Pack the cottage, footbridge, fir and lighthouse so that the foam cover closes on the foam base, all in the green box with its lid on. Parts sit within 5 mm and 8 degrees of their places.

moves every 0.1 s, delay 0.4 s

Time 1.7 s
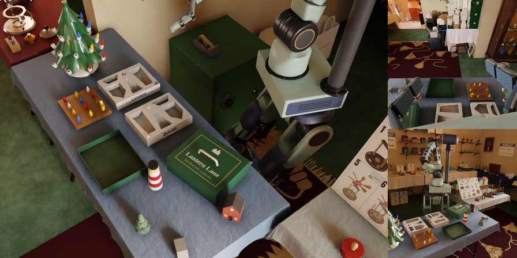C548 R468670512423536448438475574138e595600531

hold
Re502501506
Re506504516
Re509507523
Re509509527
Re509511530
Re509513531
Re508514532
Re507515531
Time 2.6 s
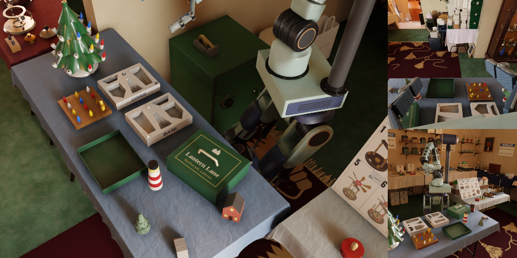C548 R468670512423535447438475574138e598602537

Re505516530
R500501500e504516528
Re502515524
Re502514521
Re501513518
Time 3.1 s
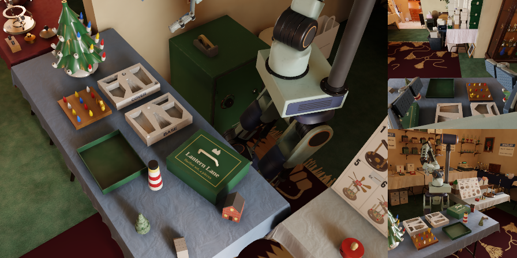C548 R468670512423535447438475574138e602609554

Re500512516
Re500511515
Re500510513
Re499509511
Re499508510
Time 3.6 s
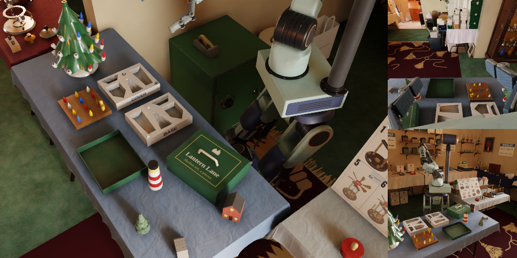C548 R468670512423535448438475574138e603617567

Re499508509
Re499508508
Re500507507
Re499506507
Re498507507
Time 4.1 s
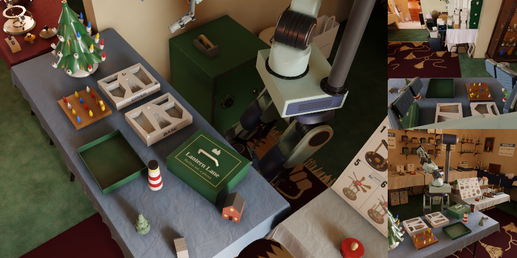C548 R468670512423535448438475574138e603623574

Re498507507
R500500500500500500460e499506506
R502502501505500499460e502494494
R505505504513499497460
R507509505520498495460
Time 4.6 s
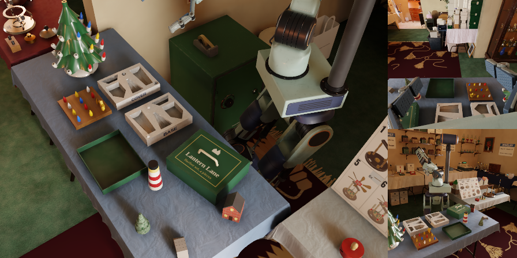C548 R468670512423535448438475574138e603627579

R509513506525497493460
R509518507527496492460e499467448
R510524506529494490460e493471450
R510530504530492489460e485474453
R509536502530490488462e477475455
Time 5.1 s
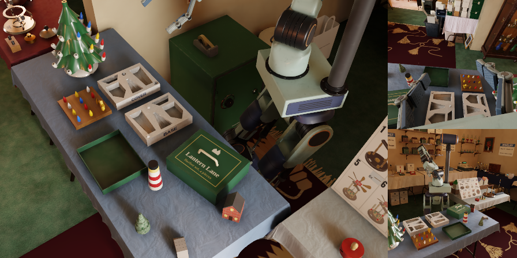C548 R470672514426550455435463566101e605620570

R508542498529488487500e468478456
R507547495528487487500e459481456
R506552491526486487500e452485455
R504554489523485487500e448490453
R504556489521485487500
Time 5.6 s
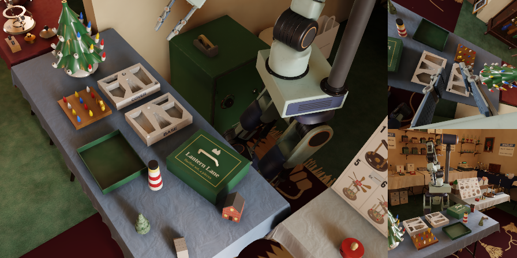C548 R475688516443580482419449530029e599604544

R504557489519485487500
R506559491517483488500
R508561495515482489500
R511560502513482490500
R513558507511482490500
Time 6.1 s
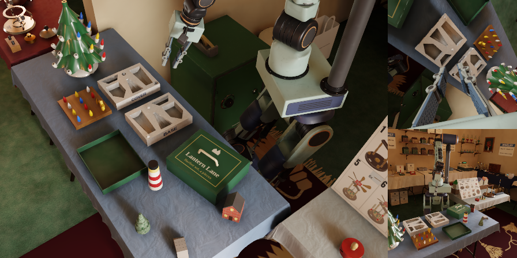C548 R478718511466594510406468486027e573597519

R513547509508484492500
R513537511506487495500
R509522508503492497500
R504508504
R501501501500499500500
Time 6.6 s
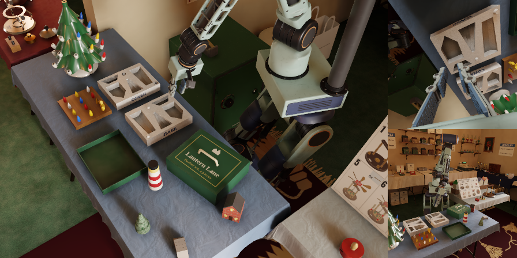C548 R483750511479594526413495450027e545607491

hold
hold
R499506502
R497516505499501500500
R496522506
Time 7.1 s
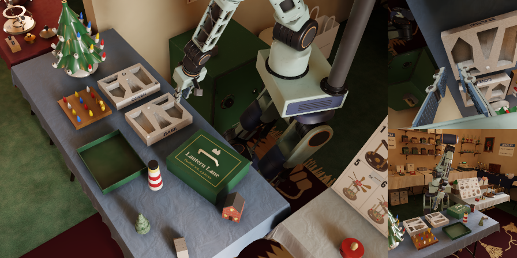C548 R486758514480594528419500441027e538613484

R497521505
R498518504
R497518503
R498514502
R500507501
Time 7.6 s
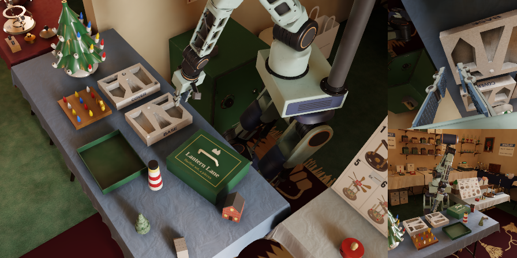C548 R485765516480594527418500442027e532618482

hold
hold
R500499500500500500481
hold
R500500500
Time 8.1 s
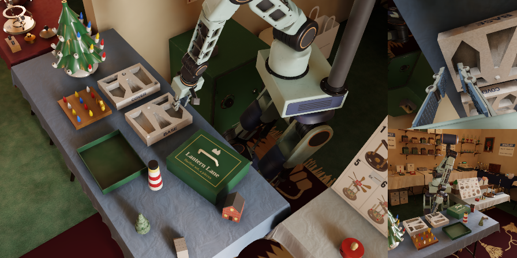C548 R484772517480594527419500442027e526624479

hold
hold
hold
R500500500500500500496
hold
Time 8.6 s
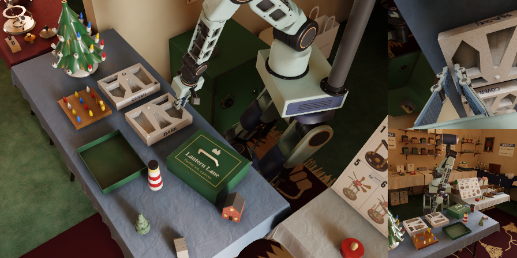C548 R484771517480594527419500442011e526624479

hold
R500500500500500500504
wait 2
R500492500
R500483500
R500479500500500500504
R500482501
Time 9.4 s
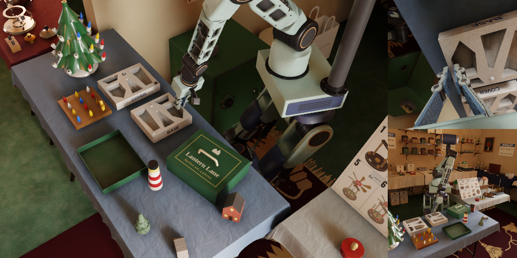C548 R484771517480594527419500442009e526624479

R500489500
R500496500
hold
hold
hold
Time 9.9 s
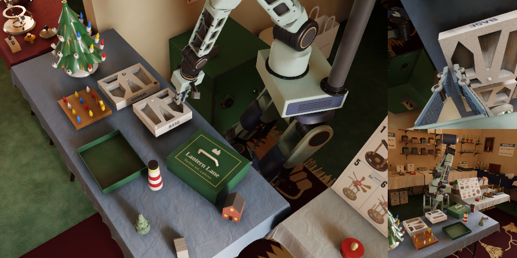C548 R484764517480594527419499442009e532618483

hold
R491496495498493500500
R482492491495486501500
R474488487493480501500
R469487486493476502500
R465487487494473503500
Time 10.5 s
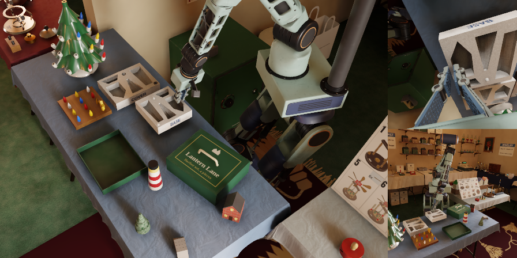C548 R484763517480594527419500442008e532617484

R464488489495472503500
R464491492497471503500
R463495494498469504500
R462500494500469504500
R458503495501469504500
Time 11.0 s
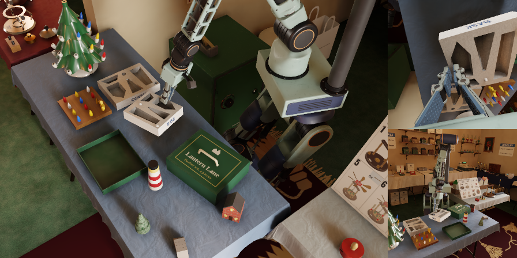C548 R470757510471595509446491416008e530612504

R455507493503468504500
R453508490504468504500
R452507486505470503500
R453506485505473502500
R460504486505478501500
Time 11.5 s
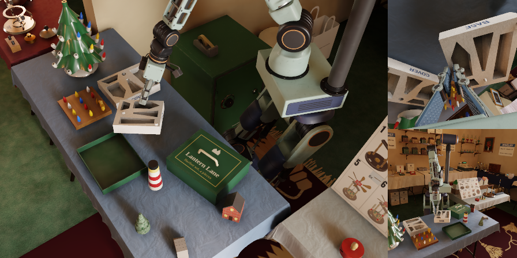C548 R449755506466594490500489401007e522618532

R471502489504484501500
R485499493
R495500497500498501500
hold
hold
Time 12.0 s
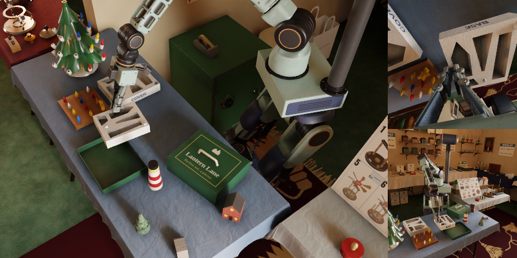C548 R425758500472594481550498414007e507640547

R499500495
R498501489500500499500
R495503480500499497500
R493504473500499497500
R492504468499500497500
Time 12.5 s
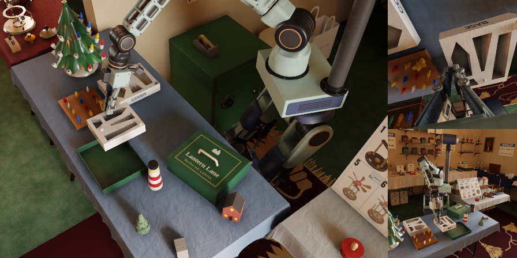C548 R421758498472594480557500418007e505644547

R492504468499501497500e486517482
R492504471499500497500
R493504476499500497500
R494504486
R494506496
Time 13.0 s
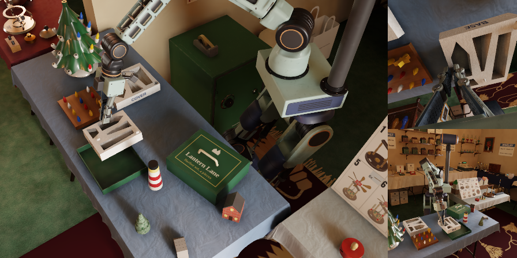C548 R418759487476595479557497418007e500648540

R495508501
R498509501
R497506501
R495502502
R495500501
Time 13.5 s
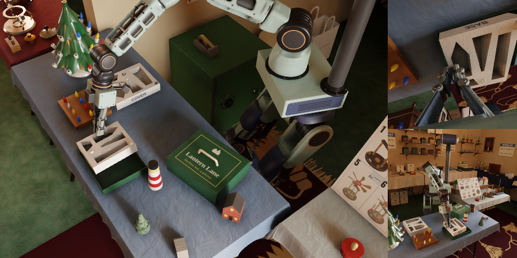C548 R414762476480596479557493418007e495656533

R495501500
R497502500501500503500
R501504500501500505500
R503504500501500506500
R503505500501500505500
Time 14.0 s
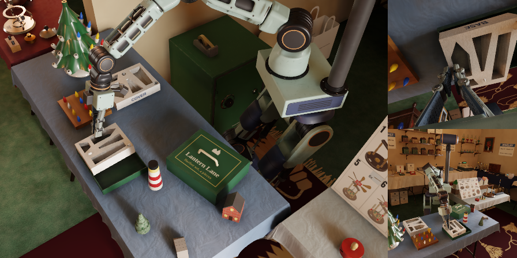C548 R412765477480596478557493418007e494659533

R502506499
R501507500500500501500
R501507500
R501506500
hold
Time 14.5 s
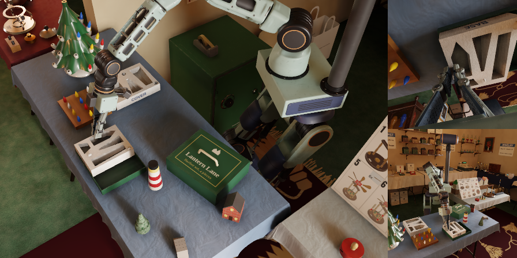C548 R412767477473594480557499418007e495656532

R500501500
hold
hold
R500500500500500500515
hold
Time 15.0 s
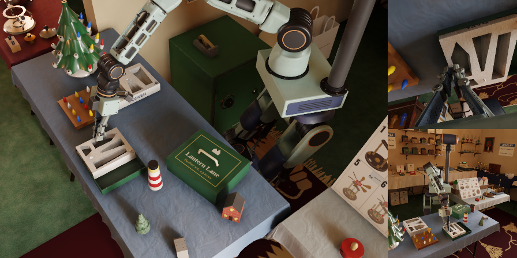C548 R413770477472594480557500418007e494656531

hold
hold
hold
hold
hold
hold
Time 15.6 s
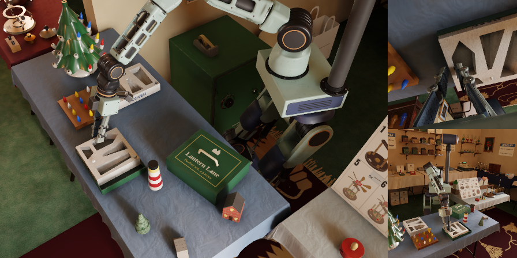C548 R413770477472594480557500418022e494656531

R501492501
R502483502
R503475502
R506472501500499500540
R518473495498494502540
R532477488496489505540e519473518
R545489481496488505540e520472513
R553500476496489504537e517473501
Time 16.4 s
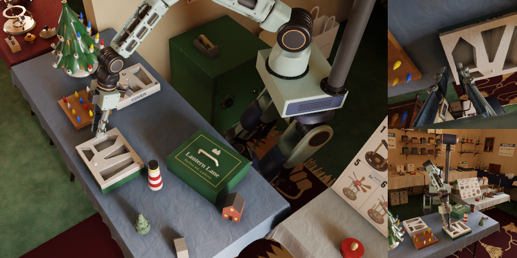C548 R413763478472594480557500418022e496652532

R556505473496490504500e517472490
R557503473496490504500
R556499472496491503500
R555496470495491502500
R550496468495492502500
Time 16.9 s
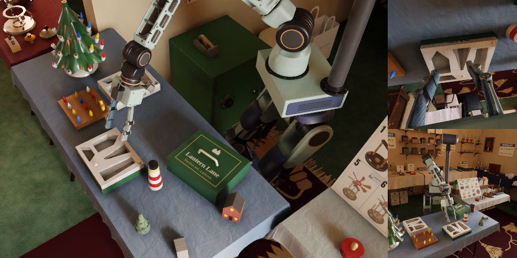C548 R432755470469590470570501428067e506637537

R544496468496493502500
R534496471496494502500
R525497478497496501500
R512499488498498500500
R504500496
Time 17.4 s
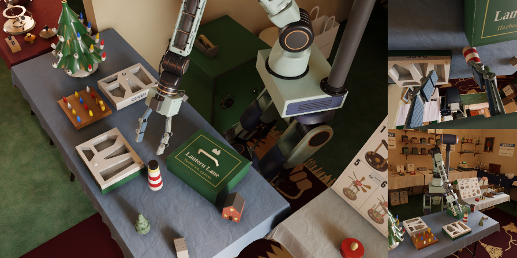C548 R464754453468584456581500442077e518621518

R500500500500500500500
hold
hold
R497509495
R494517490
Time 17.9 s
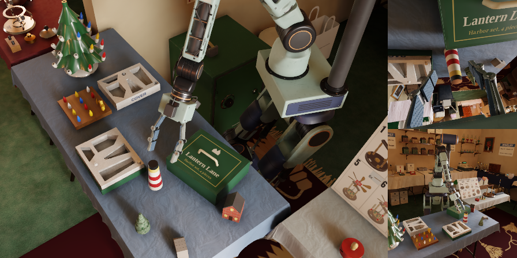C548 R473752445469582452584500446077e523617507

R493520489
R494518491
R495516492
R495515492
R496515493
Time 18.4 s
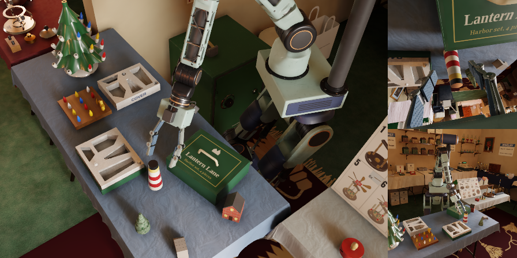C548 R471757442469582452584500446077e521619503

R496514493
R497509495
hold
hold
R500500501500500500460
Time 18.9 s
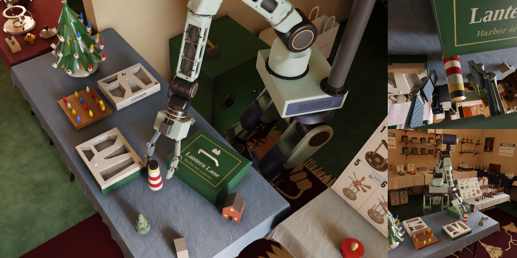C548 R468766438469582452584500446077e515627496

R500500500500500500460
R500500500500500500460
hold
hold
hold
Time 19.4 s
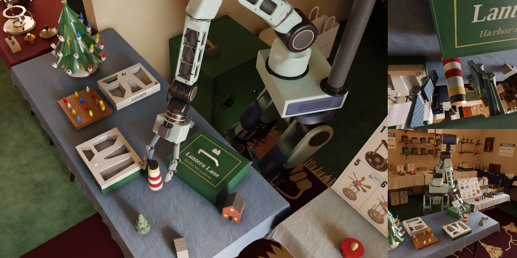C548 R468767437469582452584500446070e514629494

hold
R500500500500500500493
R500500500500500500504
hold
hold
hold
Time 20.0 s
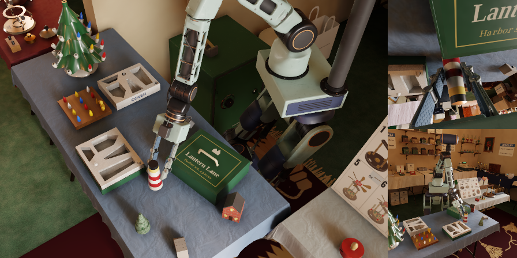C548 R468767437469582452584500446039e514629494

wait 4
R500491500
R500483500
R500479500
R500481500
R500487500
hold
hold
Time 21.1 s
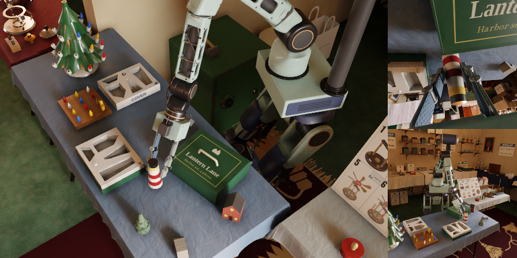C548 R468765437469582452584500446039e515626496

hold
hold
R498498501496507497500
R496495502492515493500
R495493503489522490500
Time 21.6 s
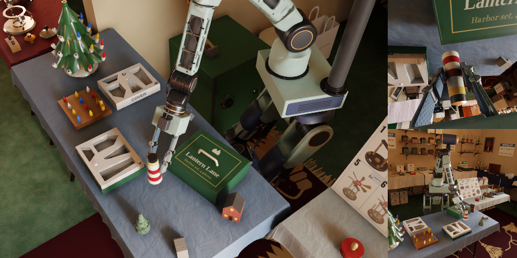C548 R468759437469582452584500446039e518623500

R494492503486525488500
R492492503485527487500
R491492504485528486500
R491492504484528486500
R491493504484527486500
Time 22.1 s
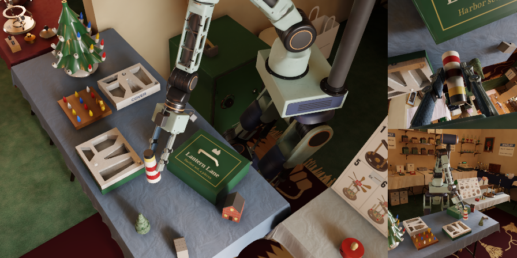C548 R466756438466579450567483428039e517623503

R490493504484527486500
R489494504483526486500
R489495504483526486500
R488496505483526486500e494506515
R488497504483526486500
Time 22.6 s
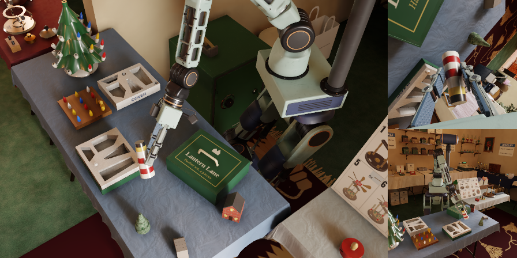C548 R461752440459574447516448416039e515623512

R488498504482526485500
R487499504481526485500
R487500503482525486500
R487501503482524486500
R486502503481525486500
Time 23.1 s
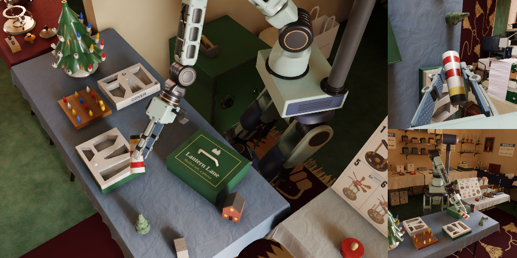C548 R455750443452569446461428443039e511627521

R486503502480525486500
R487505501480524486500
R486506501480524486500
R485507500479524487500
R486508499479524487500
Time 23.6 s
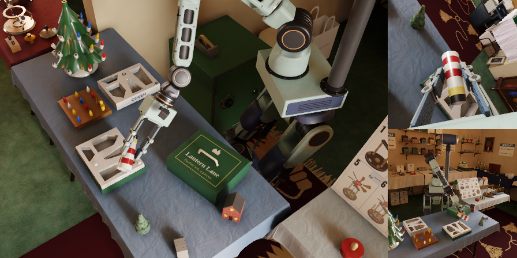C548 R447751445445564447426433496039e506635531

R487509499479524487500
R487509498479523487500
R488509497479521488500e491538513
R489508498482518490500
R493506498486514493500
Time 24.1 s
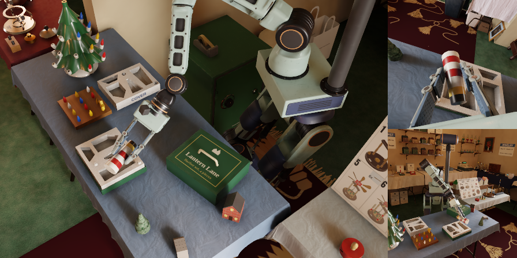C548 R440755445437560450423464553039e499650541

R496503499492508496500
R499501500
hold
hold
R501501501501500499500
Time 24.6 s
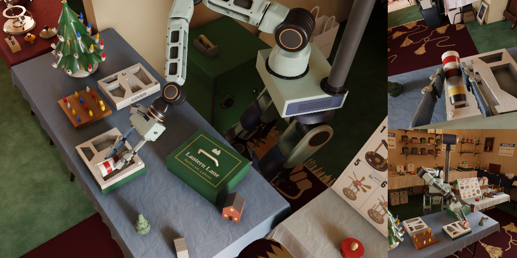C548 R434759443432557453443499582039e495668547

R502502502502500498500
R502503502502499497500
R501504502502499497500
R500507502501500498500
R500509500
R498506498
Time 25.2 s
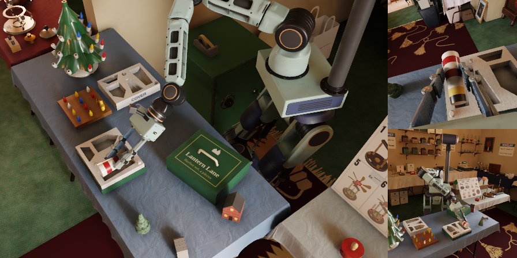C548 R434760444433558454443500582039e495669547

R496502497
R498502498499500502500
R500503500498500503500
R501503501498500503500
R502503501498500502500
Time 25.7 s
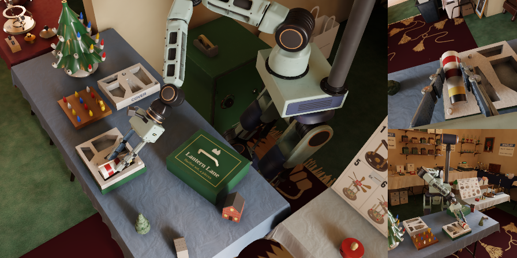C548 R434763444435561455443500582039e495669546

R502505501
R501508501499500501500
R501507501
R502504501
R501501501
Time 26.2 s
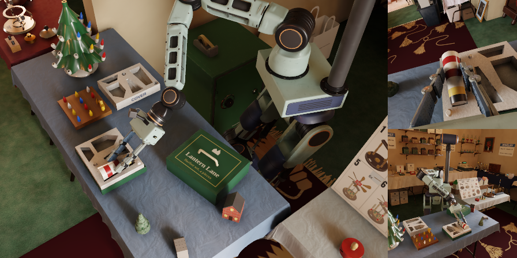C548 R434765444433557453443500582039e494674548

hold
R500501500
hold
R500500500500500500510
R500500500500500500509
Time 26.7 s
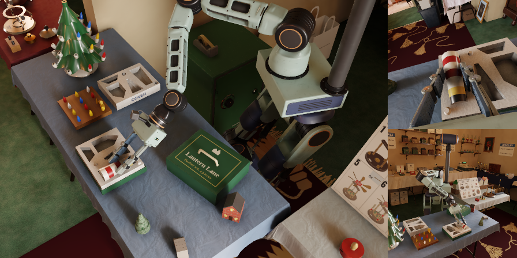C548 R435768444432556453443500582039e494678549

hold
hold
hold
hold
R503493502
R507485505501500500508
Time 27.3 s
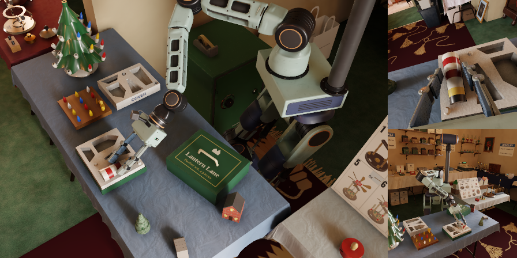C548 R435768444432556453443500582048e494678549

R510477507
R512474505501497498500
R515475495507489495500
R520478481512480492500
R527489463514476492500
R532499452514475492500
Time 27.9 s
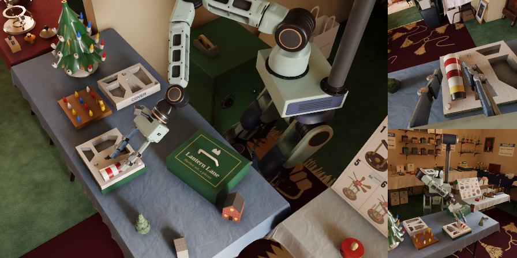C548 R437763446432556453443500582051e496672551

R534505448513476494500
R535504450511477495500
R538505453510478496500
R538504454510478497500e533481417
R539504454511477497500e536490421
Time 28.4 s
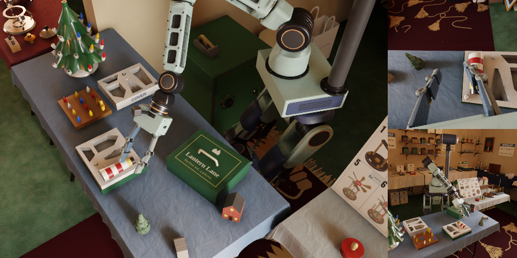C548 R450754433457573446418495557056e501642530

R540504452512476497500e535501428
R538505451512476497500
R533506451512477497500
R525505457510480497500
R517504467508485498500
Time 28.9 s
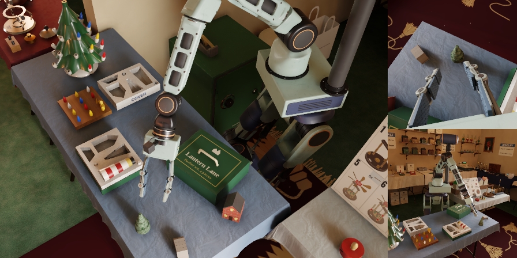C548 R468756409483584448403493521056e515630487

R509502482504491499500
R504500492
hold
R500500500
R500501500
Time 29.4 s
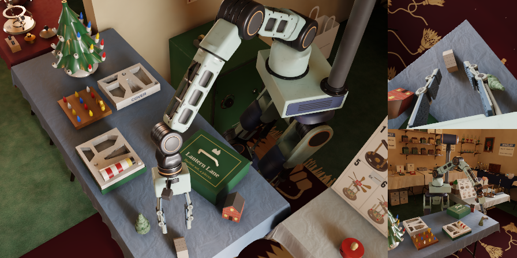C548 R485759383507594466403499477056e526640460

R501508497
R503517493499501500500
R503522492
R502520494500501500500
R501518495
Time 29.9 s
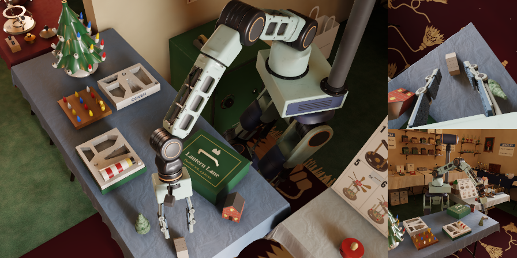C548 R486759381509594467403500474056e526642458

R501518495
R501513496
hold
hold
hold
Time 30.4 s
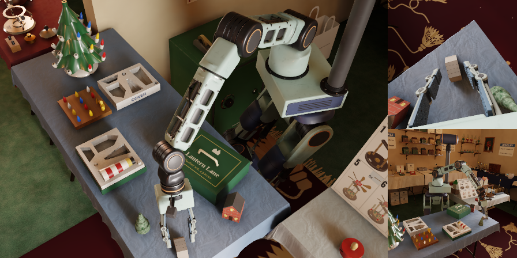C548 R487768378509594467403500475056e525649455

R500500501500500500470
hold
R500500500
hold
hold
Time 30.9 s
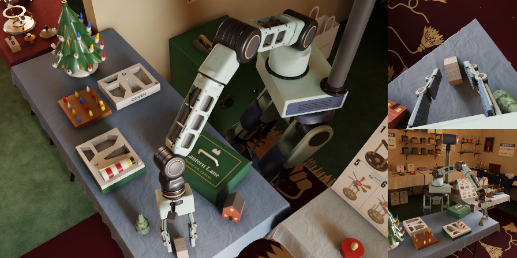C548 R488772377508594467403500475056e525651454

hold
hold
R500500500500500500493
hold
R500500500500500500504
hold
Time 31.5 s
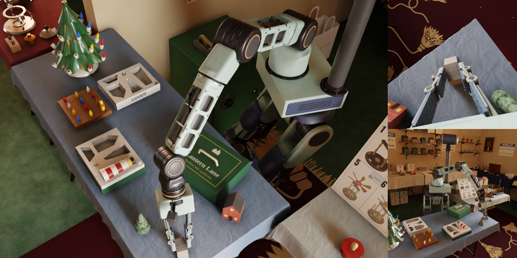C548 R488772377508594466403500475031e525651454

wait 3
R500493500
R500487500
R500489500
R500496500
hold
hold
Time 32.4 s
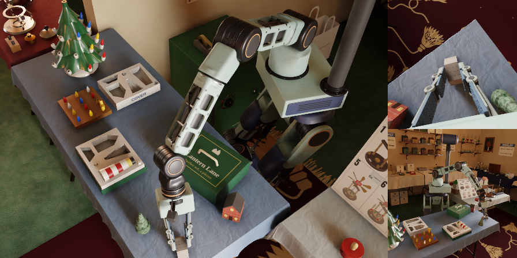C548 R488770377508594466403500475031e525650454

R499496503497493499500
R498492506494485499500
R495488510490479500500
R496487511487475501500
R497488513485472501500
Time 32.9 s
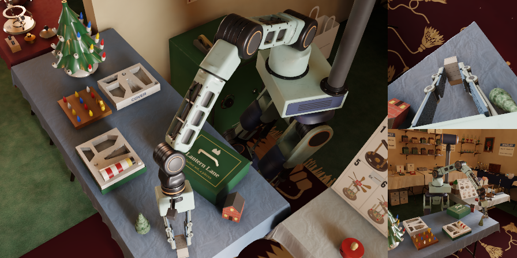C548 R488768377509594466403500474031e525649454

R497489514484471502500
R497491514482472503500
R499492514480473504500
R500495515479474506500
R500498516478475507500
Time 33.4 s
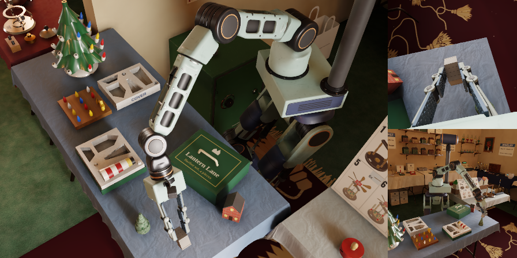C548 R486762383525585454424488437031e512648469

R501502517476476508500
R502506518475477509500e478535541
R503511520475479511500e481538540
R504515520475480512500e485542537
R505518520476483511500e489544534
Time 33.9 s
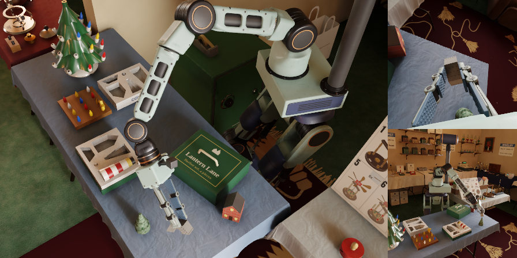C548 R485759391542569441463453420031e498657488

R504521519478486510500e493544528
R503520514484491508500e496535517
R502518507491495505500
R502514503
R500510501
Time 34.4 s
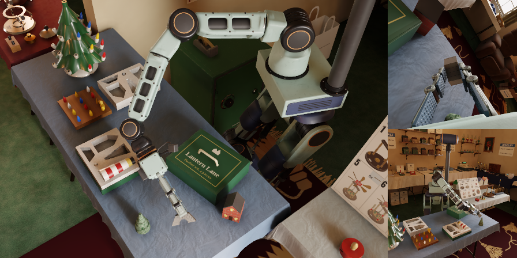C548 R487767402553549431503417444031e489678509

R500505500
hold
hold
R500501500500500500510
R500501500500500500505
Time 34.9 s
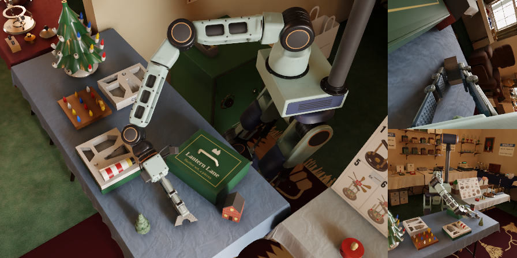C548 R487774405555544429512412455031e488690513

hold
hold
hold
hold
R498499503
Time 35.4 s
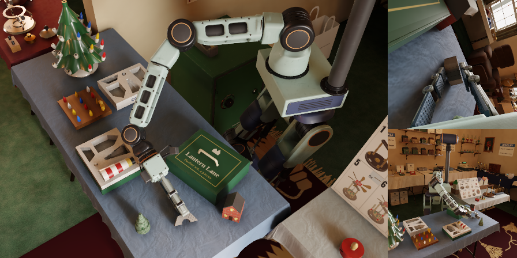C548 R487774405555543428512411455036e488691514

R495497506
R492497510
R490495512
R491486511
R493477508501500500540
R496479504507505496540
R497486502514510492540
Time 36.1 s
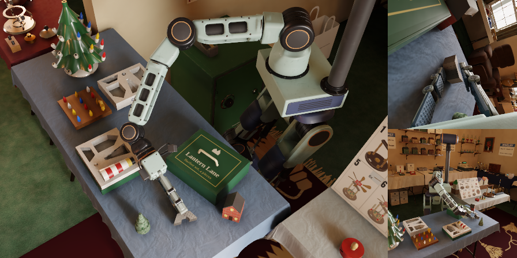C548 R486774407554544428512412455036e488690515

R497490500519515489540
R496489498521518487535
R497488496521520486500
R497489495520522486500
R499490494519523487500
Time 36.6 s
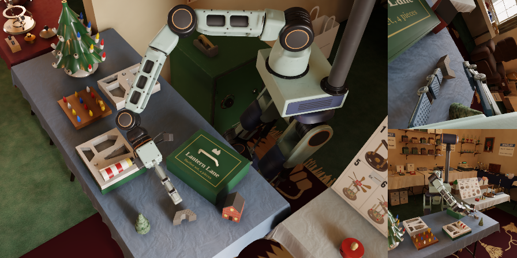C548 R482765411552548429503416445059e488679517

R500492494518523487500
R502495493517524487500
R505497493516525487500
R507499494514526488500
R509501494513526488500
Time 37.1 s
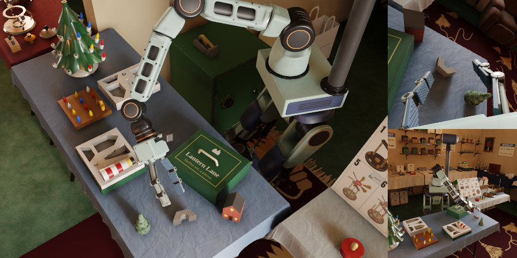C548 R481759409539563433459446426094e493658510

R510504495512526488500
R511506496511524489500
R510506497508520491500
R508505498506515494500
R504503500503508497500
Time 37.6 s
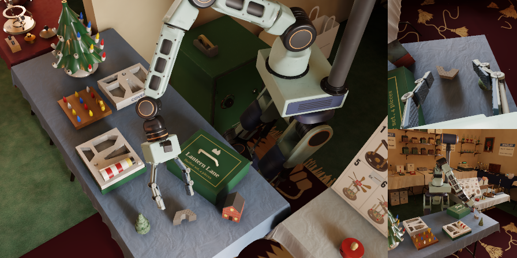C548 R484758405525573437418481446094e501643500

hold
R499500500500500500500
hold
R500501499
R502508496
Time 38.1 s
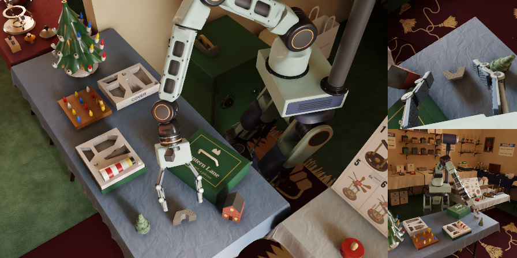C548 R488761404516579441404500473094e506638494

R503516493
R503519491500499499500
R503517492
R503517492500500500500
R502515493
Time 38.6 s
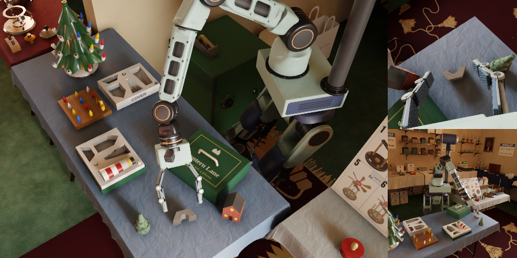C548 R488762403516579441404500474094e505639493

R501509495
hold
hold
R500500500500500500475
hold
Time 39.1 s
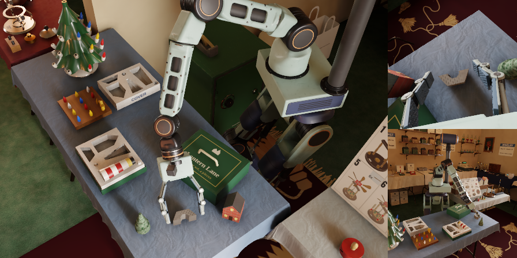C548 R490772399517579441404501473094e502647489

hold
hold
hold
hold
R500500501500500500494
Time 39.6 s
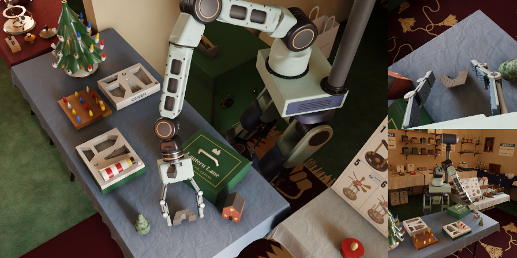C548 R490772398517579441404500473082e502648489

hold
R500500500
hold
hold
hold
hold
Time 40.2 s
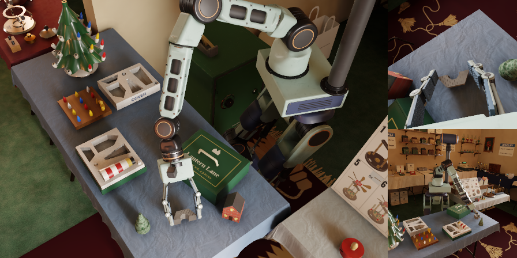C548 R490772399517579441404501473073e502648489

R500491500
R500483500
R500479500
R500481500
R500488500
hold
R500500500
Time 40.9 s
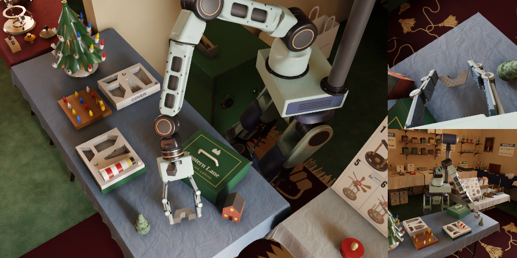C548 R490769399517579441404500473073e503645489

hold
R498500502500501500500
R488499508501505500500
R476498516503509500500
R465496525504514500500
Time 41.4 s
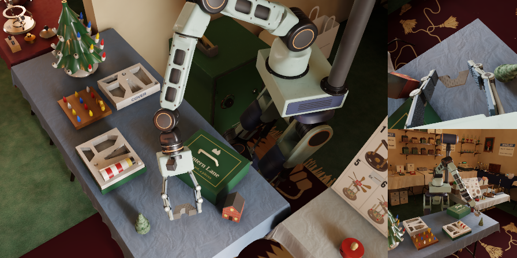C548 R490763398517579441404501473073e506640489

R457494530504518500500
R452490535504520501500
R450488537504521501500
R451486536503521501500
R451484535503521501500
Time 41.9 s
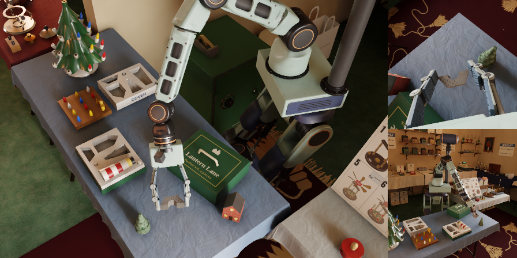C548 R478762407507581442401501489073e507638491

R451484536503521501500
R451485536502522501500
R451488536500522501500
R449491537500522502500
R449498536499521503500
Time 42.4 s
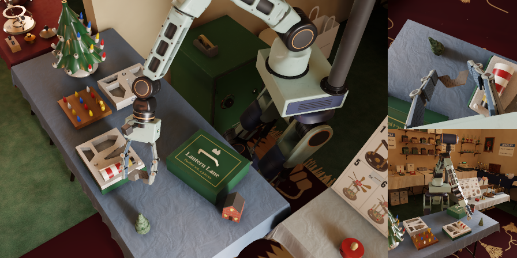C548 R451755426485584448404500528073e510631496

R450505534498521503500
R451513533497520503500
R455518529496518503500
R464519522497514503500
R473516515497510503500
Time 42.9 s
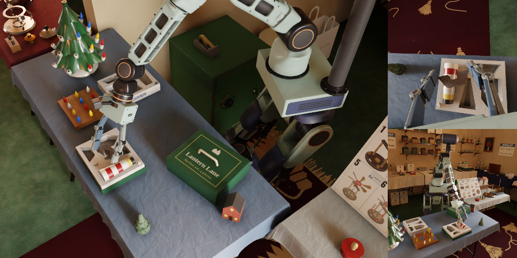C548 R424751446464584458423499564073e510631496

R486509507
R496503502499502501500
hold
hold
R502504500498499503500
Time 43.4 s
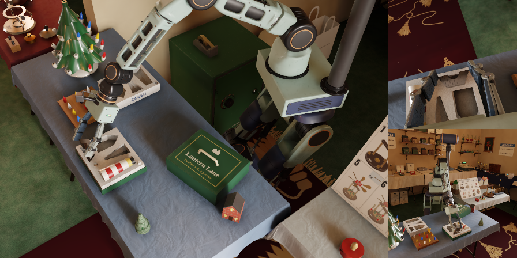C548 R404760458451579465442501582073e501643500

R504506499497499506500
R504503499495499507500e487527579
R502498499494499508500e492538582
R502496498493499510500
R499497498493499509500
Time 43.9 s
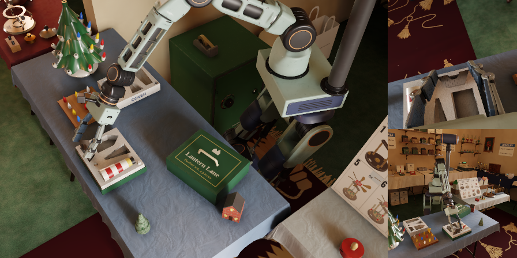C548 R405761458448577464443500582073e499644506

R499501498
R501504499
R504503501
R504505501502500496500
R501508499506500491500
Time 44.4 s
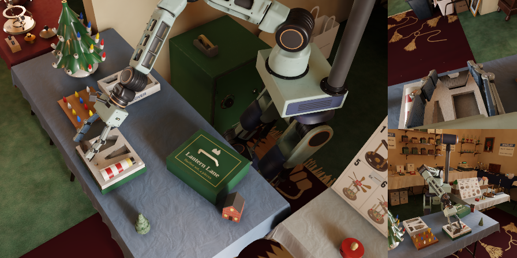C548 R406761458437565457443499582073e495663543

R499508497508500489500
R496501497507501491500
R495498499506501493500e513469410
R494495499504501496500e512485436
R498501500e505498469
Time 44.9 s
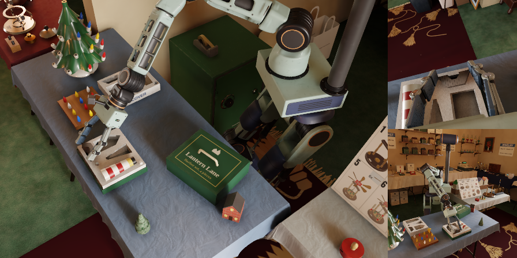C548 R406764458443572459442500581073e495660538

R499505502e500503494
R500507502e497504505
R501504502
hold
R501501501
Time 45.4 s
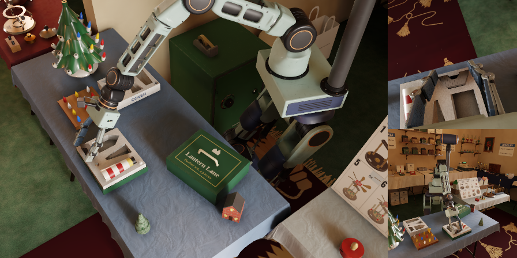C548 R405765457450579465442500582073e499647502

hold
hold
R500500500500500500510
R500500500500500500507
hold
hold
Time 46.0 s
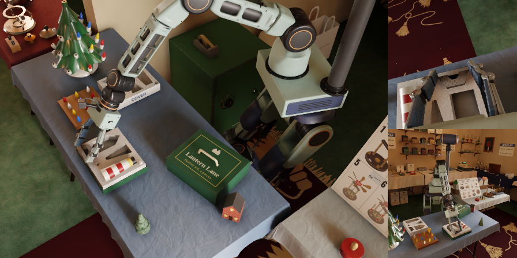C548 R405766458450579465443500582073e498648503

hold
hold
R502492501
R505484503
R507476505
R509472504501501500496
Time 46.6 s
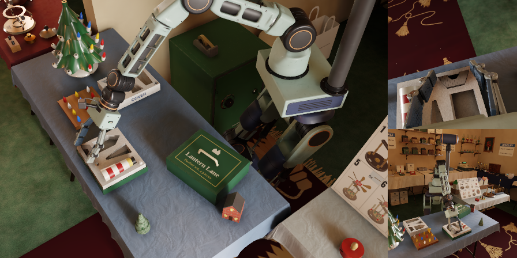C548 R405766458450579465443500582080e498648503

R514467496501506501500
R520466484500511502500
R527473468500514504500
R532483455501515505500e520484481
R533492449501515505500
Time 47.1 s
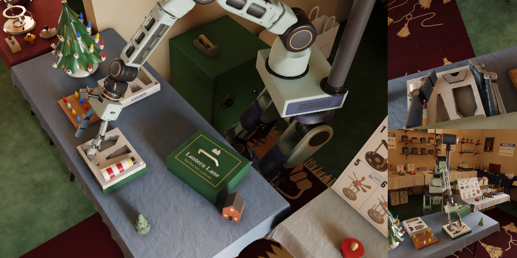C548 R408755459449579466444499583076e503639503

R533496444500514505500
R531500446500514506500
R531503447500515507500
R533506447500516509500
R534508449500516510500
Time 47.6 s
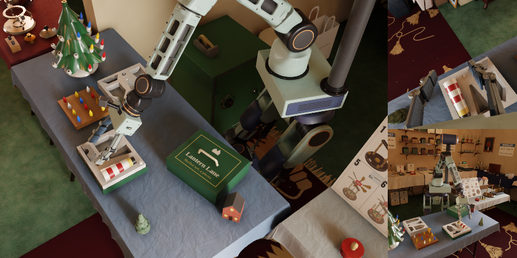C548 R424744438436574481467496594076e514628493

R537513452500516511500
R540517457500516512500
R543523463499515513500
R545527468499513514500
R544529474499511513500
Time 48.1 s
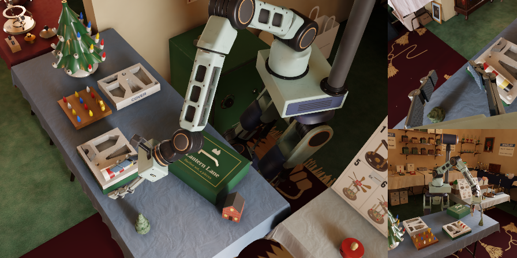C548 R440746412424565499494493600076e521638468

R543530478499510512500
R535527484499508510500
R527522489500505507500
R514512494500502504500
hold
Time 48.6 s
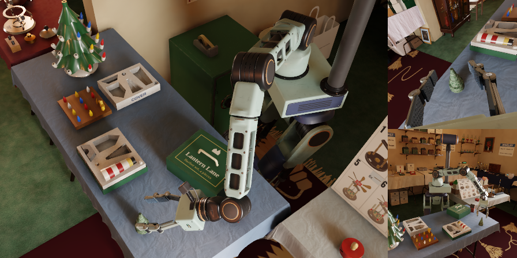C548 R466761392414545522524497597076e535665441

hold
hold
hold
hold
R493506503
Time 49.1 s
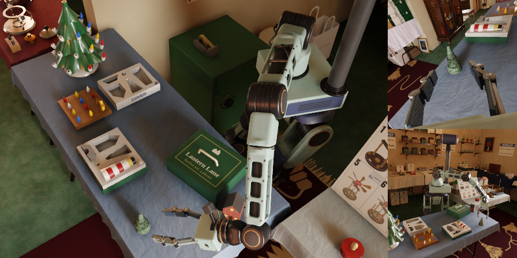C548 R476769388412537529531500595076e545683433

R486512505
R484513506
R486510505499500500500
R486509505
R486509505
R486508504
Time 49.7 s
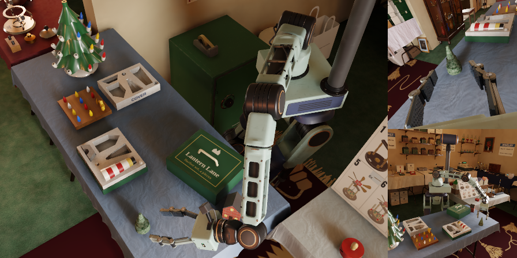C548 R474770389412537528531500595076e543685433

R487508504
R492505503
hold
hold
R500500500
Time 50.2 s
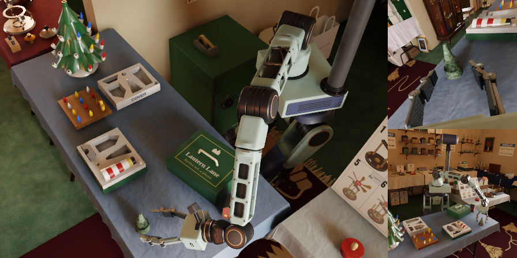C548 R465776392412537528531501595076e540689435

R500500500500500500460
R500500500500500500460
R500500500500500500460
R500500500500500500464
hold
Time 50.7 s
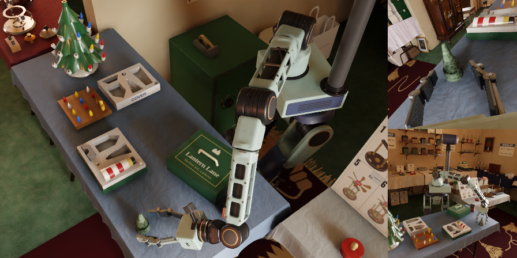C548 R463777393412538528531501595076e539690435

hold
hold
hold
hold
R500501500500500500490
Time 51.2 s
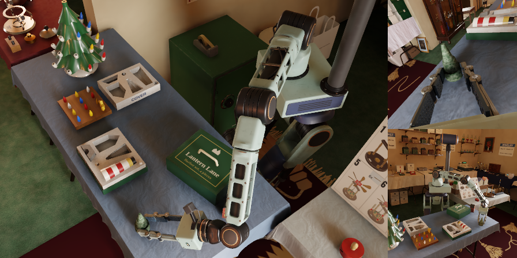C548 R463777393412537528531501595040e539690435

hold
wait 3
R500492500
R500483500
R499478500
R500481500
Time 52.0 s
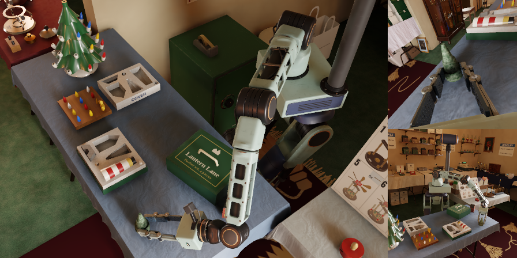C548 R463777393412537528531501595039e539691435

R500488500
hold
hold
hold
R499493503504500494500
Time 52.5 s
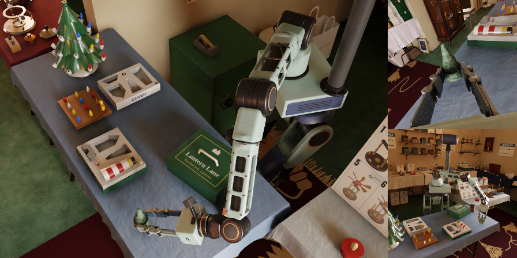C548 R463769393412538528530501595039e538683436

R497486507507501486500
R496481512509501479500
R496480516510500474500
R496480519509499472500
R496481521508498472500
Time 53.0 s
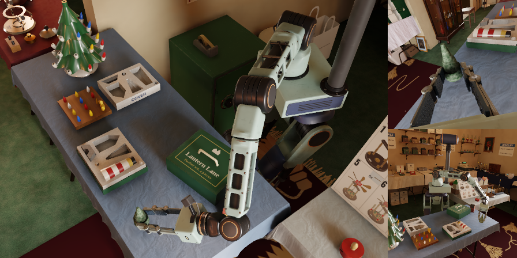C548 R463767394414541530530495595039e537681436

R498486518506497477500
R499489514504496482500
R499494508502498490500
hold
R500501500501500500500
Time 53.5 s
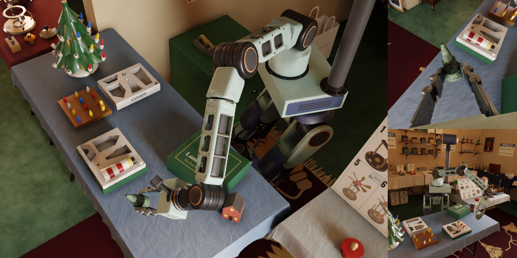C548 R461757403441572537519468593039e524663449

hold
R500500500
hold
B504495500
B512488500
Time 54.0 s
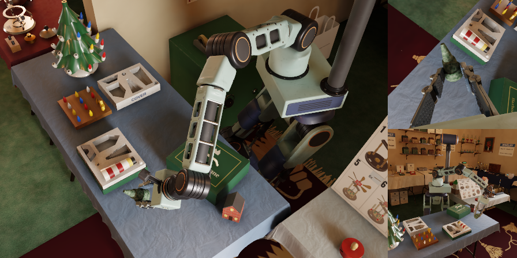C548 R461755406449577538512463592039e519659454

B520479500
B525474500
B528471500
B528471500
B525474500
B519479500
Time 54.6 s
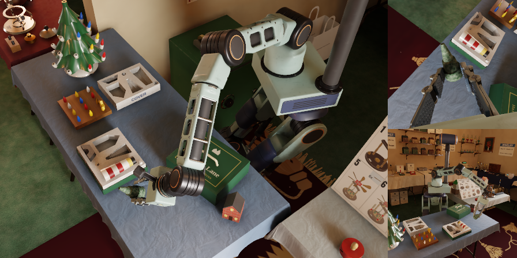C548 R455755409449577538512463592039e514660457

B511488500
hold
hold
hold
hold
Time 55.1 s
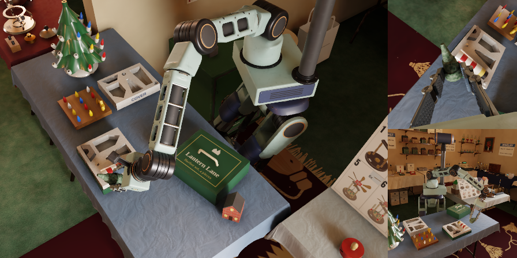C548 R440755420449578537512463592039e498660469

hold
hold
R500496506501498494500
R499493513501496486500
R497490522501495479500
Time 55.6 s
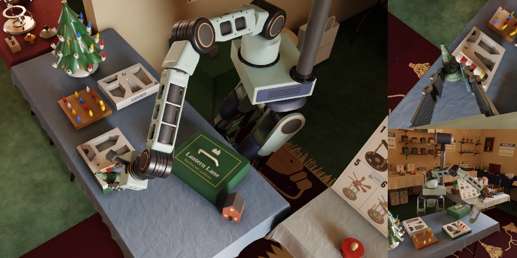C548 R438755421449577538512463592039e497660469

R498489528501493474500
R498491532500490472500
R497494535498489471500
R497501539497488470500
R496507541495487471504
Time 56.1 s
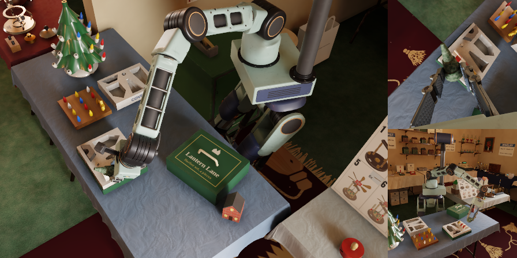C548 R437751428465587536497460592039e492656476

R496514541494487472500
R496519539493488475504
R497521533494490480500
R498514520496494488500
R500505506499498496500
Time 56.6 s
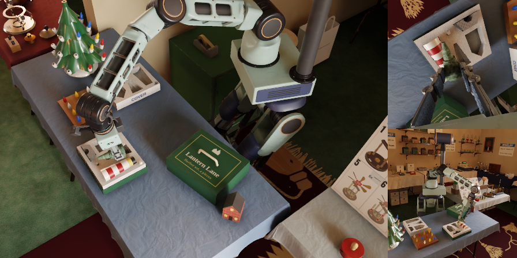C548 R436751448508596527458479588034e478657497

hold
R500500500
hold
R500501500499500501518
R500504501496499503500
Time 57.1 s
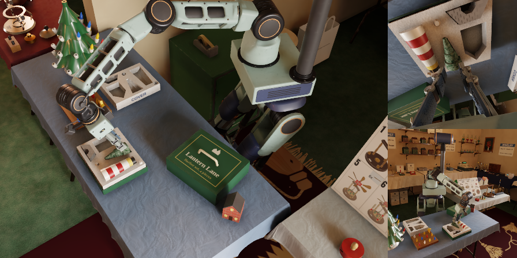C548 R435758459529593521445498584031e470668507

R499506503495498504500
R499507504495499504500
R500509502496499503500
R500511501
R500513500
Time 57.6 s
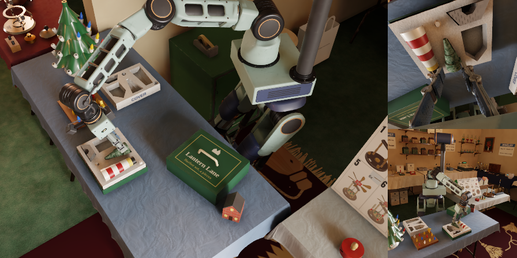C548 R434759459526595519444498583046e470666509

R500513500
R500509500
R500505500
hold
R500500500
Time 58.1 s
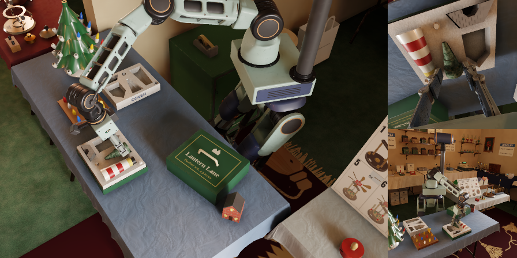C548 R434764460522596515443500582050e469665514

R500499500500500500484
hold
R500500500
hold
hold
hold
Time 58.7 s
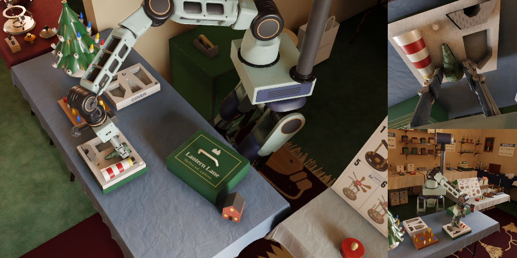C548 R434767460522596515443500582050e469667514

hold
hold
hold
R500501500500500500495
R500501500
hold
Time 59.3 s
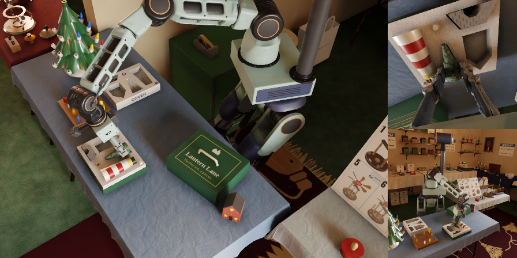C548 R434767460522596515443500582037e469667514

hold
R501500501
R502500502
R503500502500500500508
R503500502
R502501501501500498500
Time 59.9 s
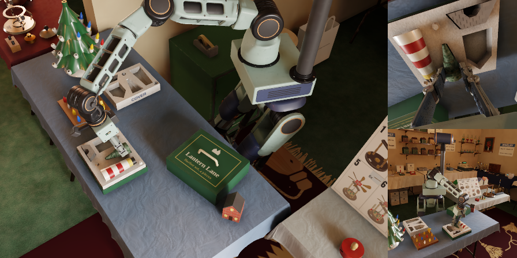C548 R434766460522596515443500582035e469667514

R500502500502500496500
R499503500503500495500
R499503500502500496500
R499502500501500498500
hold
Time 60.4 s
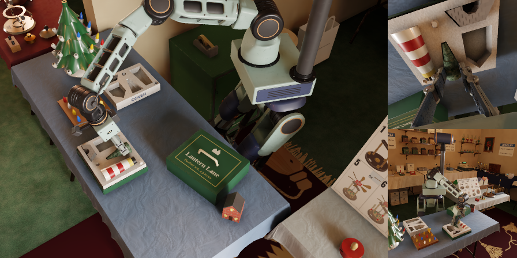C548 R435766461524596516443500582033e469666515

hold
R500502500500500500512
hold
hold
hold
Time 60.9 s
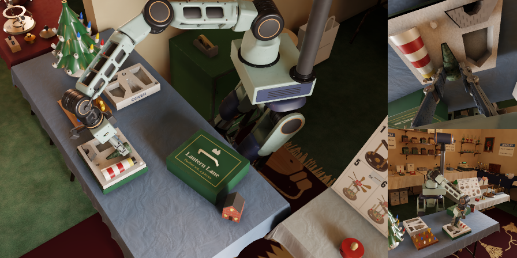C548 R435767461529594518443501582033e469671511

hold
hold
R499493500
R498486499
R497482498
R497482498
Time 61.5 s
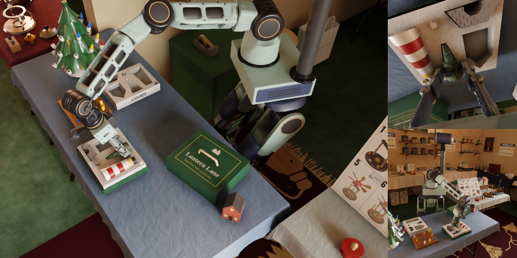C548 R435767461529594519443501582045e469671511

R497481498
R498481498
R498487498
hold
hold
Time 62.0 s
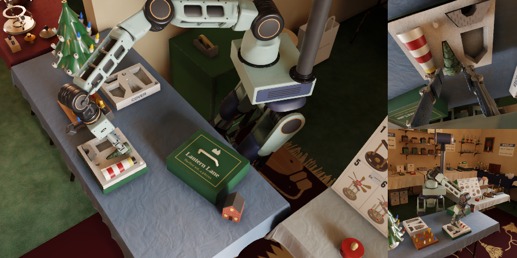C548 R434760460529594518444501583045e470668510

hold
hold
B498504500
B495510500
B492518500
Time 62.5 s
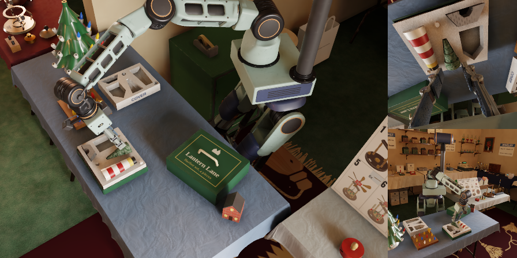C548 R433755460529594518443501582045e470666510

B490524500
B487528500
B485532500
B485533500
R500500500 B485534500
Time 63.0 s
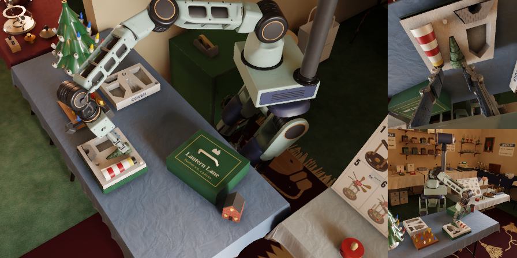C548 R436755456529594518443501582045e473666506

B486531500
B488528500
B490523500
B493516500
B496509500
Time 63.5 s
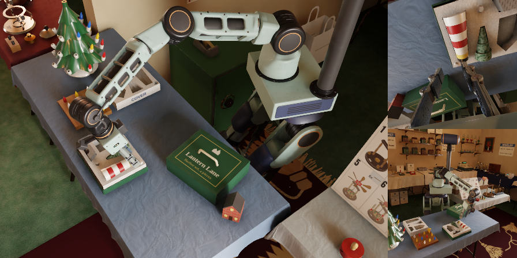C548 R448755440529594518443501582045e484666491

hold
R500500501500500500500
hold
R500500500
hold
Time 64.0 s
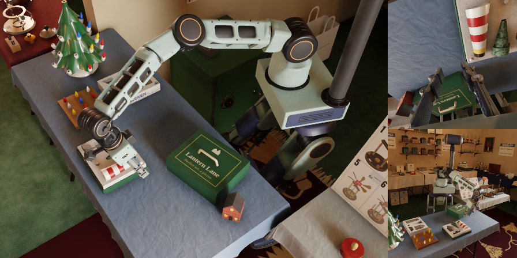C548 R454755431529594519443501582045e491666482

hold
R504489497500495500539
R511480493500490500500
R527480488500487500500
R542486484500485499500
R552490481501485499500
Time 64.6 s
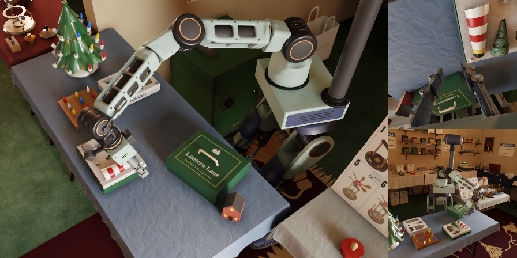C548 R454755432529594519443501582045e491666482

R556493480501487499500
R557495480502488499500
R556494480502489498500
R555494478503489498500
R555496476503489498500
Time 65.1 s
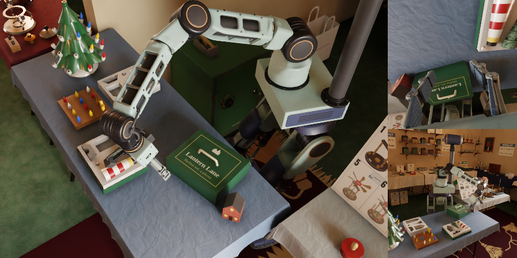C548 R471746425524594525425501567084e495655481

R552502471504490497500
R548509467505490497500
R541518464506491497500
R532524465506493497500
R522525471504496498500
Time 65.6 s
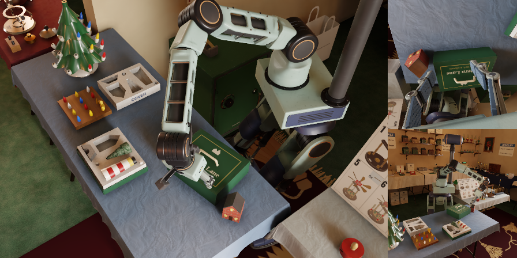C548 R501744413518592534413499548084e502648471

R514521479502497499500
R507512489501498499500
hold
hold
hold
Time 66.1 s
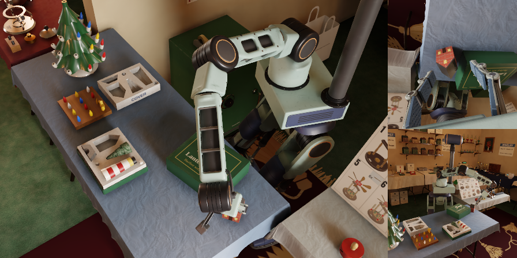C548 R521753396517587546406500535084e511662446

hold
hold
R503509504500501500500
R505518509
R505522510499501500500
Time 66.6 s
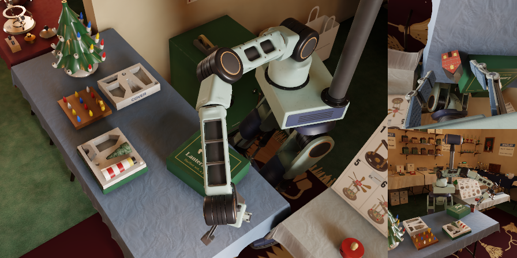C548 R523756393517586547406500534084e513666443

R504519509
R504517508
R503516507
R503516507
R502515507
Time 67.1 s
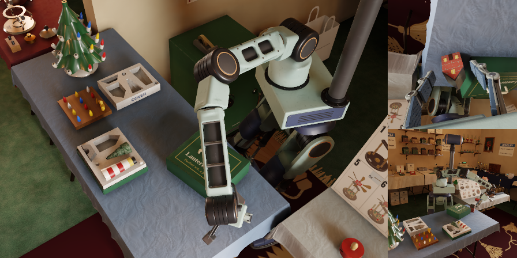C548 R525763396518587546406500535084e512667444

R502510505
hold
hold
R499499500500500500465
hold
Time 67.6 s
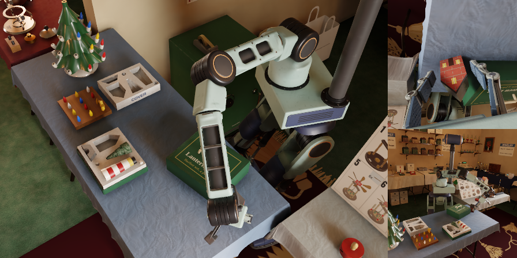C548 R527772400518587546406500535084e510670445

R500500500
hold
hold
hold
hold
R500500500500500500493
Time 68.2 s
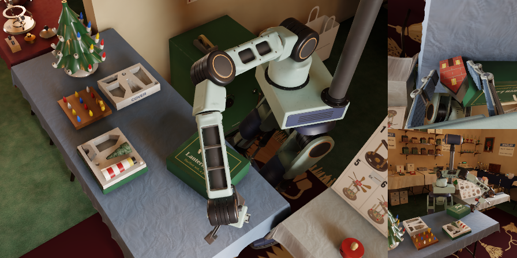C548 R527772400518587546406500535064e509670446

hold
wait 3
R500492500500500500504
R500483500
R500478500
R500480500
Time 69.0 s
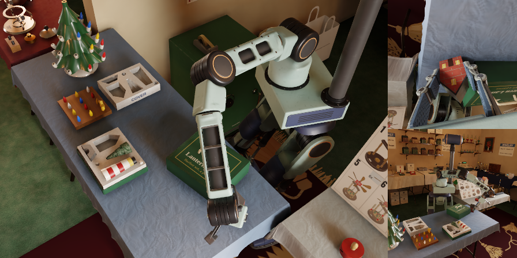C548 R527772400518587546406500535054e509670446

R500488499
R500496500
hold
hold
R495487493498501505500
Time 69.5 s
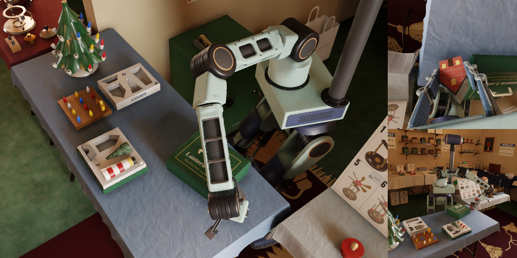C548 R527764400517587546406500535054e509665447

R489474486495501511500
R481462482491502517500
R472457484487503522500e511453517
R462456494483504523500
R456460507482505522500
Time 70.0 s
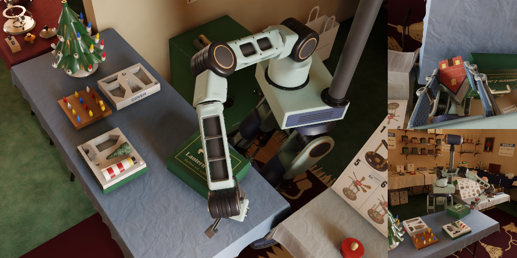C548 R526762399515588545407498536054e510663447

R453466521482505520500
R453472531483504517500
R454477538484504514500
R455481541485504511500
R457486543485503510500
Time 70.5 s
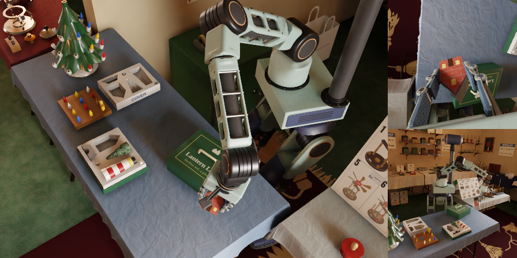C548 R512742394485596524413476544054e516637460

R458489544486503510500e525474544
R459492544486503509500
R459495543487503508500
R465499538489503506500
R471501531491502505500
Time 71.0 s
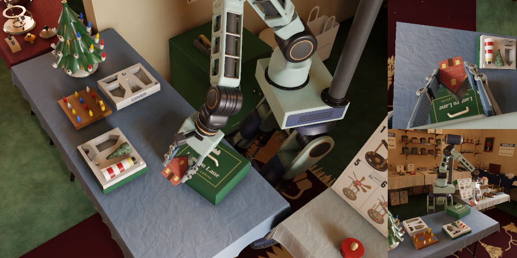C548 R484729414457590493426470561054e526614490

R476503525492502504500
R477504524492502504500e486509528
R475507525492502504500e477518541
R471510528491502504500e471527553
R466516531489501505500e466542567
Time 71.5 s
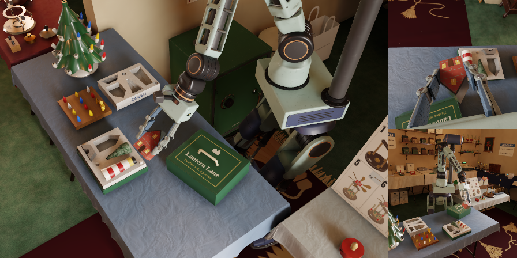C548 R464727436445580475433476570054e535607504

R461521534487502506500e466559578
R459527535486502506500e472573579
R460533533486503506500e479582571
R463538529487503506500e487588562
R467540526489502505500e496587549
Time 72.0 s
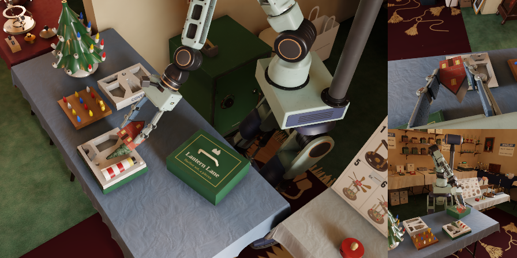C548 R451731449439572467437482576054e522619528

R473537521491501504500e503575536
R480530515494501503500e504558521
R489518507497501501500e502533509
Re501511503
Re499499499
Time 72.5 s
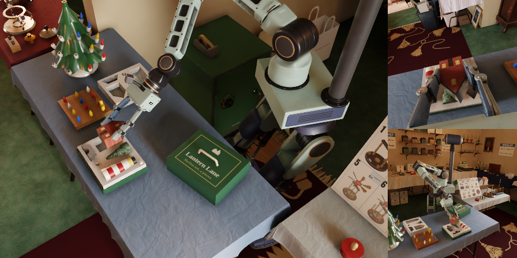C548 R428750468431554453442497582054e513662563

Re499498499
R500500500e500499500
Re500500500
Re500500500
hold
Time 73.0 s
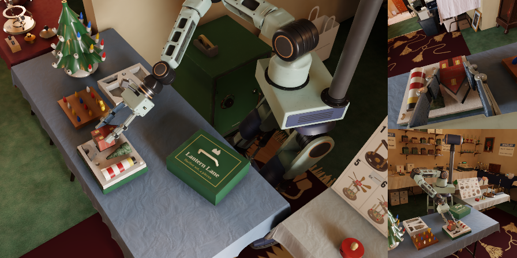C548 R422759472429550450443501582054e514678569

R500500501497500504500
R500499502494500508500
R500498503493500509500
R500498503495500508500
R500501502497500505500
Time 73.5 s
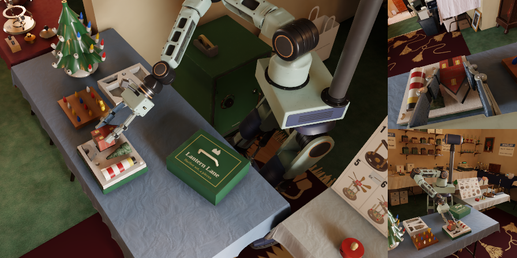C548 R422759472429550450443501582054e514678569

R500505501
R503505501
R505502503
R503502502503500497500
R498505500505500493500
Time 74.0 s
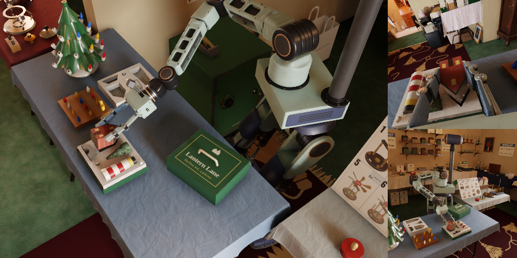C548 R422759473423536447443501582054e523698576

R496506498505500492500
R497505498505500493500
R499509499
R500513499
R500511500
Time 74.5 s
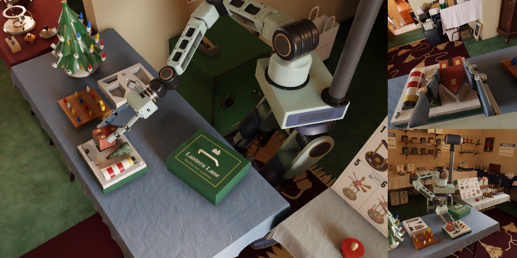C548 R423761474425541448443501582054e520693575

R500506501500500500500
R501502501
hold
hold
hold
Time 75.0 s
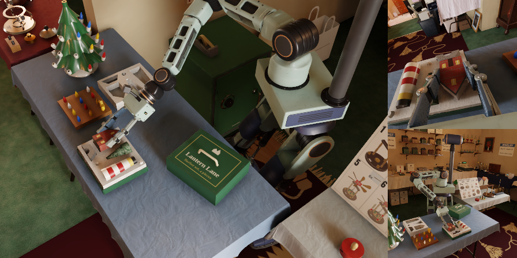C548 R422766473428548450443501582054e516689571

R500500500500500500510
R500500500500500500508
hold
hold
hold
hold
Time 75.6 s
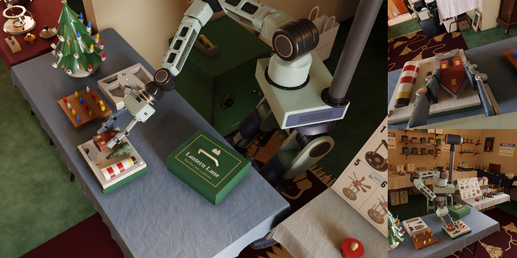C548 R422767473428548450443501582059e516689571

hold
hold
R504493502
R507485505500500500466
R510478508
R512476511500500499500
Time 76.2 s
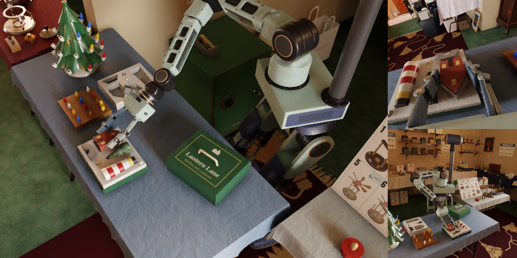C548 R422767473428548450443501582063e516689571

R516476523502500497500
R519480536504500495500
R520492549504500495500
R520505556504500495500
R520510559504500495500
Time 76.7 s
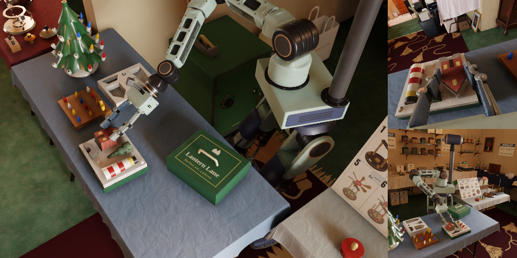C548 R426759476428549450443501582055e520681574

R521509559504500494500
R521506557504500494500
R521504558505499494500
R520502555505499495500
R518502551504499495500
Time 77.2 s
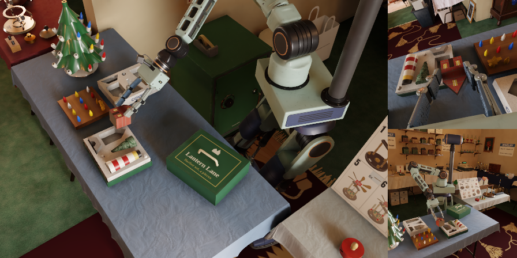C548 R437756502433558454443500582054e537663582

R514502543503499496500
R509502532502500497500e512495501
R505501517
R502500505501500499500
R500500500
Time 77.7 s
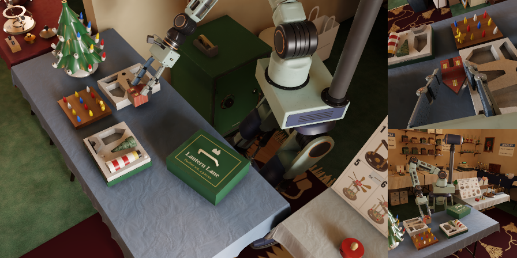C548 R448758532440568457442500581054e552653584

hold
R499500502
R498499509500499501500
R497499517
R496499523499499500500
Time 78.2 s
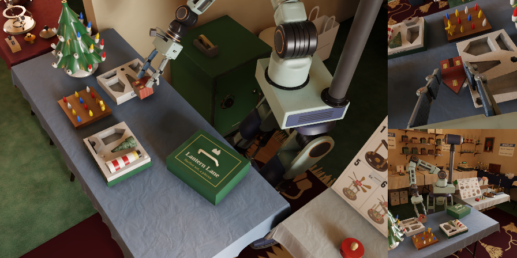C548 R450759540443571459442500581054e555651584

R496500522499498500500
R497500513
R499500504
hold
hold
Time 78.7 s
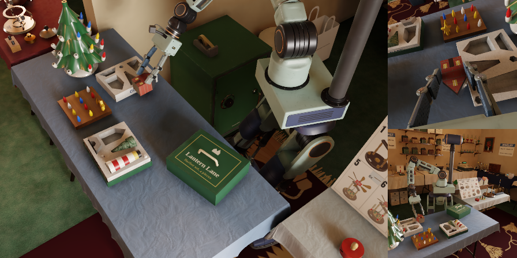C548 R449759547443571457440501580054e556653585

R496499498507497501500
R491499495514494502500
R486499493520491502500
R483499494524488503500
R482499495526486502500
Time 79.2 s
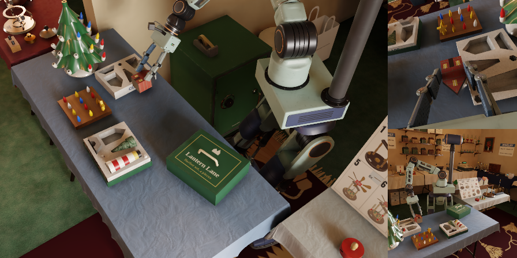C548 R448759550444570457439500580054e557654586

R482499495528484501500
R482499498528484501500
R482499500528483500500
R483500501528483499500
R481500504528484499500
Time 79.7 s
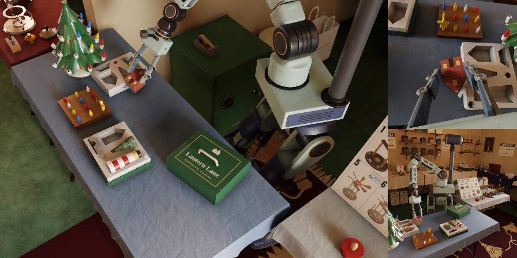C548 R441759547447581475427471561054e540640572

R481501505527485499500
R483502504527485497500
R483502504528484495500
R480503504528484494500
R479504504528485494500
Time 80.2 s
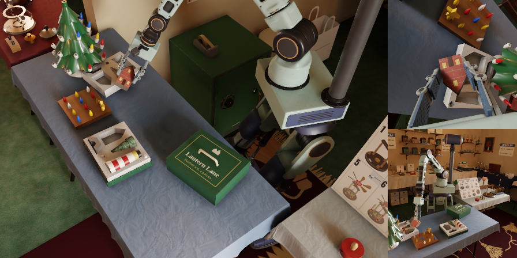C548 R432759546451587502414451514055e519628539

R478504502528485493500
R478504500527486493500
R479504501526488493500
R482504500522490494500
R486504500517492495500e495533467
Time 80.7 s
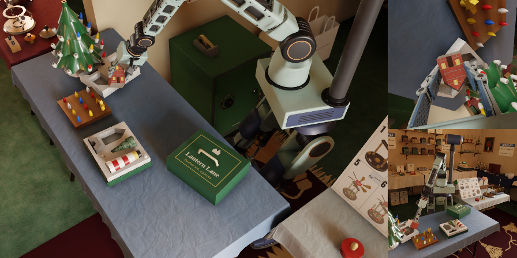C548 R423759547455584530413465465055e504633500

R493504501510496497500e497520484
Re497511494
hold
hold
R501498503
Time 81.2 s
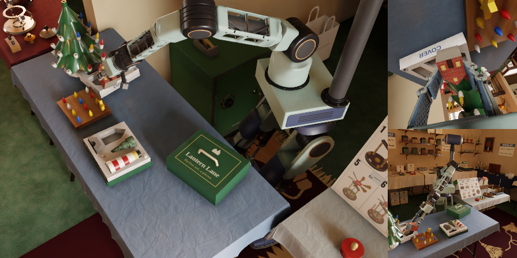C548 R413758545456572553421496439055e500650473

R502491503
R505485500
R507481496
R508480493
R509481492
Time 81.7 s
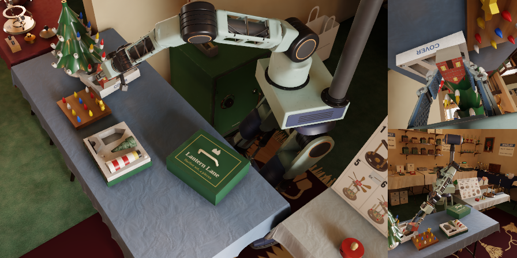C548 R412758545455571555422499438054e500651472

R506488494
hold
hold
hold
hold
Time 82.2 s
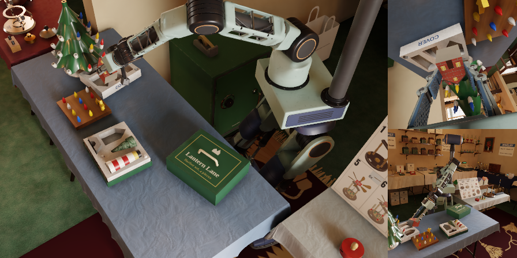C548 R415749543456571555422499438054e505642470

R507495488497506502500
R514490474493513504500
R519486459490519505500
R523486450488523505500
R524487443488525505500
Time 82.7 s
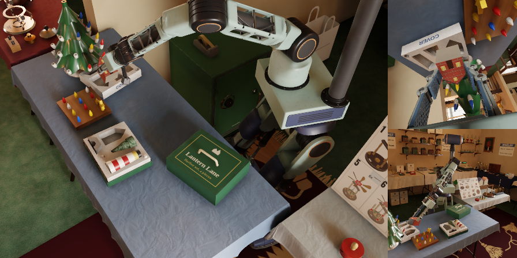C548 R416747542456571555421499439054e506641470

R524489439488525505500
R522492438488525504500e515494488
R520495437488526502500e510498490
R518497438489526501500
R516501441490525500500
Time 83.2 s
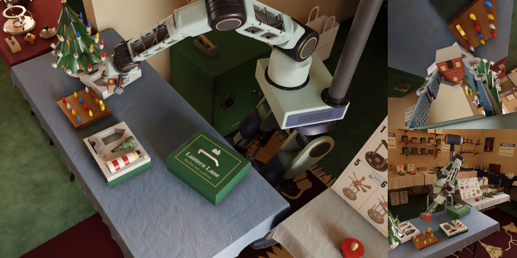C548 R426741520469578555406483471054e516634462

R513503450492520499500
R510504463494515499500
R505502480497509500500
R501501493
hold
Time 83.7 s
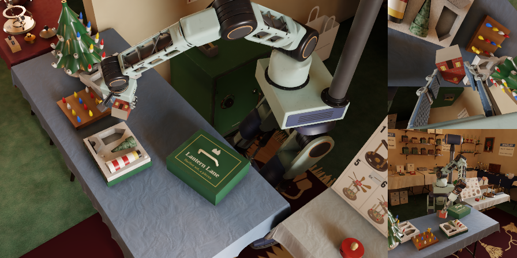C548 R438739484492588546405479525054e521635455

hold
R500499500
B501497500
B504491500
B507485500
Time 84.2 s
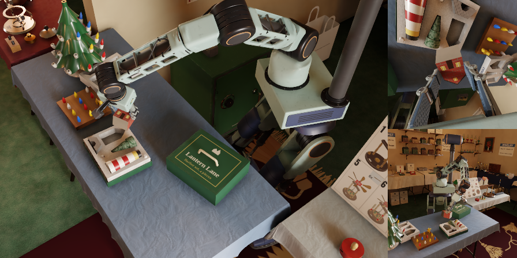C548 R440740477498590543409480536054e520638453

B510479500
B512474500
B513470500
B514467500
B515465501
B516465501
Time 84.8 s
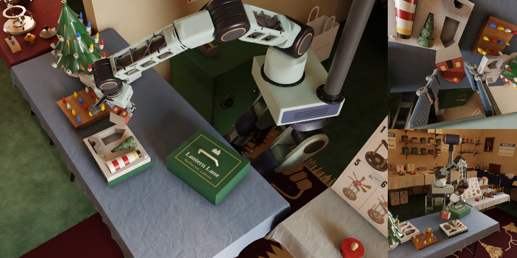C548 R436740482497590543409480536054e516638458

B516465500
B515467500
B513470500
B511475500
B509480500
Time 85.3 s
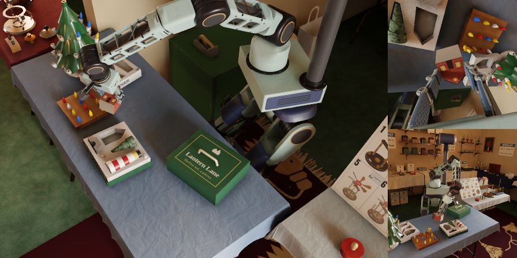C548 R425740497497590543409480535054e505638474

B507484500
B505490500
hold
hold
hold
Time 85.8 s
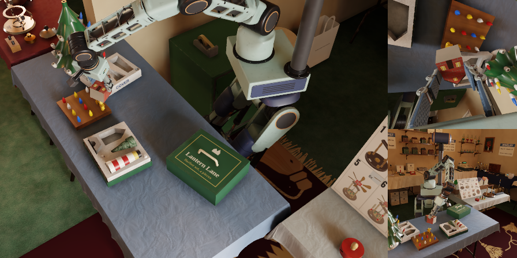C548 R415740511498590543409481536054e495638487

hold
hold
hold
R503502487498506499500
R507505472496513498500
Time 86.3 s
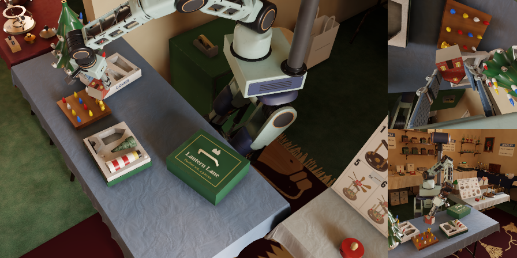C548 R413740513497590543409480535054e493638489

R510511458495520496500
R512516451494524495500
R511522449494526493500
R511525450495526492500
R509525459497523493500
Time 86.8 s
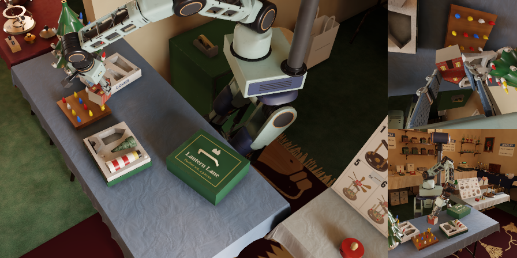C548 R415741505505592540414484548054e492640489

R507520471498517494500
R504512484498510496500
hold
hold
hold
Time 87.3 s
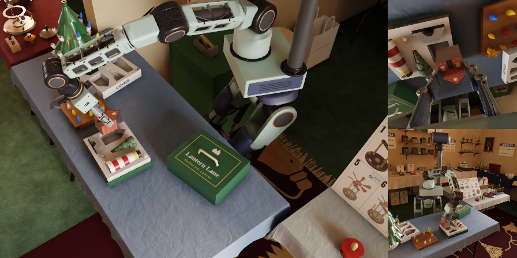C548 R420753480531592525442498581054e480661488

R502499499497500504500
R504499498495500508500
R506497499494499509500
R505498499495499507500
R503502500498500504500
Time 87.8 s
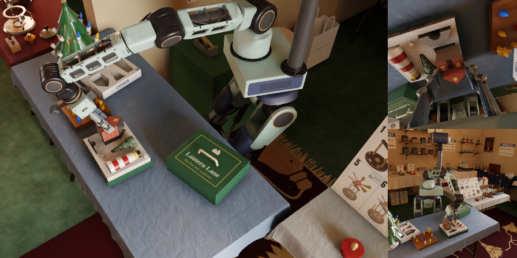C548 R421755478534591521446500584054e477667490

R501506501
R502505502
R504502503
R502502501502500497500
R498505498504500493500
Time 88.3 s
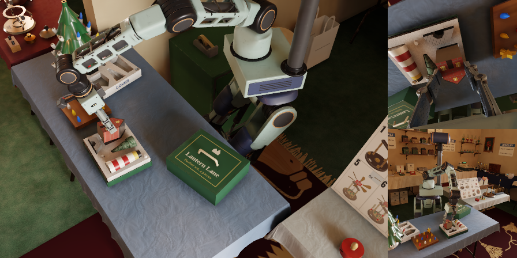C548 R423755477523596514446501584054e485652487

R495507497505500492500
R496507497504500493500
R498510499502500496500
R499515500
R500511500
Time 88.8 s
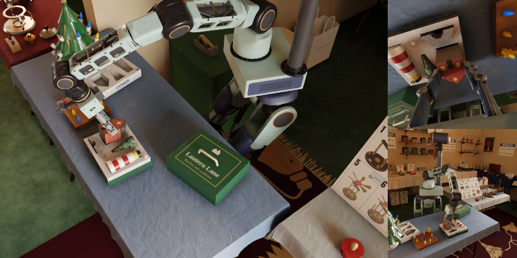C548 R423758477529594518446501584054e483657487

R501506500
hold
hold
hold
R500500500500500500512
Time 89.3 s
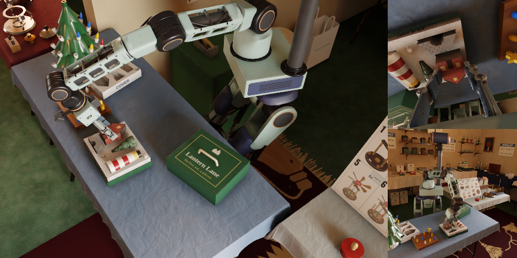C548 R423763477534592521446501584054e478669488

hold
hold
hold
hold
hold
R500492500
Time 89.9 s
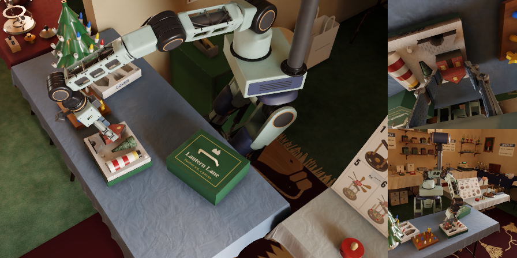C548 R423764477534592521446501584065e478669488

R501484500
R502476502
R504473504500499500500
R503475509497497502500
R503480514494495503500
R502489511496497502500
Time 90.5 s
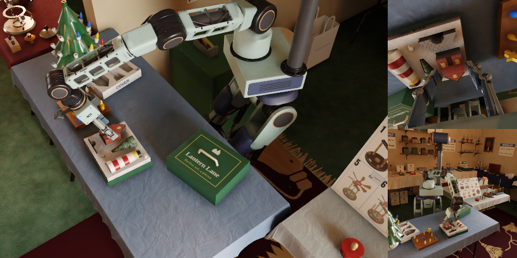C548 R423760477533592521446501584066e478667488

R500497503499499501500
R500501499
hold
hold
hold
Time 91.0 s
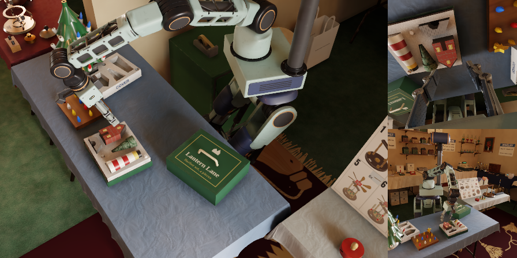C548 R424749482529594517442504581066e483652489

B493501500
B480502500
R501499500 B466503500
B454504500
B445505500
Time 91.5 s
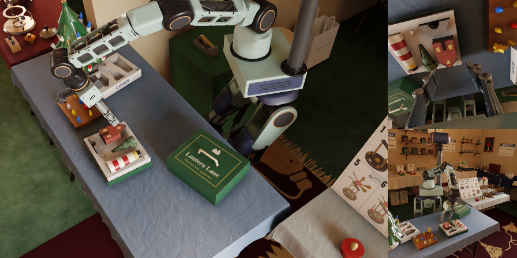C548 R424749482529594517442503581066e484652489

B440506500
B439506499
B442506499
B447505500
B456504500
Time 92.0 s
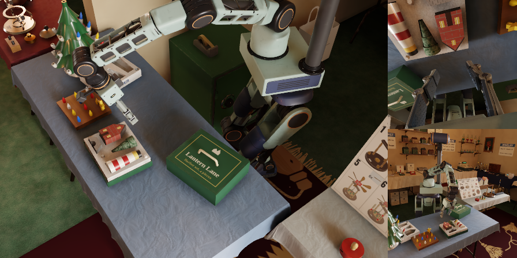C548 R443749484529594517442504581066e503652492

B469503500
B482502500
hold
hold
hold
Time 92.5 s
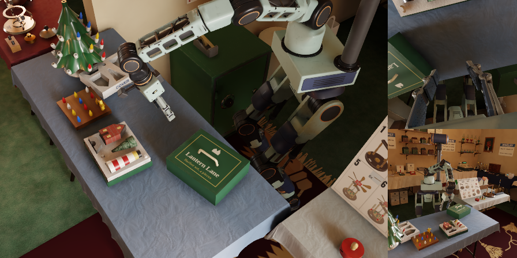C548 R474749488529594517442503581066e533652495

hold
hold
hold
R495498511497498502462
R490496523493495505500
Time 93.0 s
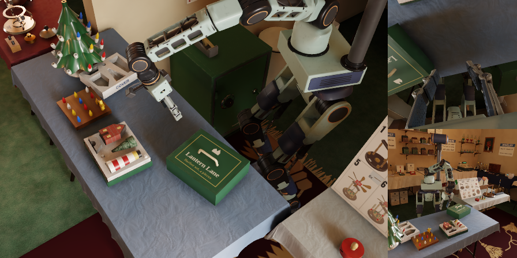C548 R477749488529594517442503581066e537652496

R482497536489494508500
R476501542487494510500
R471505547486495512500
R469508549484495513500
R468510550484496514500
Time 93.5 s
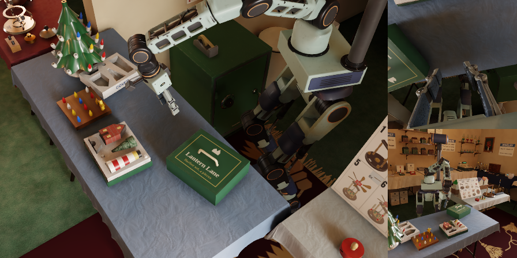C548 R475748495524596512438506578049e537647499

R468511549484497516500
R469511547484498517500
R469510548483499518500
R469510546484500518500
R469510546485502519500
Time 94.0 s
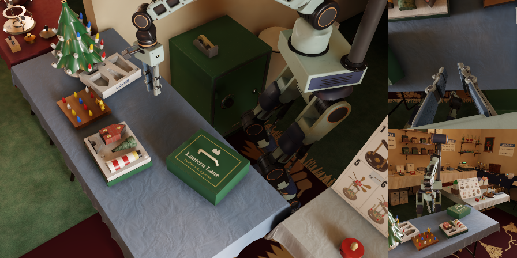C548 R460752518504599488430511571028e533637520

R468508544486503519500
R469506542487503519500
R473504535489503516500
R479503526492503512500
R487501513496502507500
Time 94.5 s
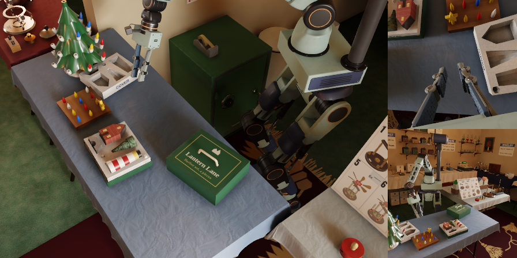C548 R443757543473588460426508567028e527639553

hold
R500500499500500501500
hold
R500500500
hold
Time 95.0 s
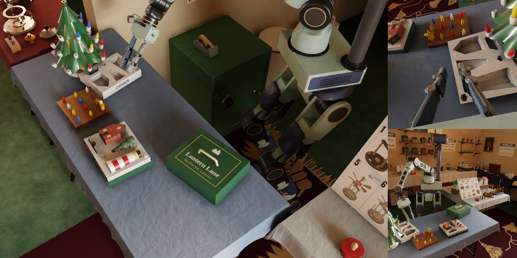C548 R430759560451571449429501570028e526649577

hold
R500500499
R499500499
R499500499
hold
hold
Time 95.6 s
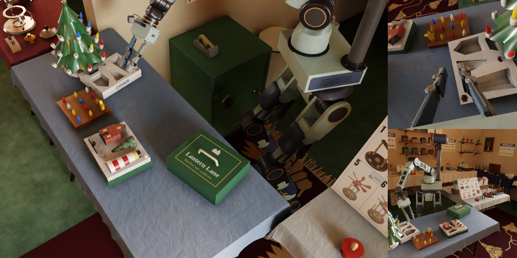C548 R431759560450570449429501570028e526649577

R496510498
R492520496
R491523494
R492519495
R493517494
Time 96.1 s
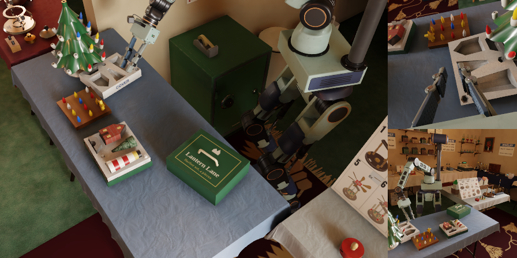C548 R430759560451570449429501570028e526649577

R494516494
R496510496
hold
hold
R501500500500500500480
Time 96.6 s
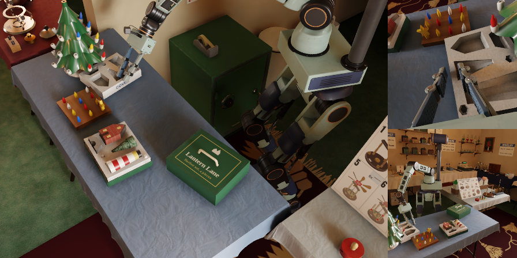C548 R426771557451570449429501570028e522659576

hold
hold
hold
hold
hold
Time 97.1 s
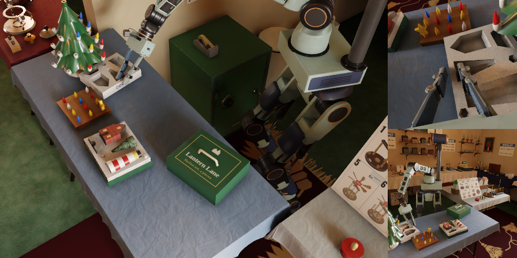C548 R425772556451570449429501570024e521661576

R500500500500500500495
hold
hold
R500500500500500500504
hold
hold
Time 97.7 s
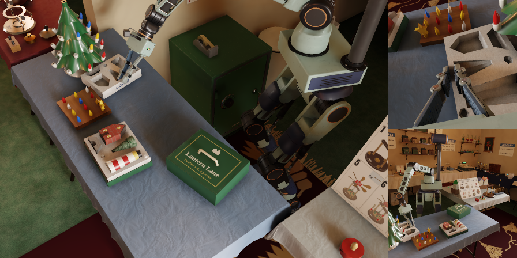C548 R425772556451570449429501570011e521661576

hold
hold
R500500501
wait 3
R506496497
R513493493
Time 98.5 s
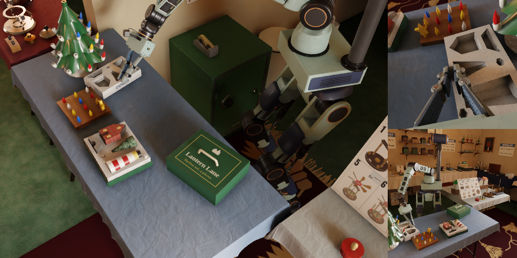C548 R425772556451570449429501570010e521661576

R518492491
R519493491
R519490490
R519487490
R517484491
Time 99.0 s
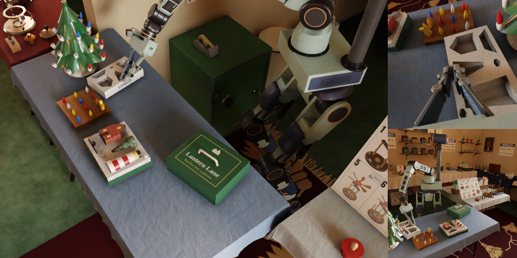C548 R429770554450570449429501570009e522658576

R513484493e508481495
R507490497e504489495
hold
R500500500
hold
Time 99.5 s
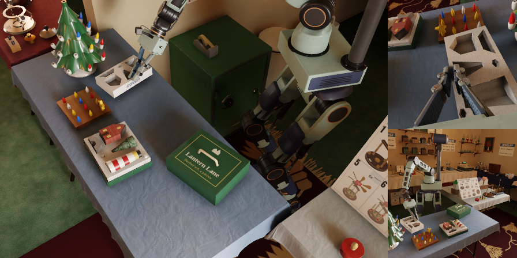C548 R438765550450570449429500570009e528647577

R501500500501500500500
R508500502507498500500
R516499505515496499500
R522493506522493498500
R524488506527490497500
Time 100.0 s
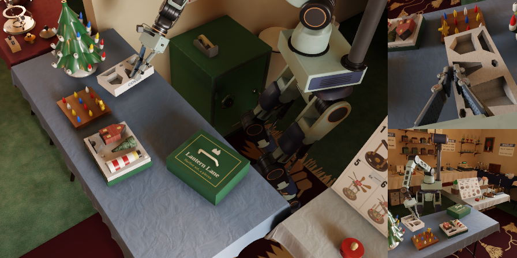C548 R440762549451571449429501570008e529644576

R520481504530487495500
R514477501532486494500
R508474498532485494500e514485421
R503475496531485493500e513496425
R498477495531484492500e509508426
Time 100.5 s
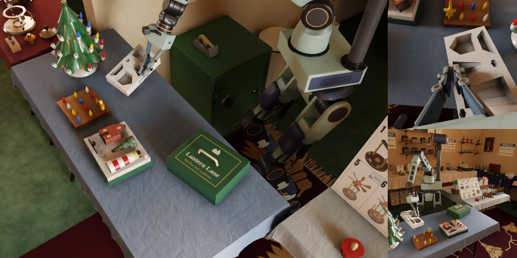C548 R448760551456584467422483560008e533632564

R495483494531484491500e507519429
R495489495531485491500
R496494497531485491500
R498500499531486490500
R499506500531487490500
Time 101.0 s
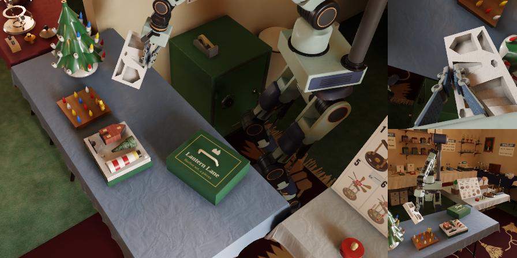C548 R452747549472595512406470516008e540626526

R501509502527489491500
R503510503522492492500
R502514503514496495500
R501518501506498498500
R500516500
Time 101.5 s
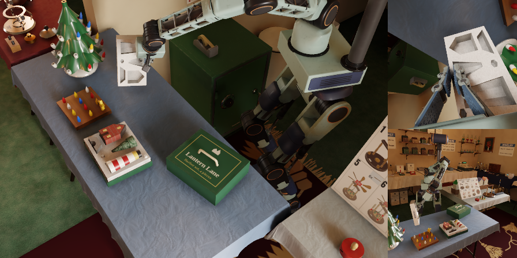C548 R451746548479580556403490478008e541645496

R501512500
hold
R500502500
hold
hold
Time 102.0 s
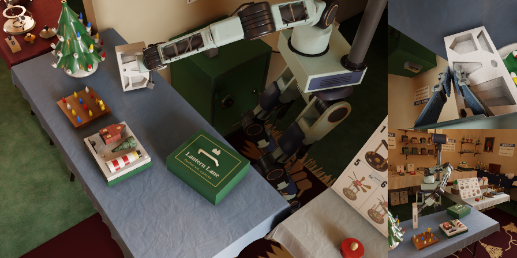C548 R452754549480570568404500471008e541660487

R500500500500500500516
hold
hold
hold
hold
hold
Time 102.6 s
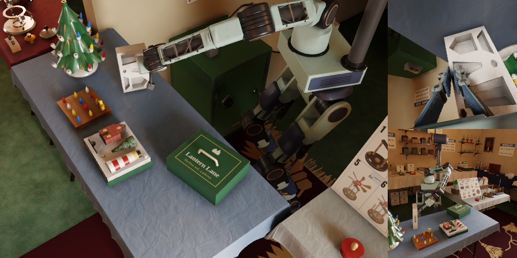C548 R452755549480571568404500471010e540661487

hold
hold
R502494494
R504488488
R505482483
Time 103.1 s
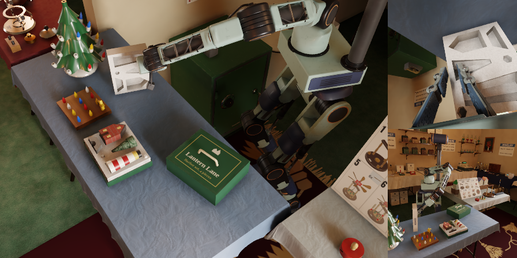C548 R452755549480571568404500471025e540661487

R505480482499499501500
R502480482494494506500
R500480483487490512540
R500486486480491516540
R501494489475494517539
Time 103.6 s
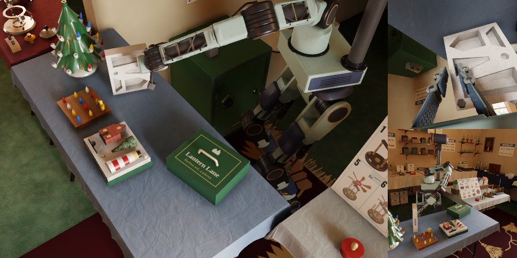C548 R454750545480571568404500471025e543658486

R503501491473498517500
R506504493472501516500
R509506495471504514500
R511506498471506512500
R512506499473507509500e486477575
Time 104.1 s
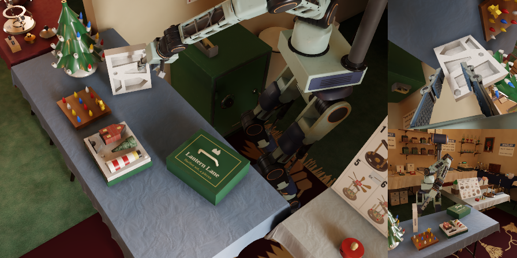C548 R454742536455579543412470464050e555636491

R512506499475506508500e487488568
R513508499474507507500
R513509502473508507500
R514511504471509506500
R515513505469509506500
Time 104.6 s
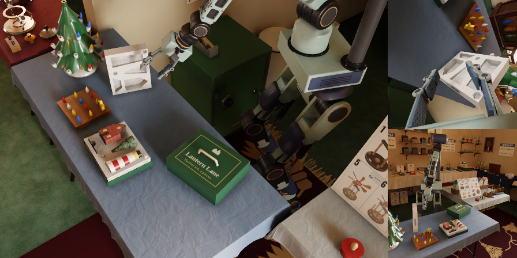C548 R460745535437577507422437495066e551617523

R514514508468510506500e478527557
R512514510468510506500e477535555
R510515512468510507500e478545559
R506515515468510508500e481554561
R501516519468510509500e486563561
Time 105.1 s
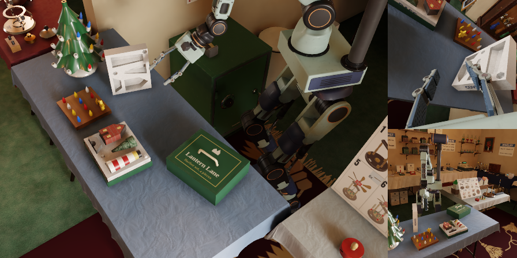C548 R467750536426565482434436540066e543620555

R497517523470510510500e492568557
R492518526472509511500e497572549
R487517528474509513500
R486516527478508512500
R487514523484507511500
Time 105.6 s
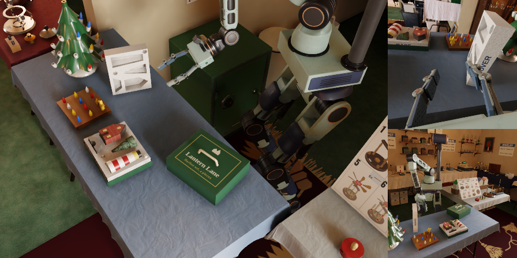C548 R471756543415541467451462579066e533645586

R491508514491505507500
hold
hold
R492501501500502500500
R484502501500503500500
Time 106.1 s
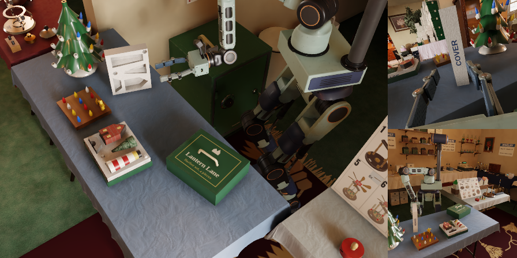C548 R465766558404503471471498596066e534680606

R482501498
R484500496
R484500496
R485500496
R490499498
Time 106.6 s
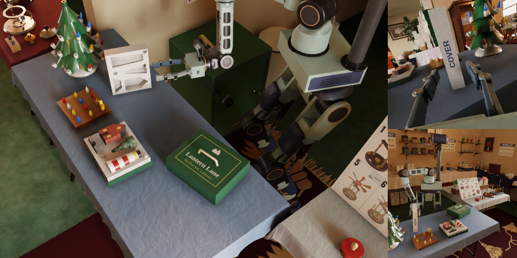C548 R461767559403500475475500597066e534684606

hold
hold
R501500500500500499460
R500500500500500500460
R500500500500500500460
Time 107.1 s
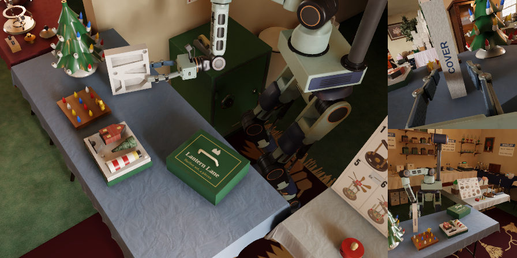C548 R453767557403500476476500597066e532684603

R500501500500500500464
hold
hold
hold
hold
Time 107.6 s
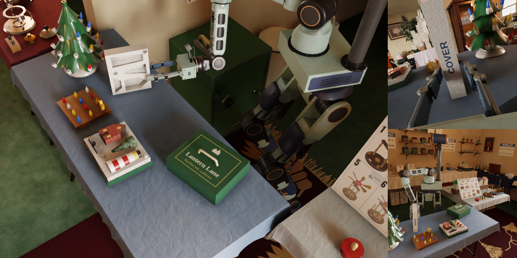C548 R453767558403500476476500597046e532684603

hold
R500488500
R500478500500500500493e501476499
R501482500500500500504
hold
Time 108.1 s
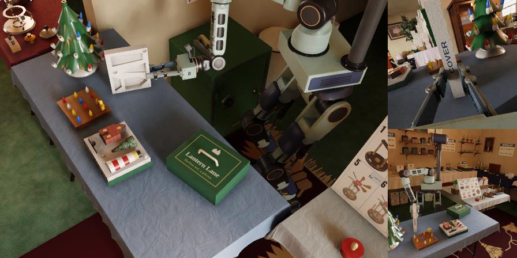C548 R453767558403500476476500597027e532684603

hold
hold
hold
hold
hold
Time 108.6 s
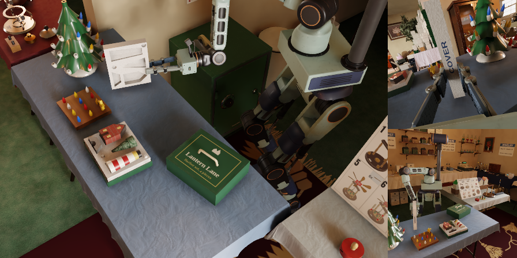C548 R453760558403500476476500597027e532677603

R496491492507499502500
R492482482515497503500
R489475471523495504500
R488472463528494506500
R488473454531493508500
R489476446532492509500e486468453
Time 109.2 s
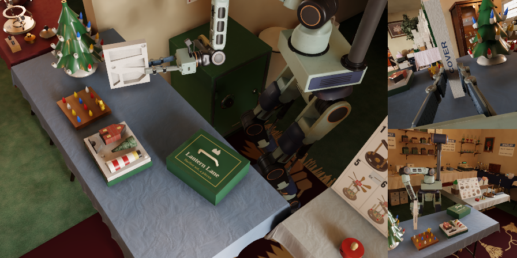C548 R452758555403500474474493596026e532676602

R491482441532491509500e487473448
R493488438531491510500e488480447
R494496437531491510500
R495503438531491510500
R496512439530490511500
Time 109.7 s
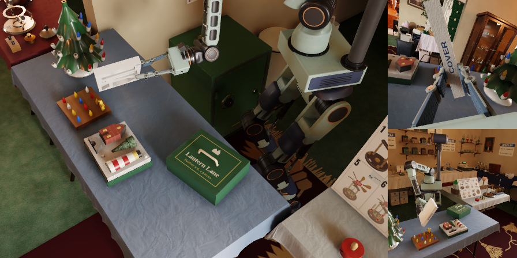C548 R447745535406504465468446578026e525659583

R496518441530490511500
R496523449527490510500
R497522460523491508500e497511461
R498521475515494506500e497512472
R499518488507497503500
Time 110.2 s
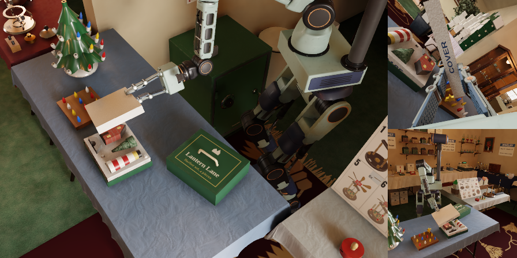C548 R443746498413512452475406523026e519653556

R500511496503499501500
R501504499
R501500500
hold
hold
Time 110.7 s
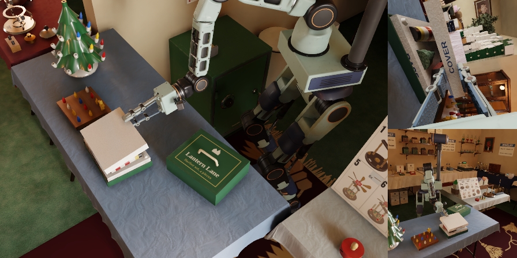C548 R442757482417517447485401491026e517660538

R499503500498500503500
R499506501496500505500
R500507501495500506500
R500505501495500505500
R500505501497500503500
R500504501
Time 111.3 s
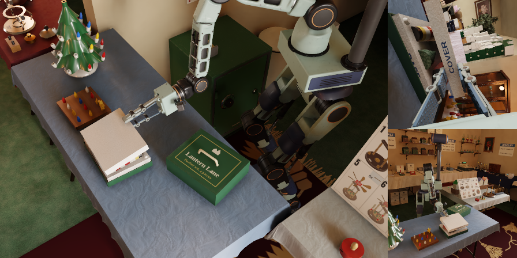C548 R442757482417516447487401492026e516662538

R500502501
R500503500
R501503500
R501503501
R501503501
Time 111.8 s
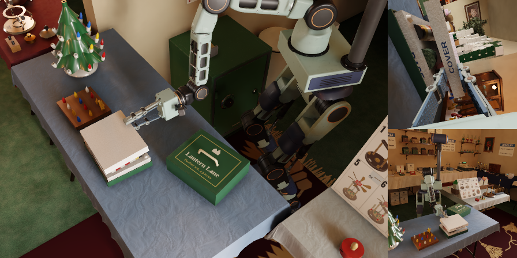C548 R442761482416506446494400498026e514671539

R501503501
R501503500
R500503500
R500503500
R501504500
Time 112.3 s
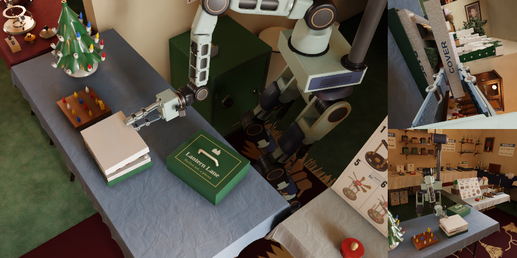C548 R442762483416506446494400498026e514672539

R501505501
R501505501
R500506501
R500506500
R500506500
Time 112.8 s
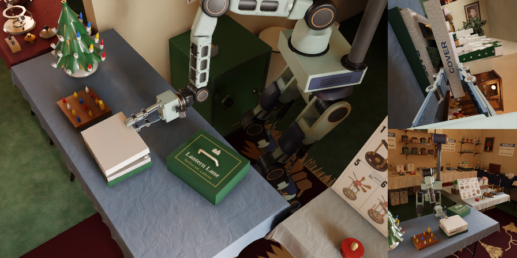C548 R442763483416506446495400498026e513674538

hold
hold
R500502500
R499500500502500497500
R499496500502500497500
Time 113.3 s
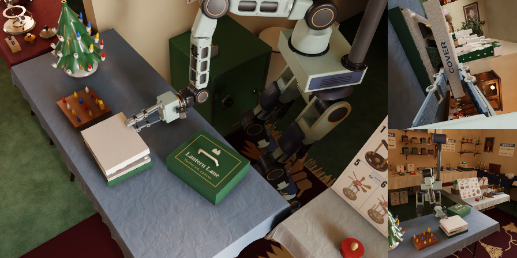C548 R442764483416504446496400498026e513675538

R499494500501500497500
R499492499501500498500
R499493499
R499495499
hold
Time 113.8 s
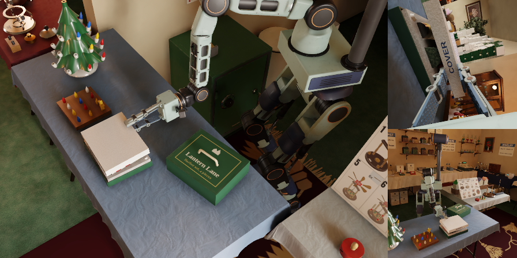C548 R442763483416508446493400496026e514672539

R500500500
hold
hold
R501499500500501499500
R501499500501501498500
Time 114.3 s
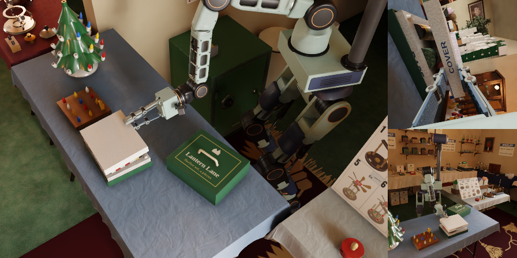C548 R442760483416510446491401495026e514668539

R501500500501501498500
R500501500501500498500
R500503500
R500503500500500500500
R501504501
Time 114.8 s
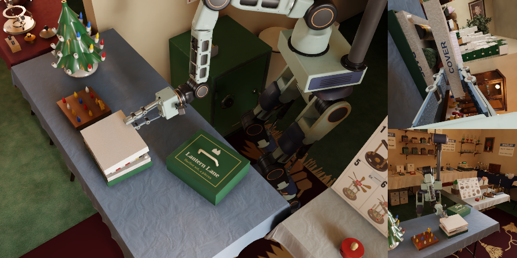C548 R442760483416511447490401495026e515667539

R501503501
R501503501
R501503500
R501504500500500501500
R501505500499500501500
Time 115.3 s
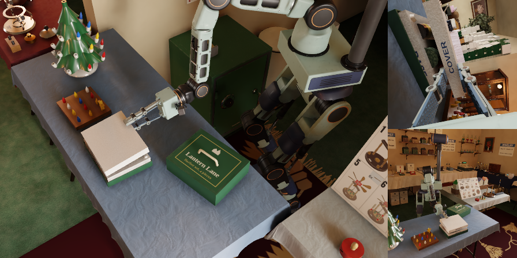C548 R442762483416513447488401494026e515668538

R500506501499500502500
R500506501499500502500
R500503500499500501500
R501501500
hold
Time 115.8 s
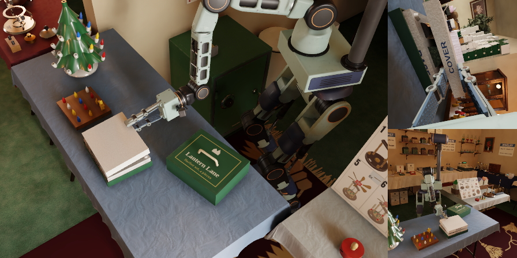C548 R443764483416512447489401495026e514670538

R500500500
R500500500500500500510
R500499500500500500508
R500499500500500500511
R500498500
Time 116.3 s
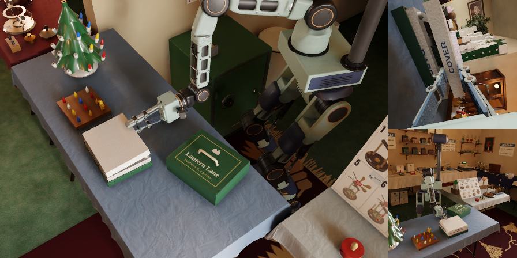C548 R443765483416510447491400496026e514673539

R500497500500500500506
hold
hold
hold
hold
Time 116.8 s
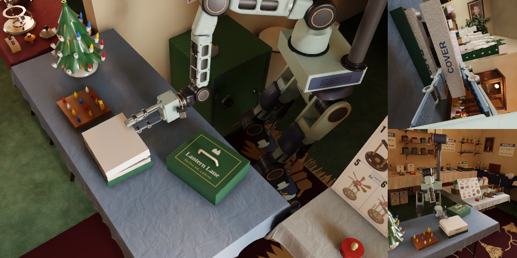C548 R443764483416510447491400496036e514673539

R504500503
R509500505
R511500507
R511500507e500499501
R511499507e501496499
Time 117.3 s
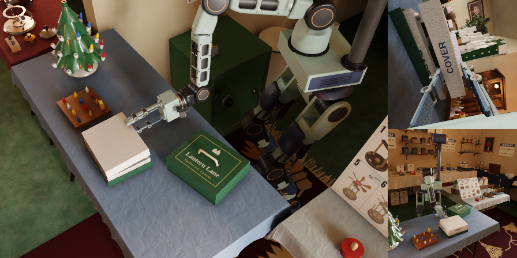C548 R443764483416509447491400496042e514672539

R513497507
R516496510
R516494511
R510497506
R503499502
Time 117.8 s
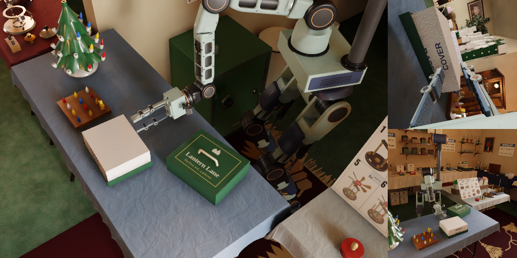C548 R449764487416510447491400496042e514671540

hold
hold
R506490498505497497488
R514481495511495492500
R527476488515493489500
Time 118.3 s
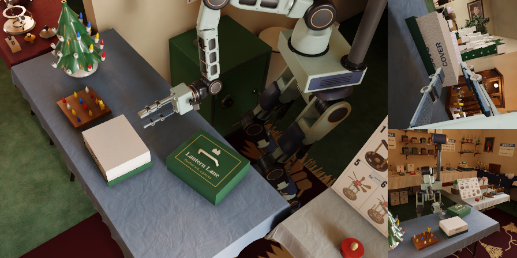C548 R455762490416510447491400496042e514668542

R538478479517492487500
R545481472517493486500
R550483468516494486500
R551485467514494487500
R551485467513495487500
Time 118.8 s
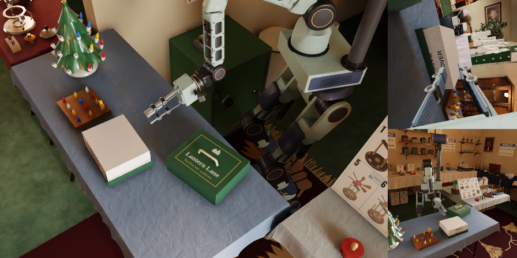C548 R463754487422528444480404479030e520651539

R551486467512496487500
R551489468510497486500
R549496468508497486500
R545504470506498486500
R535511475503499489500
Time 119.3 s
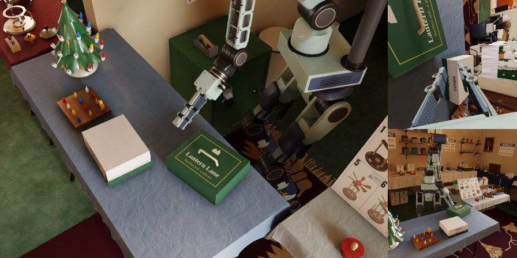C548 R490745470439561449462421451030e545621528

R524513482501500492500
R511509490
R503503497500499498500
hold
R499500501500500500500
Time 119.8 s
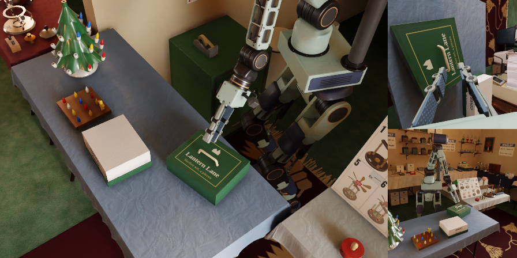C548 R512746455456577454449437442030e562612519

hold
R500500499
hold
R499501500
R496508497
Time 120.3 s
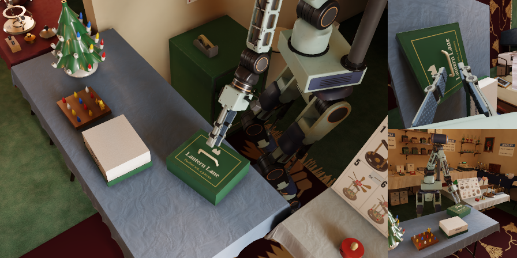C548 R515748453459579455446439442030e561613518

R493514493e488511488
R492517492500499500500e486513487
R493516493
R494515494
R495514495
R497509497
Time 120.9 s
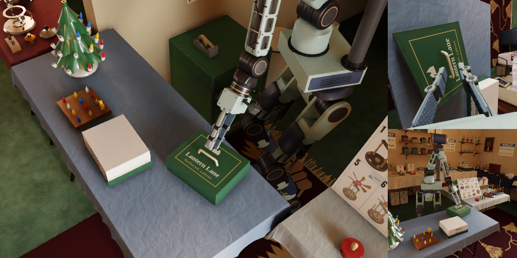C548 R513751451459579455446439442030e559615515

hold
hold
R500499500500500500477
hold
hold
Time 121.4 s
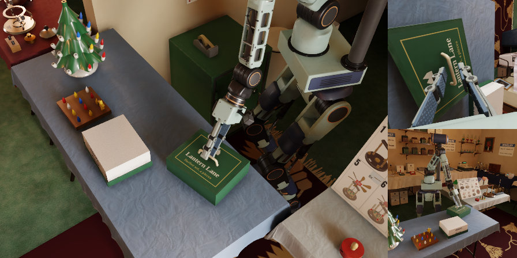C548 R510759448460579454447439441030e553621510

hold
hold
R500500500500500500497
hold
hold
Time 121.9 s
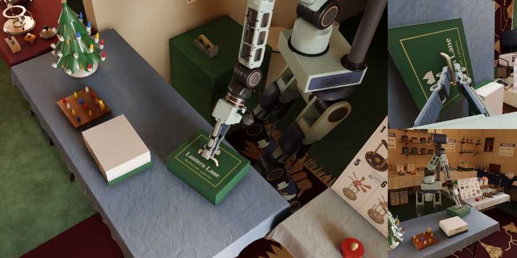C548 R510758448460579454447439441008e553621510

R500491500
R500483500
R501479500
R501481500
R500488500
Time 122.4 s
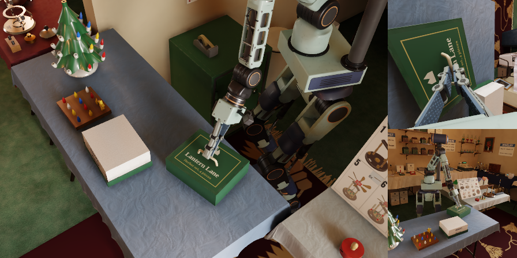C548 R510758448460579454447439441007e553621510

hold
hold
hold
R496489504500501500500
R491477508500502500500
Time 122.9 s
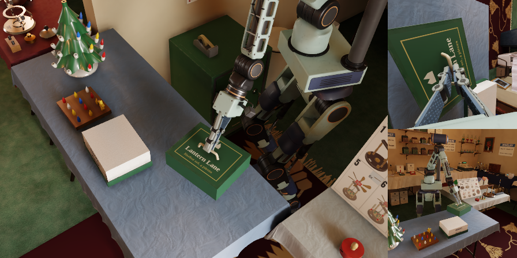C548 R510750448460579454447439441007e559615514

R484466513500503499500
R477462515500504499500
R466463514501505499500
R457468512501506499500
R449478508500506499500
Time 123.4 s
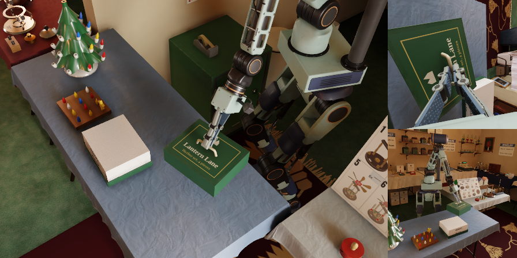C548 R508745450459579455446439442007e561613517

R445488505500507500500
R443498503500507501500
R444505501500507501500
R448512503499507501500
R454515503499507502500
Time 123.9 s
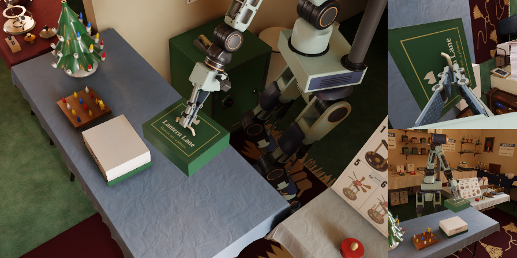C548 R489727456457581459439441447007e565608525

R463516504499507503500
R474513502499505502500
R486507502
R496502501500501501500
R501500500
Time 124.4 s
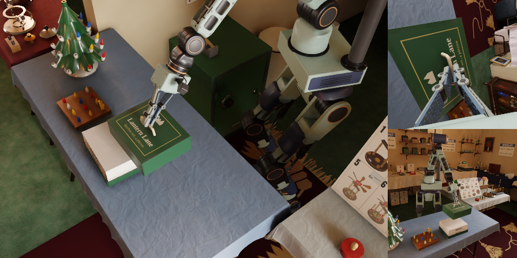C548 R460731458452581465433441455007e551619518

hold
R499500500
R495500501
R490501503
R481502506
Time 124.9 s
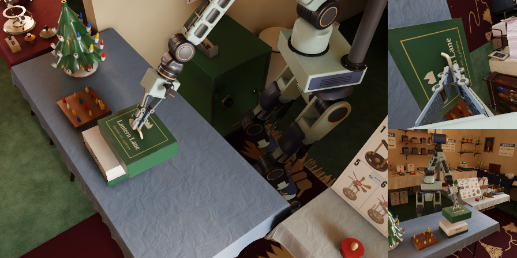C548 R453734459449579467432439459007e548623516

R474503507
R470504508
R468503509
R471502508
R477503506
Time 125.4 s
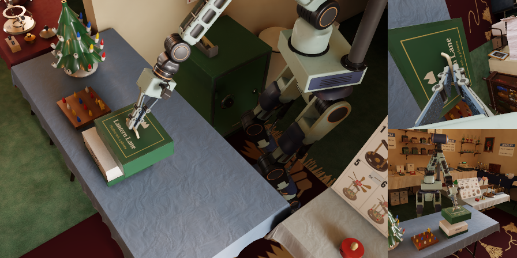C548 R448735460449579467432439459007e545625516

R487506503
R495508502
R500508500
R501509500
R501517500
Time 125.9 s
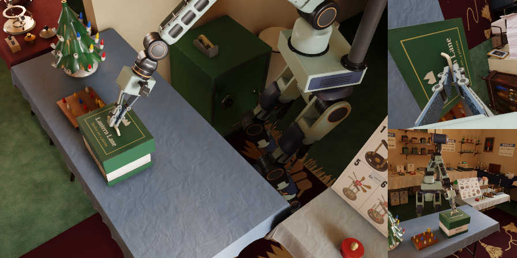C548 R434737464449580467432440459007e535634519

R501523500
R502519499500500502500
R504511499501500503500
R505505499501500503500
R504505499501500503500
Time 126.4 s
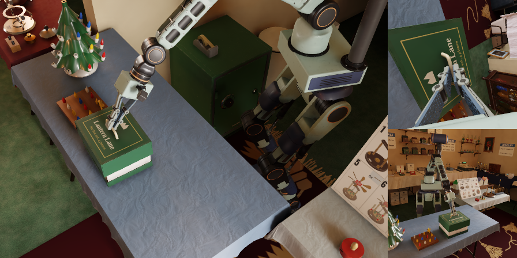C548 R432743464449579467432439459007e533637519

R501507500
R500508500
R498505501
R497502501
R496500501
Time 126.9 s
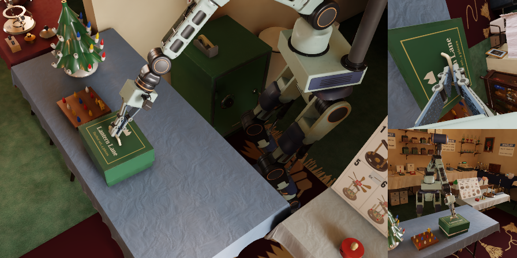C548 R433750464445577468435437458007e532639517

R496500501
R496501501499500499500
R496503502499500498500
R497504501499500497500
R498504501
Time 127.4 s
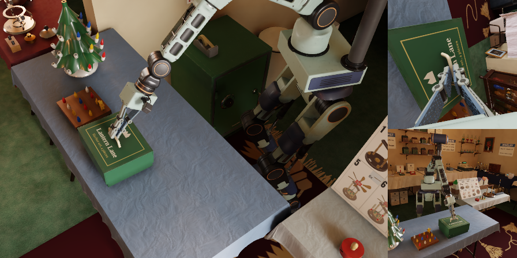C548 R432752464445577468435437458007e531641517

R500504500500500499500
R501503500
R501502500
R502501500
hold
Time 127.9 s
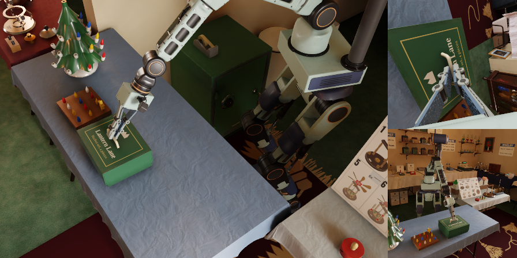C548 R431754465448579467433439459007e528644519

hold
hold
R500500499500500500517
hold
R500500500
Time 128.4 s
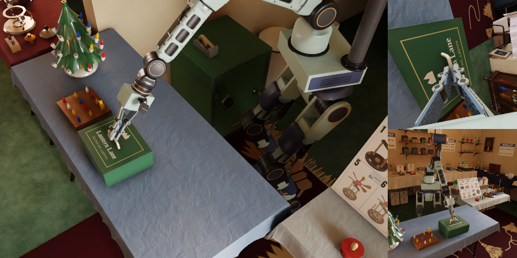C548 R431755465448579467432439459007e528644519

hold
hold
hold
R501496501
R504489502
R507482504
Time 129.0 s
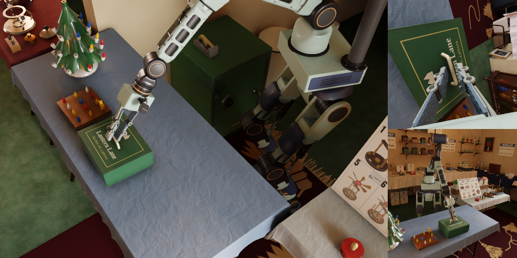C548 R431755464448579467432439459024e528644519

R508479505
R509472506500500500540
R510465506501500499540
R510458507501500499540e520473508
R510457506500500500535
R508461506
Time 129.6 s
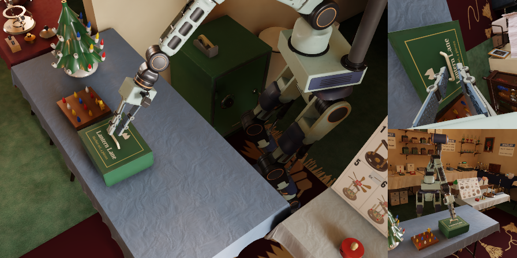C548 R434748466448579467433438459024e532638520

R507467504
R505479503
R502490501
R500498500
hold
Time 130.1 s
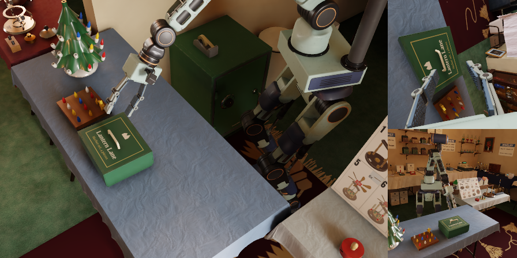C548 R439727470448579467433438459070e542624525

hold
hold
hold
hold
hold
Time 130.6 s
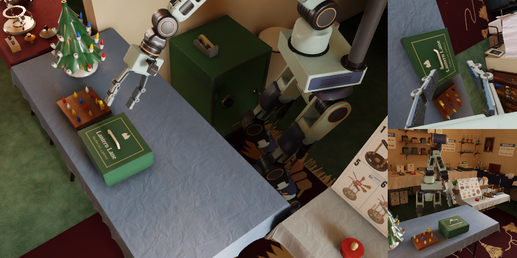C548 R440721470448579467433439459070e545621526

hold
hold
hold
hold
hold
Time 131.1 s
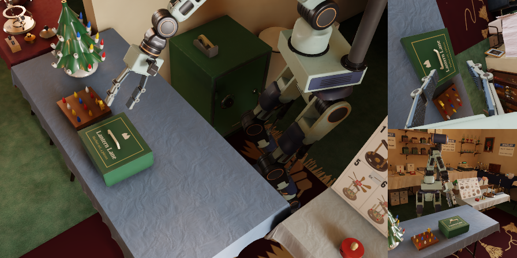C548 R440721470448579467433439459070e545621526

hold
hold
hold
hold
hold
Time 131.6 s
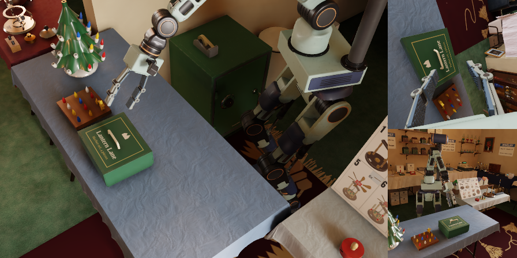C548 R440721470448579467433439459070e545621526

done
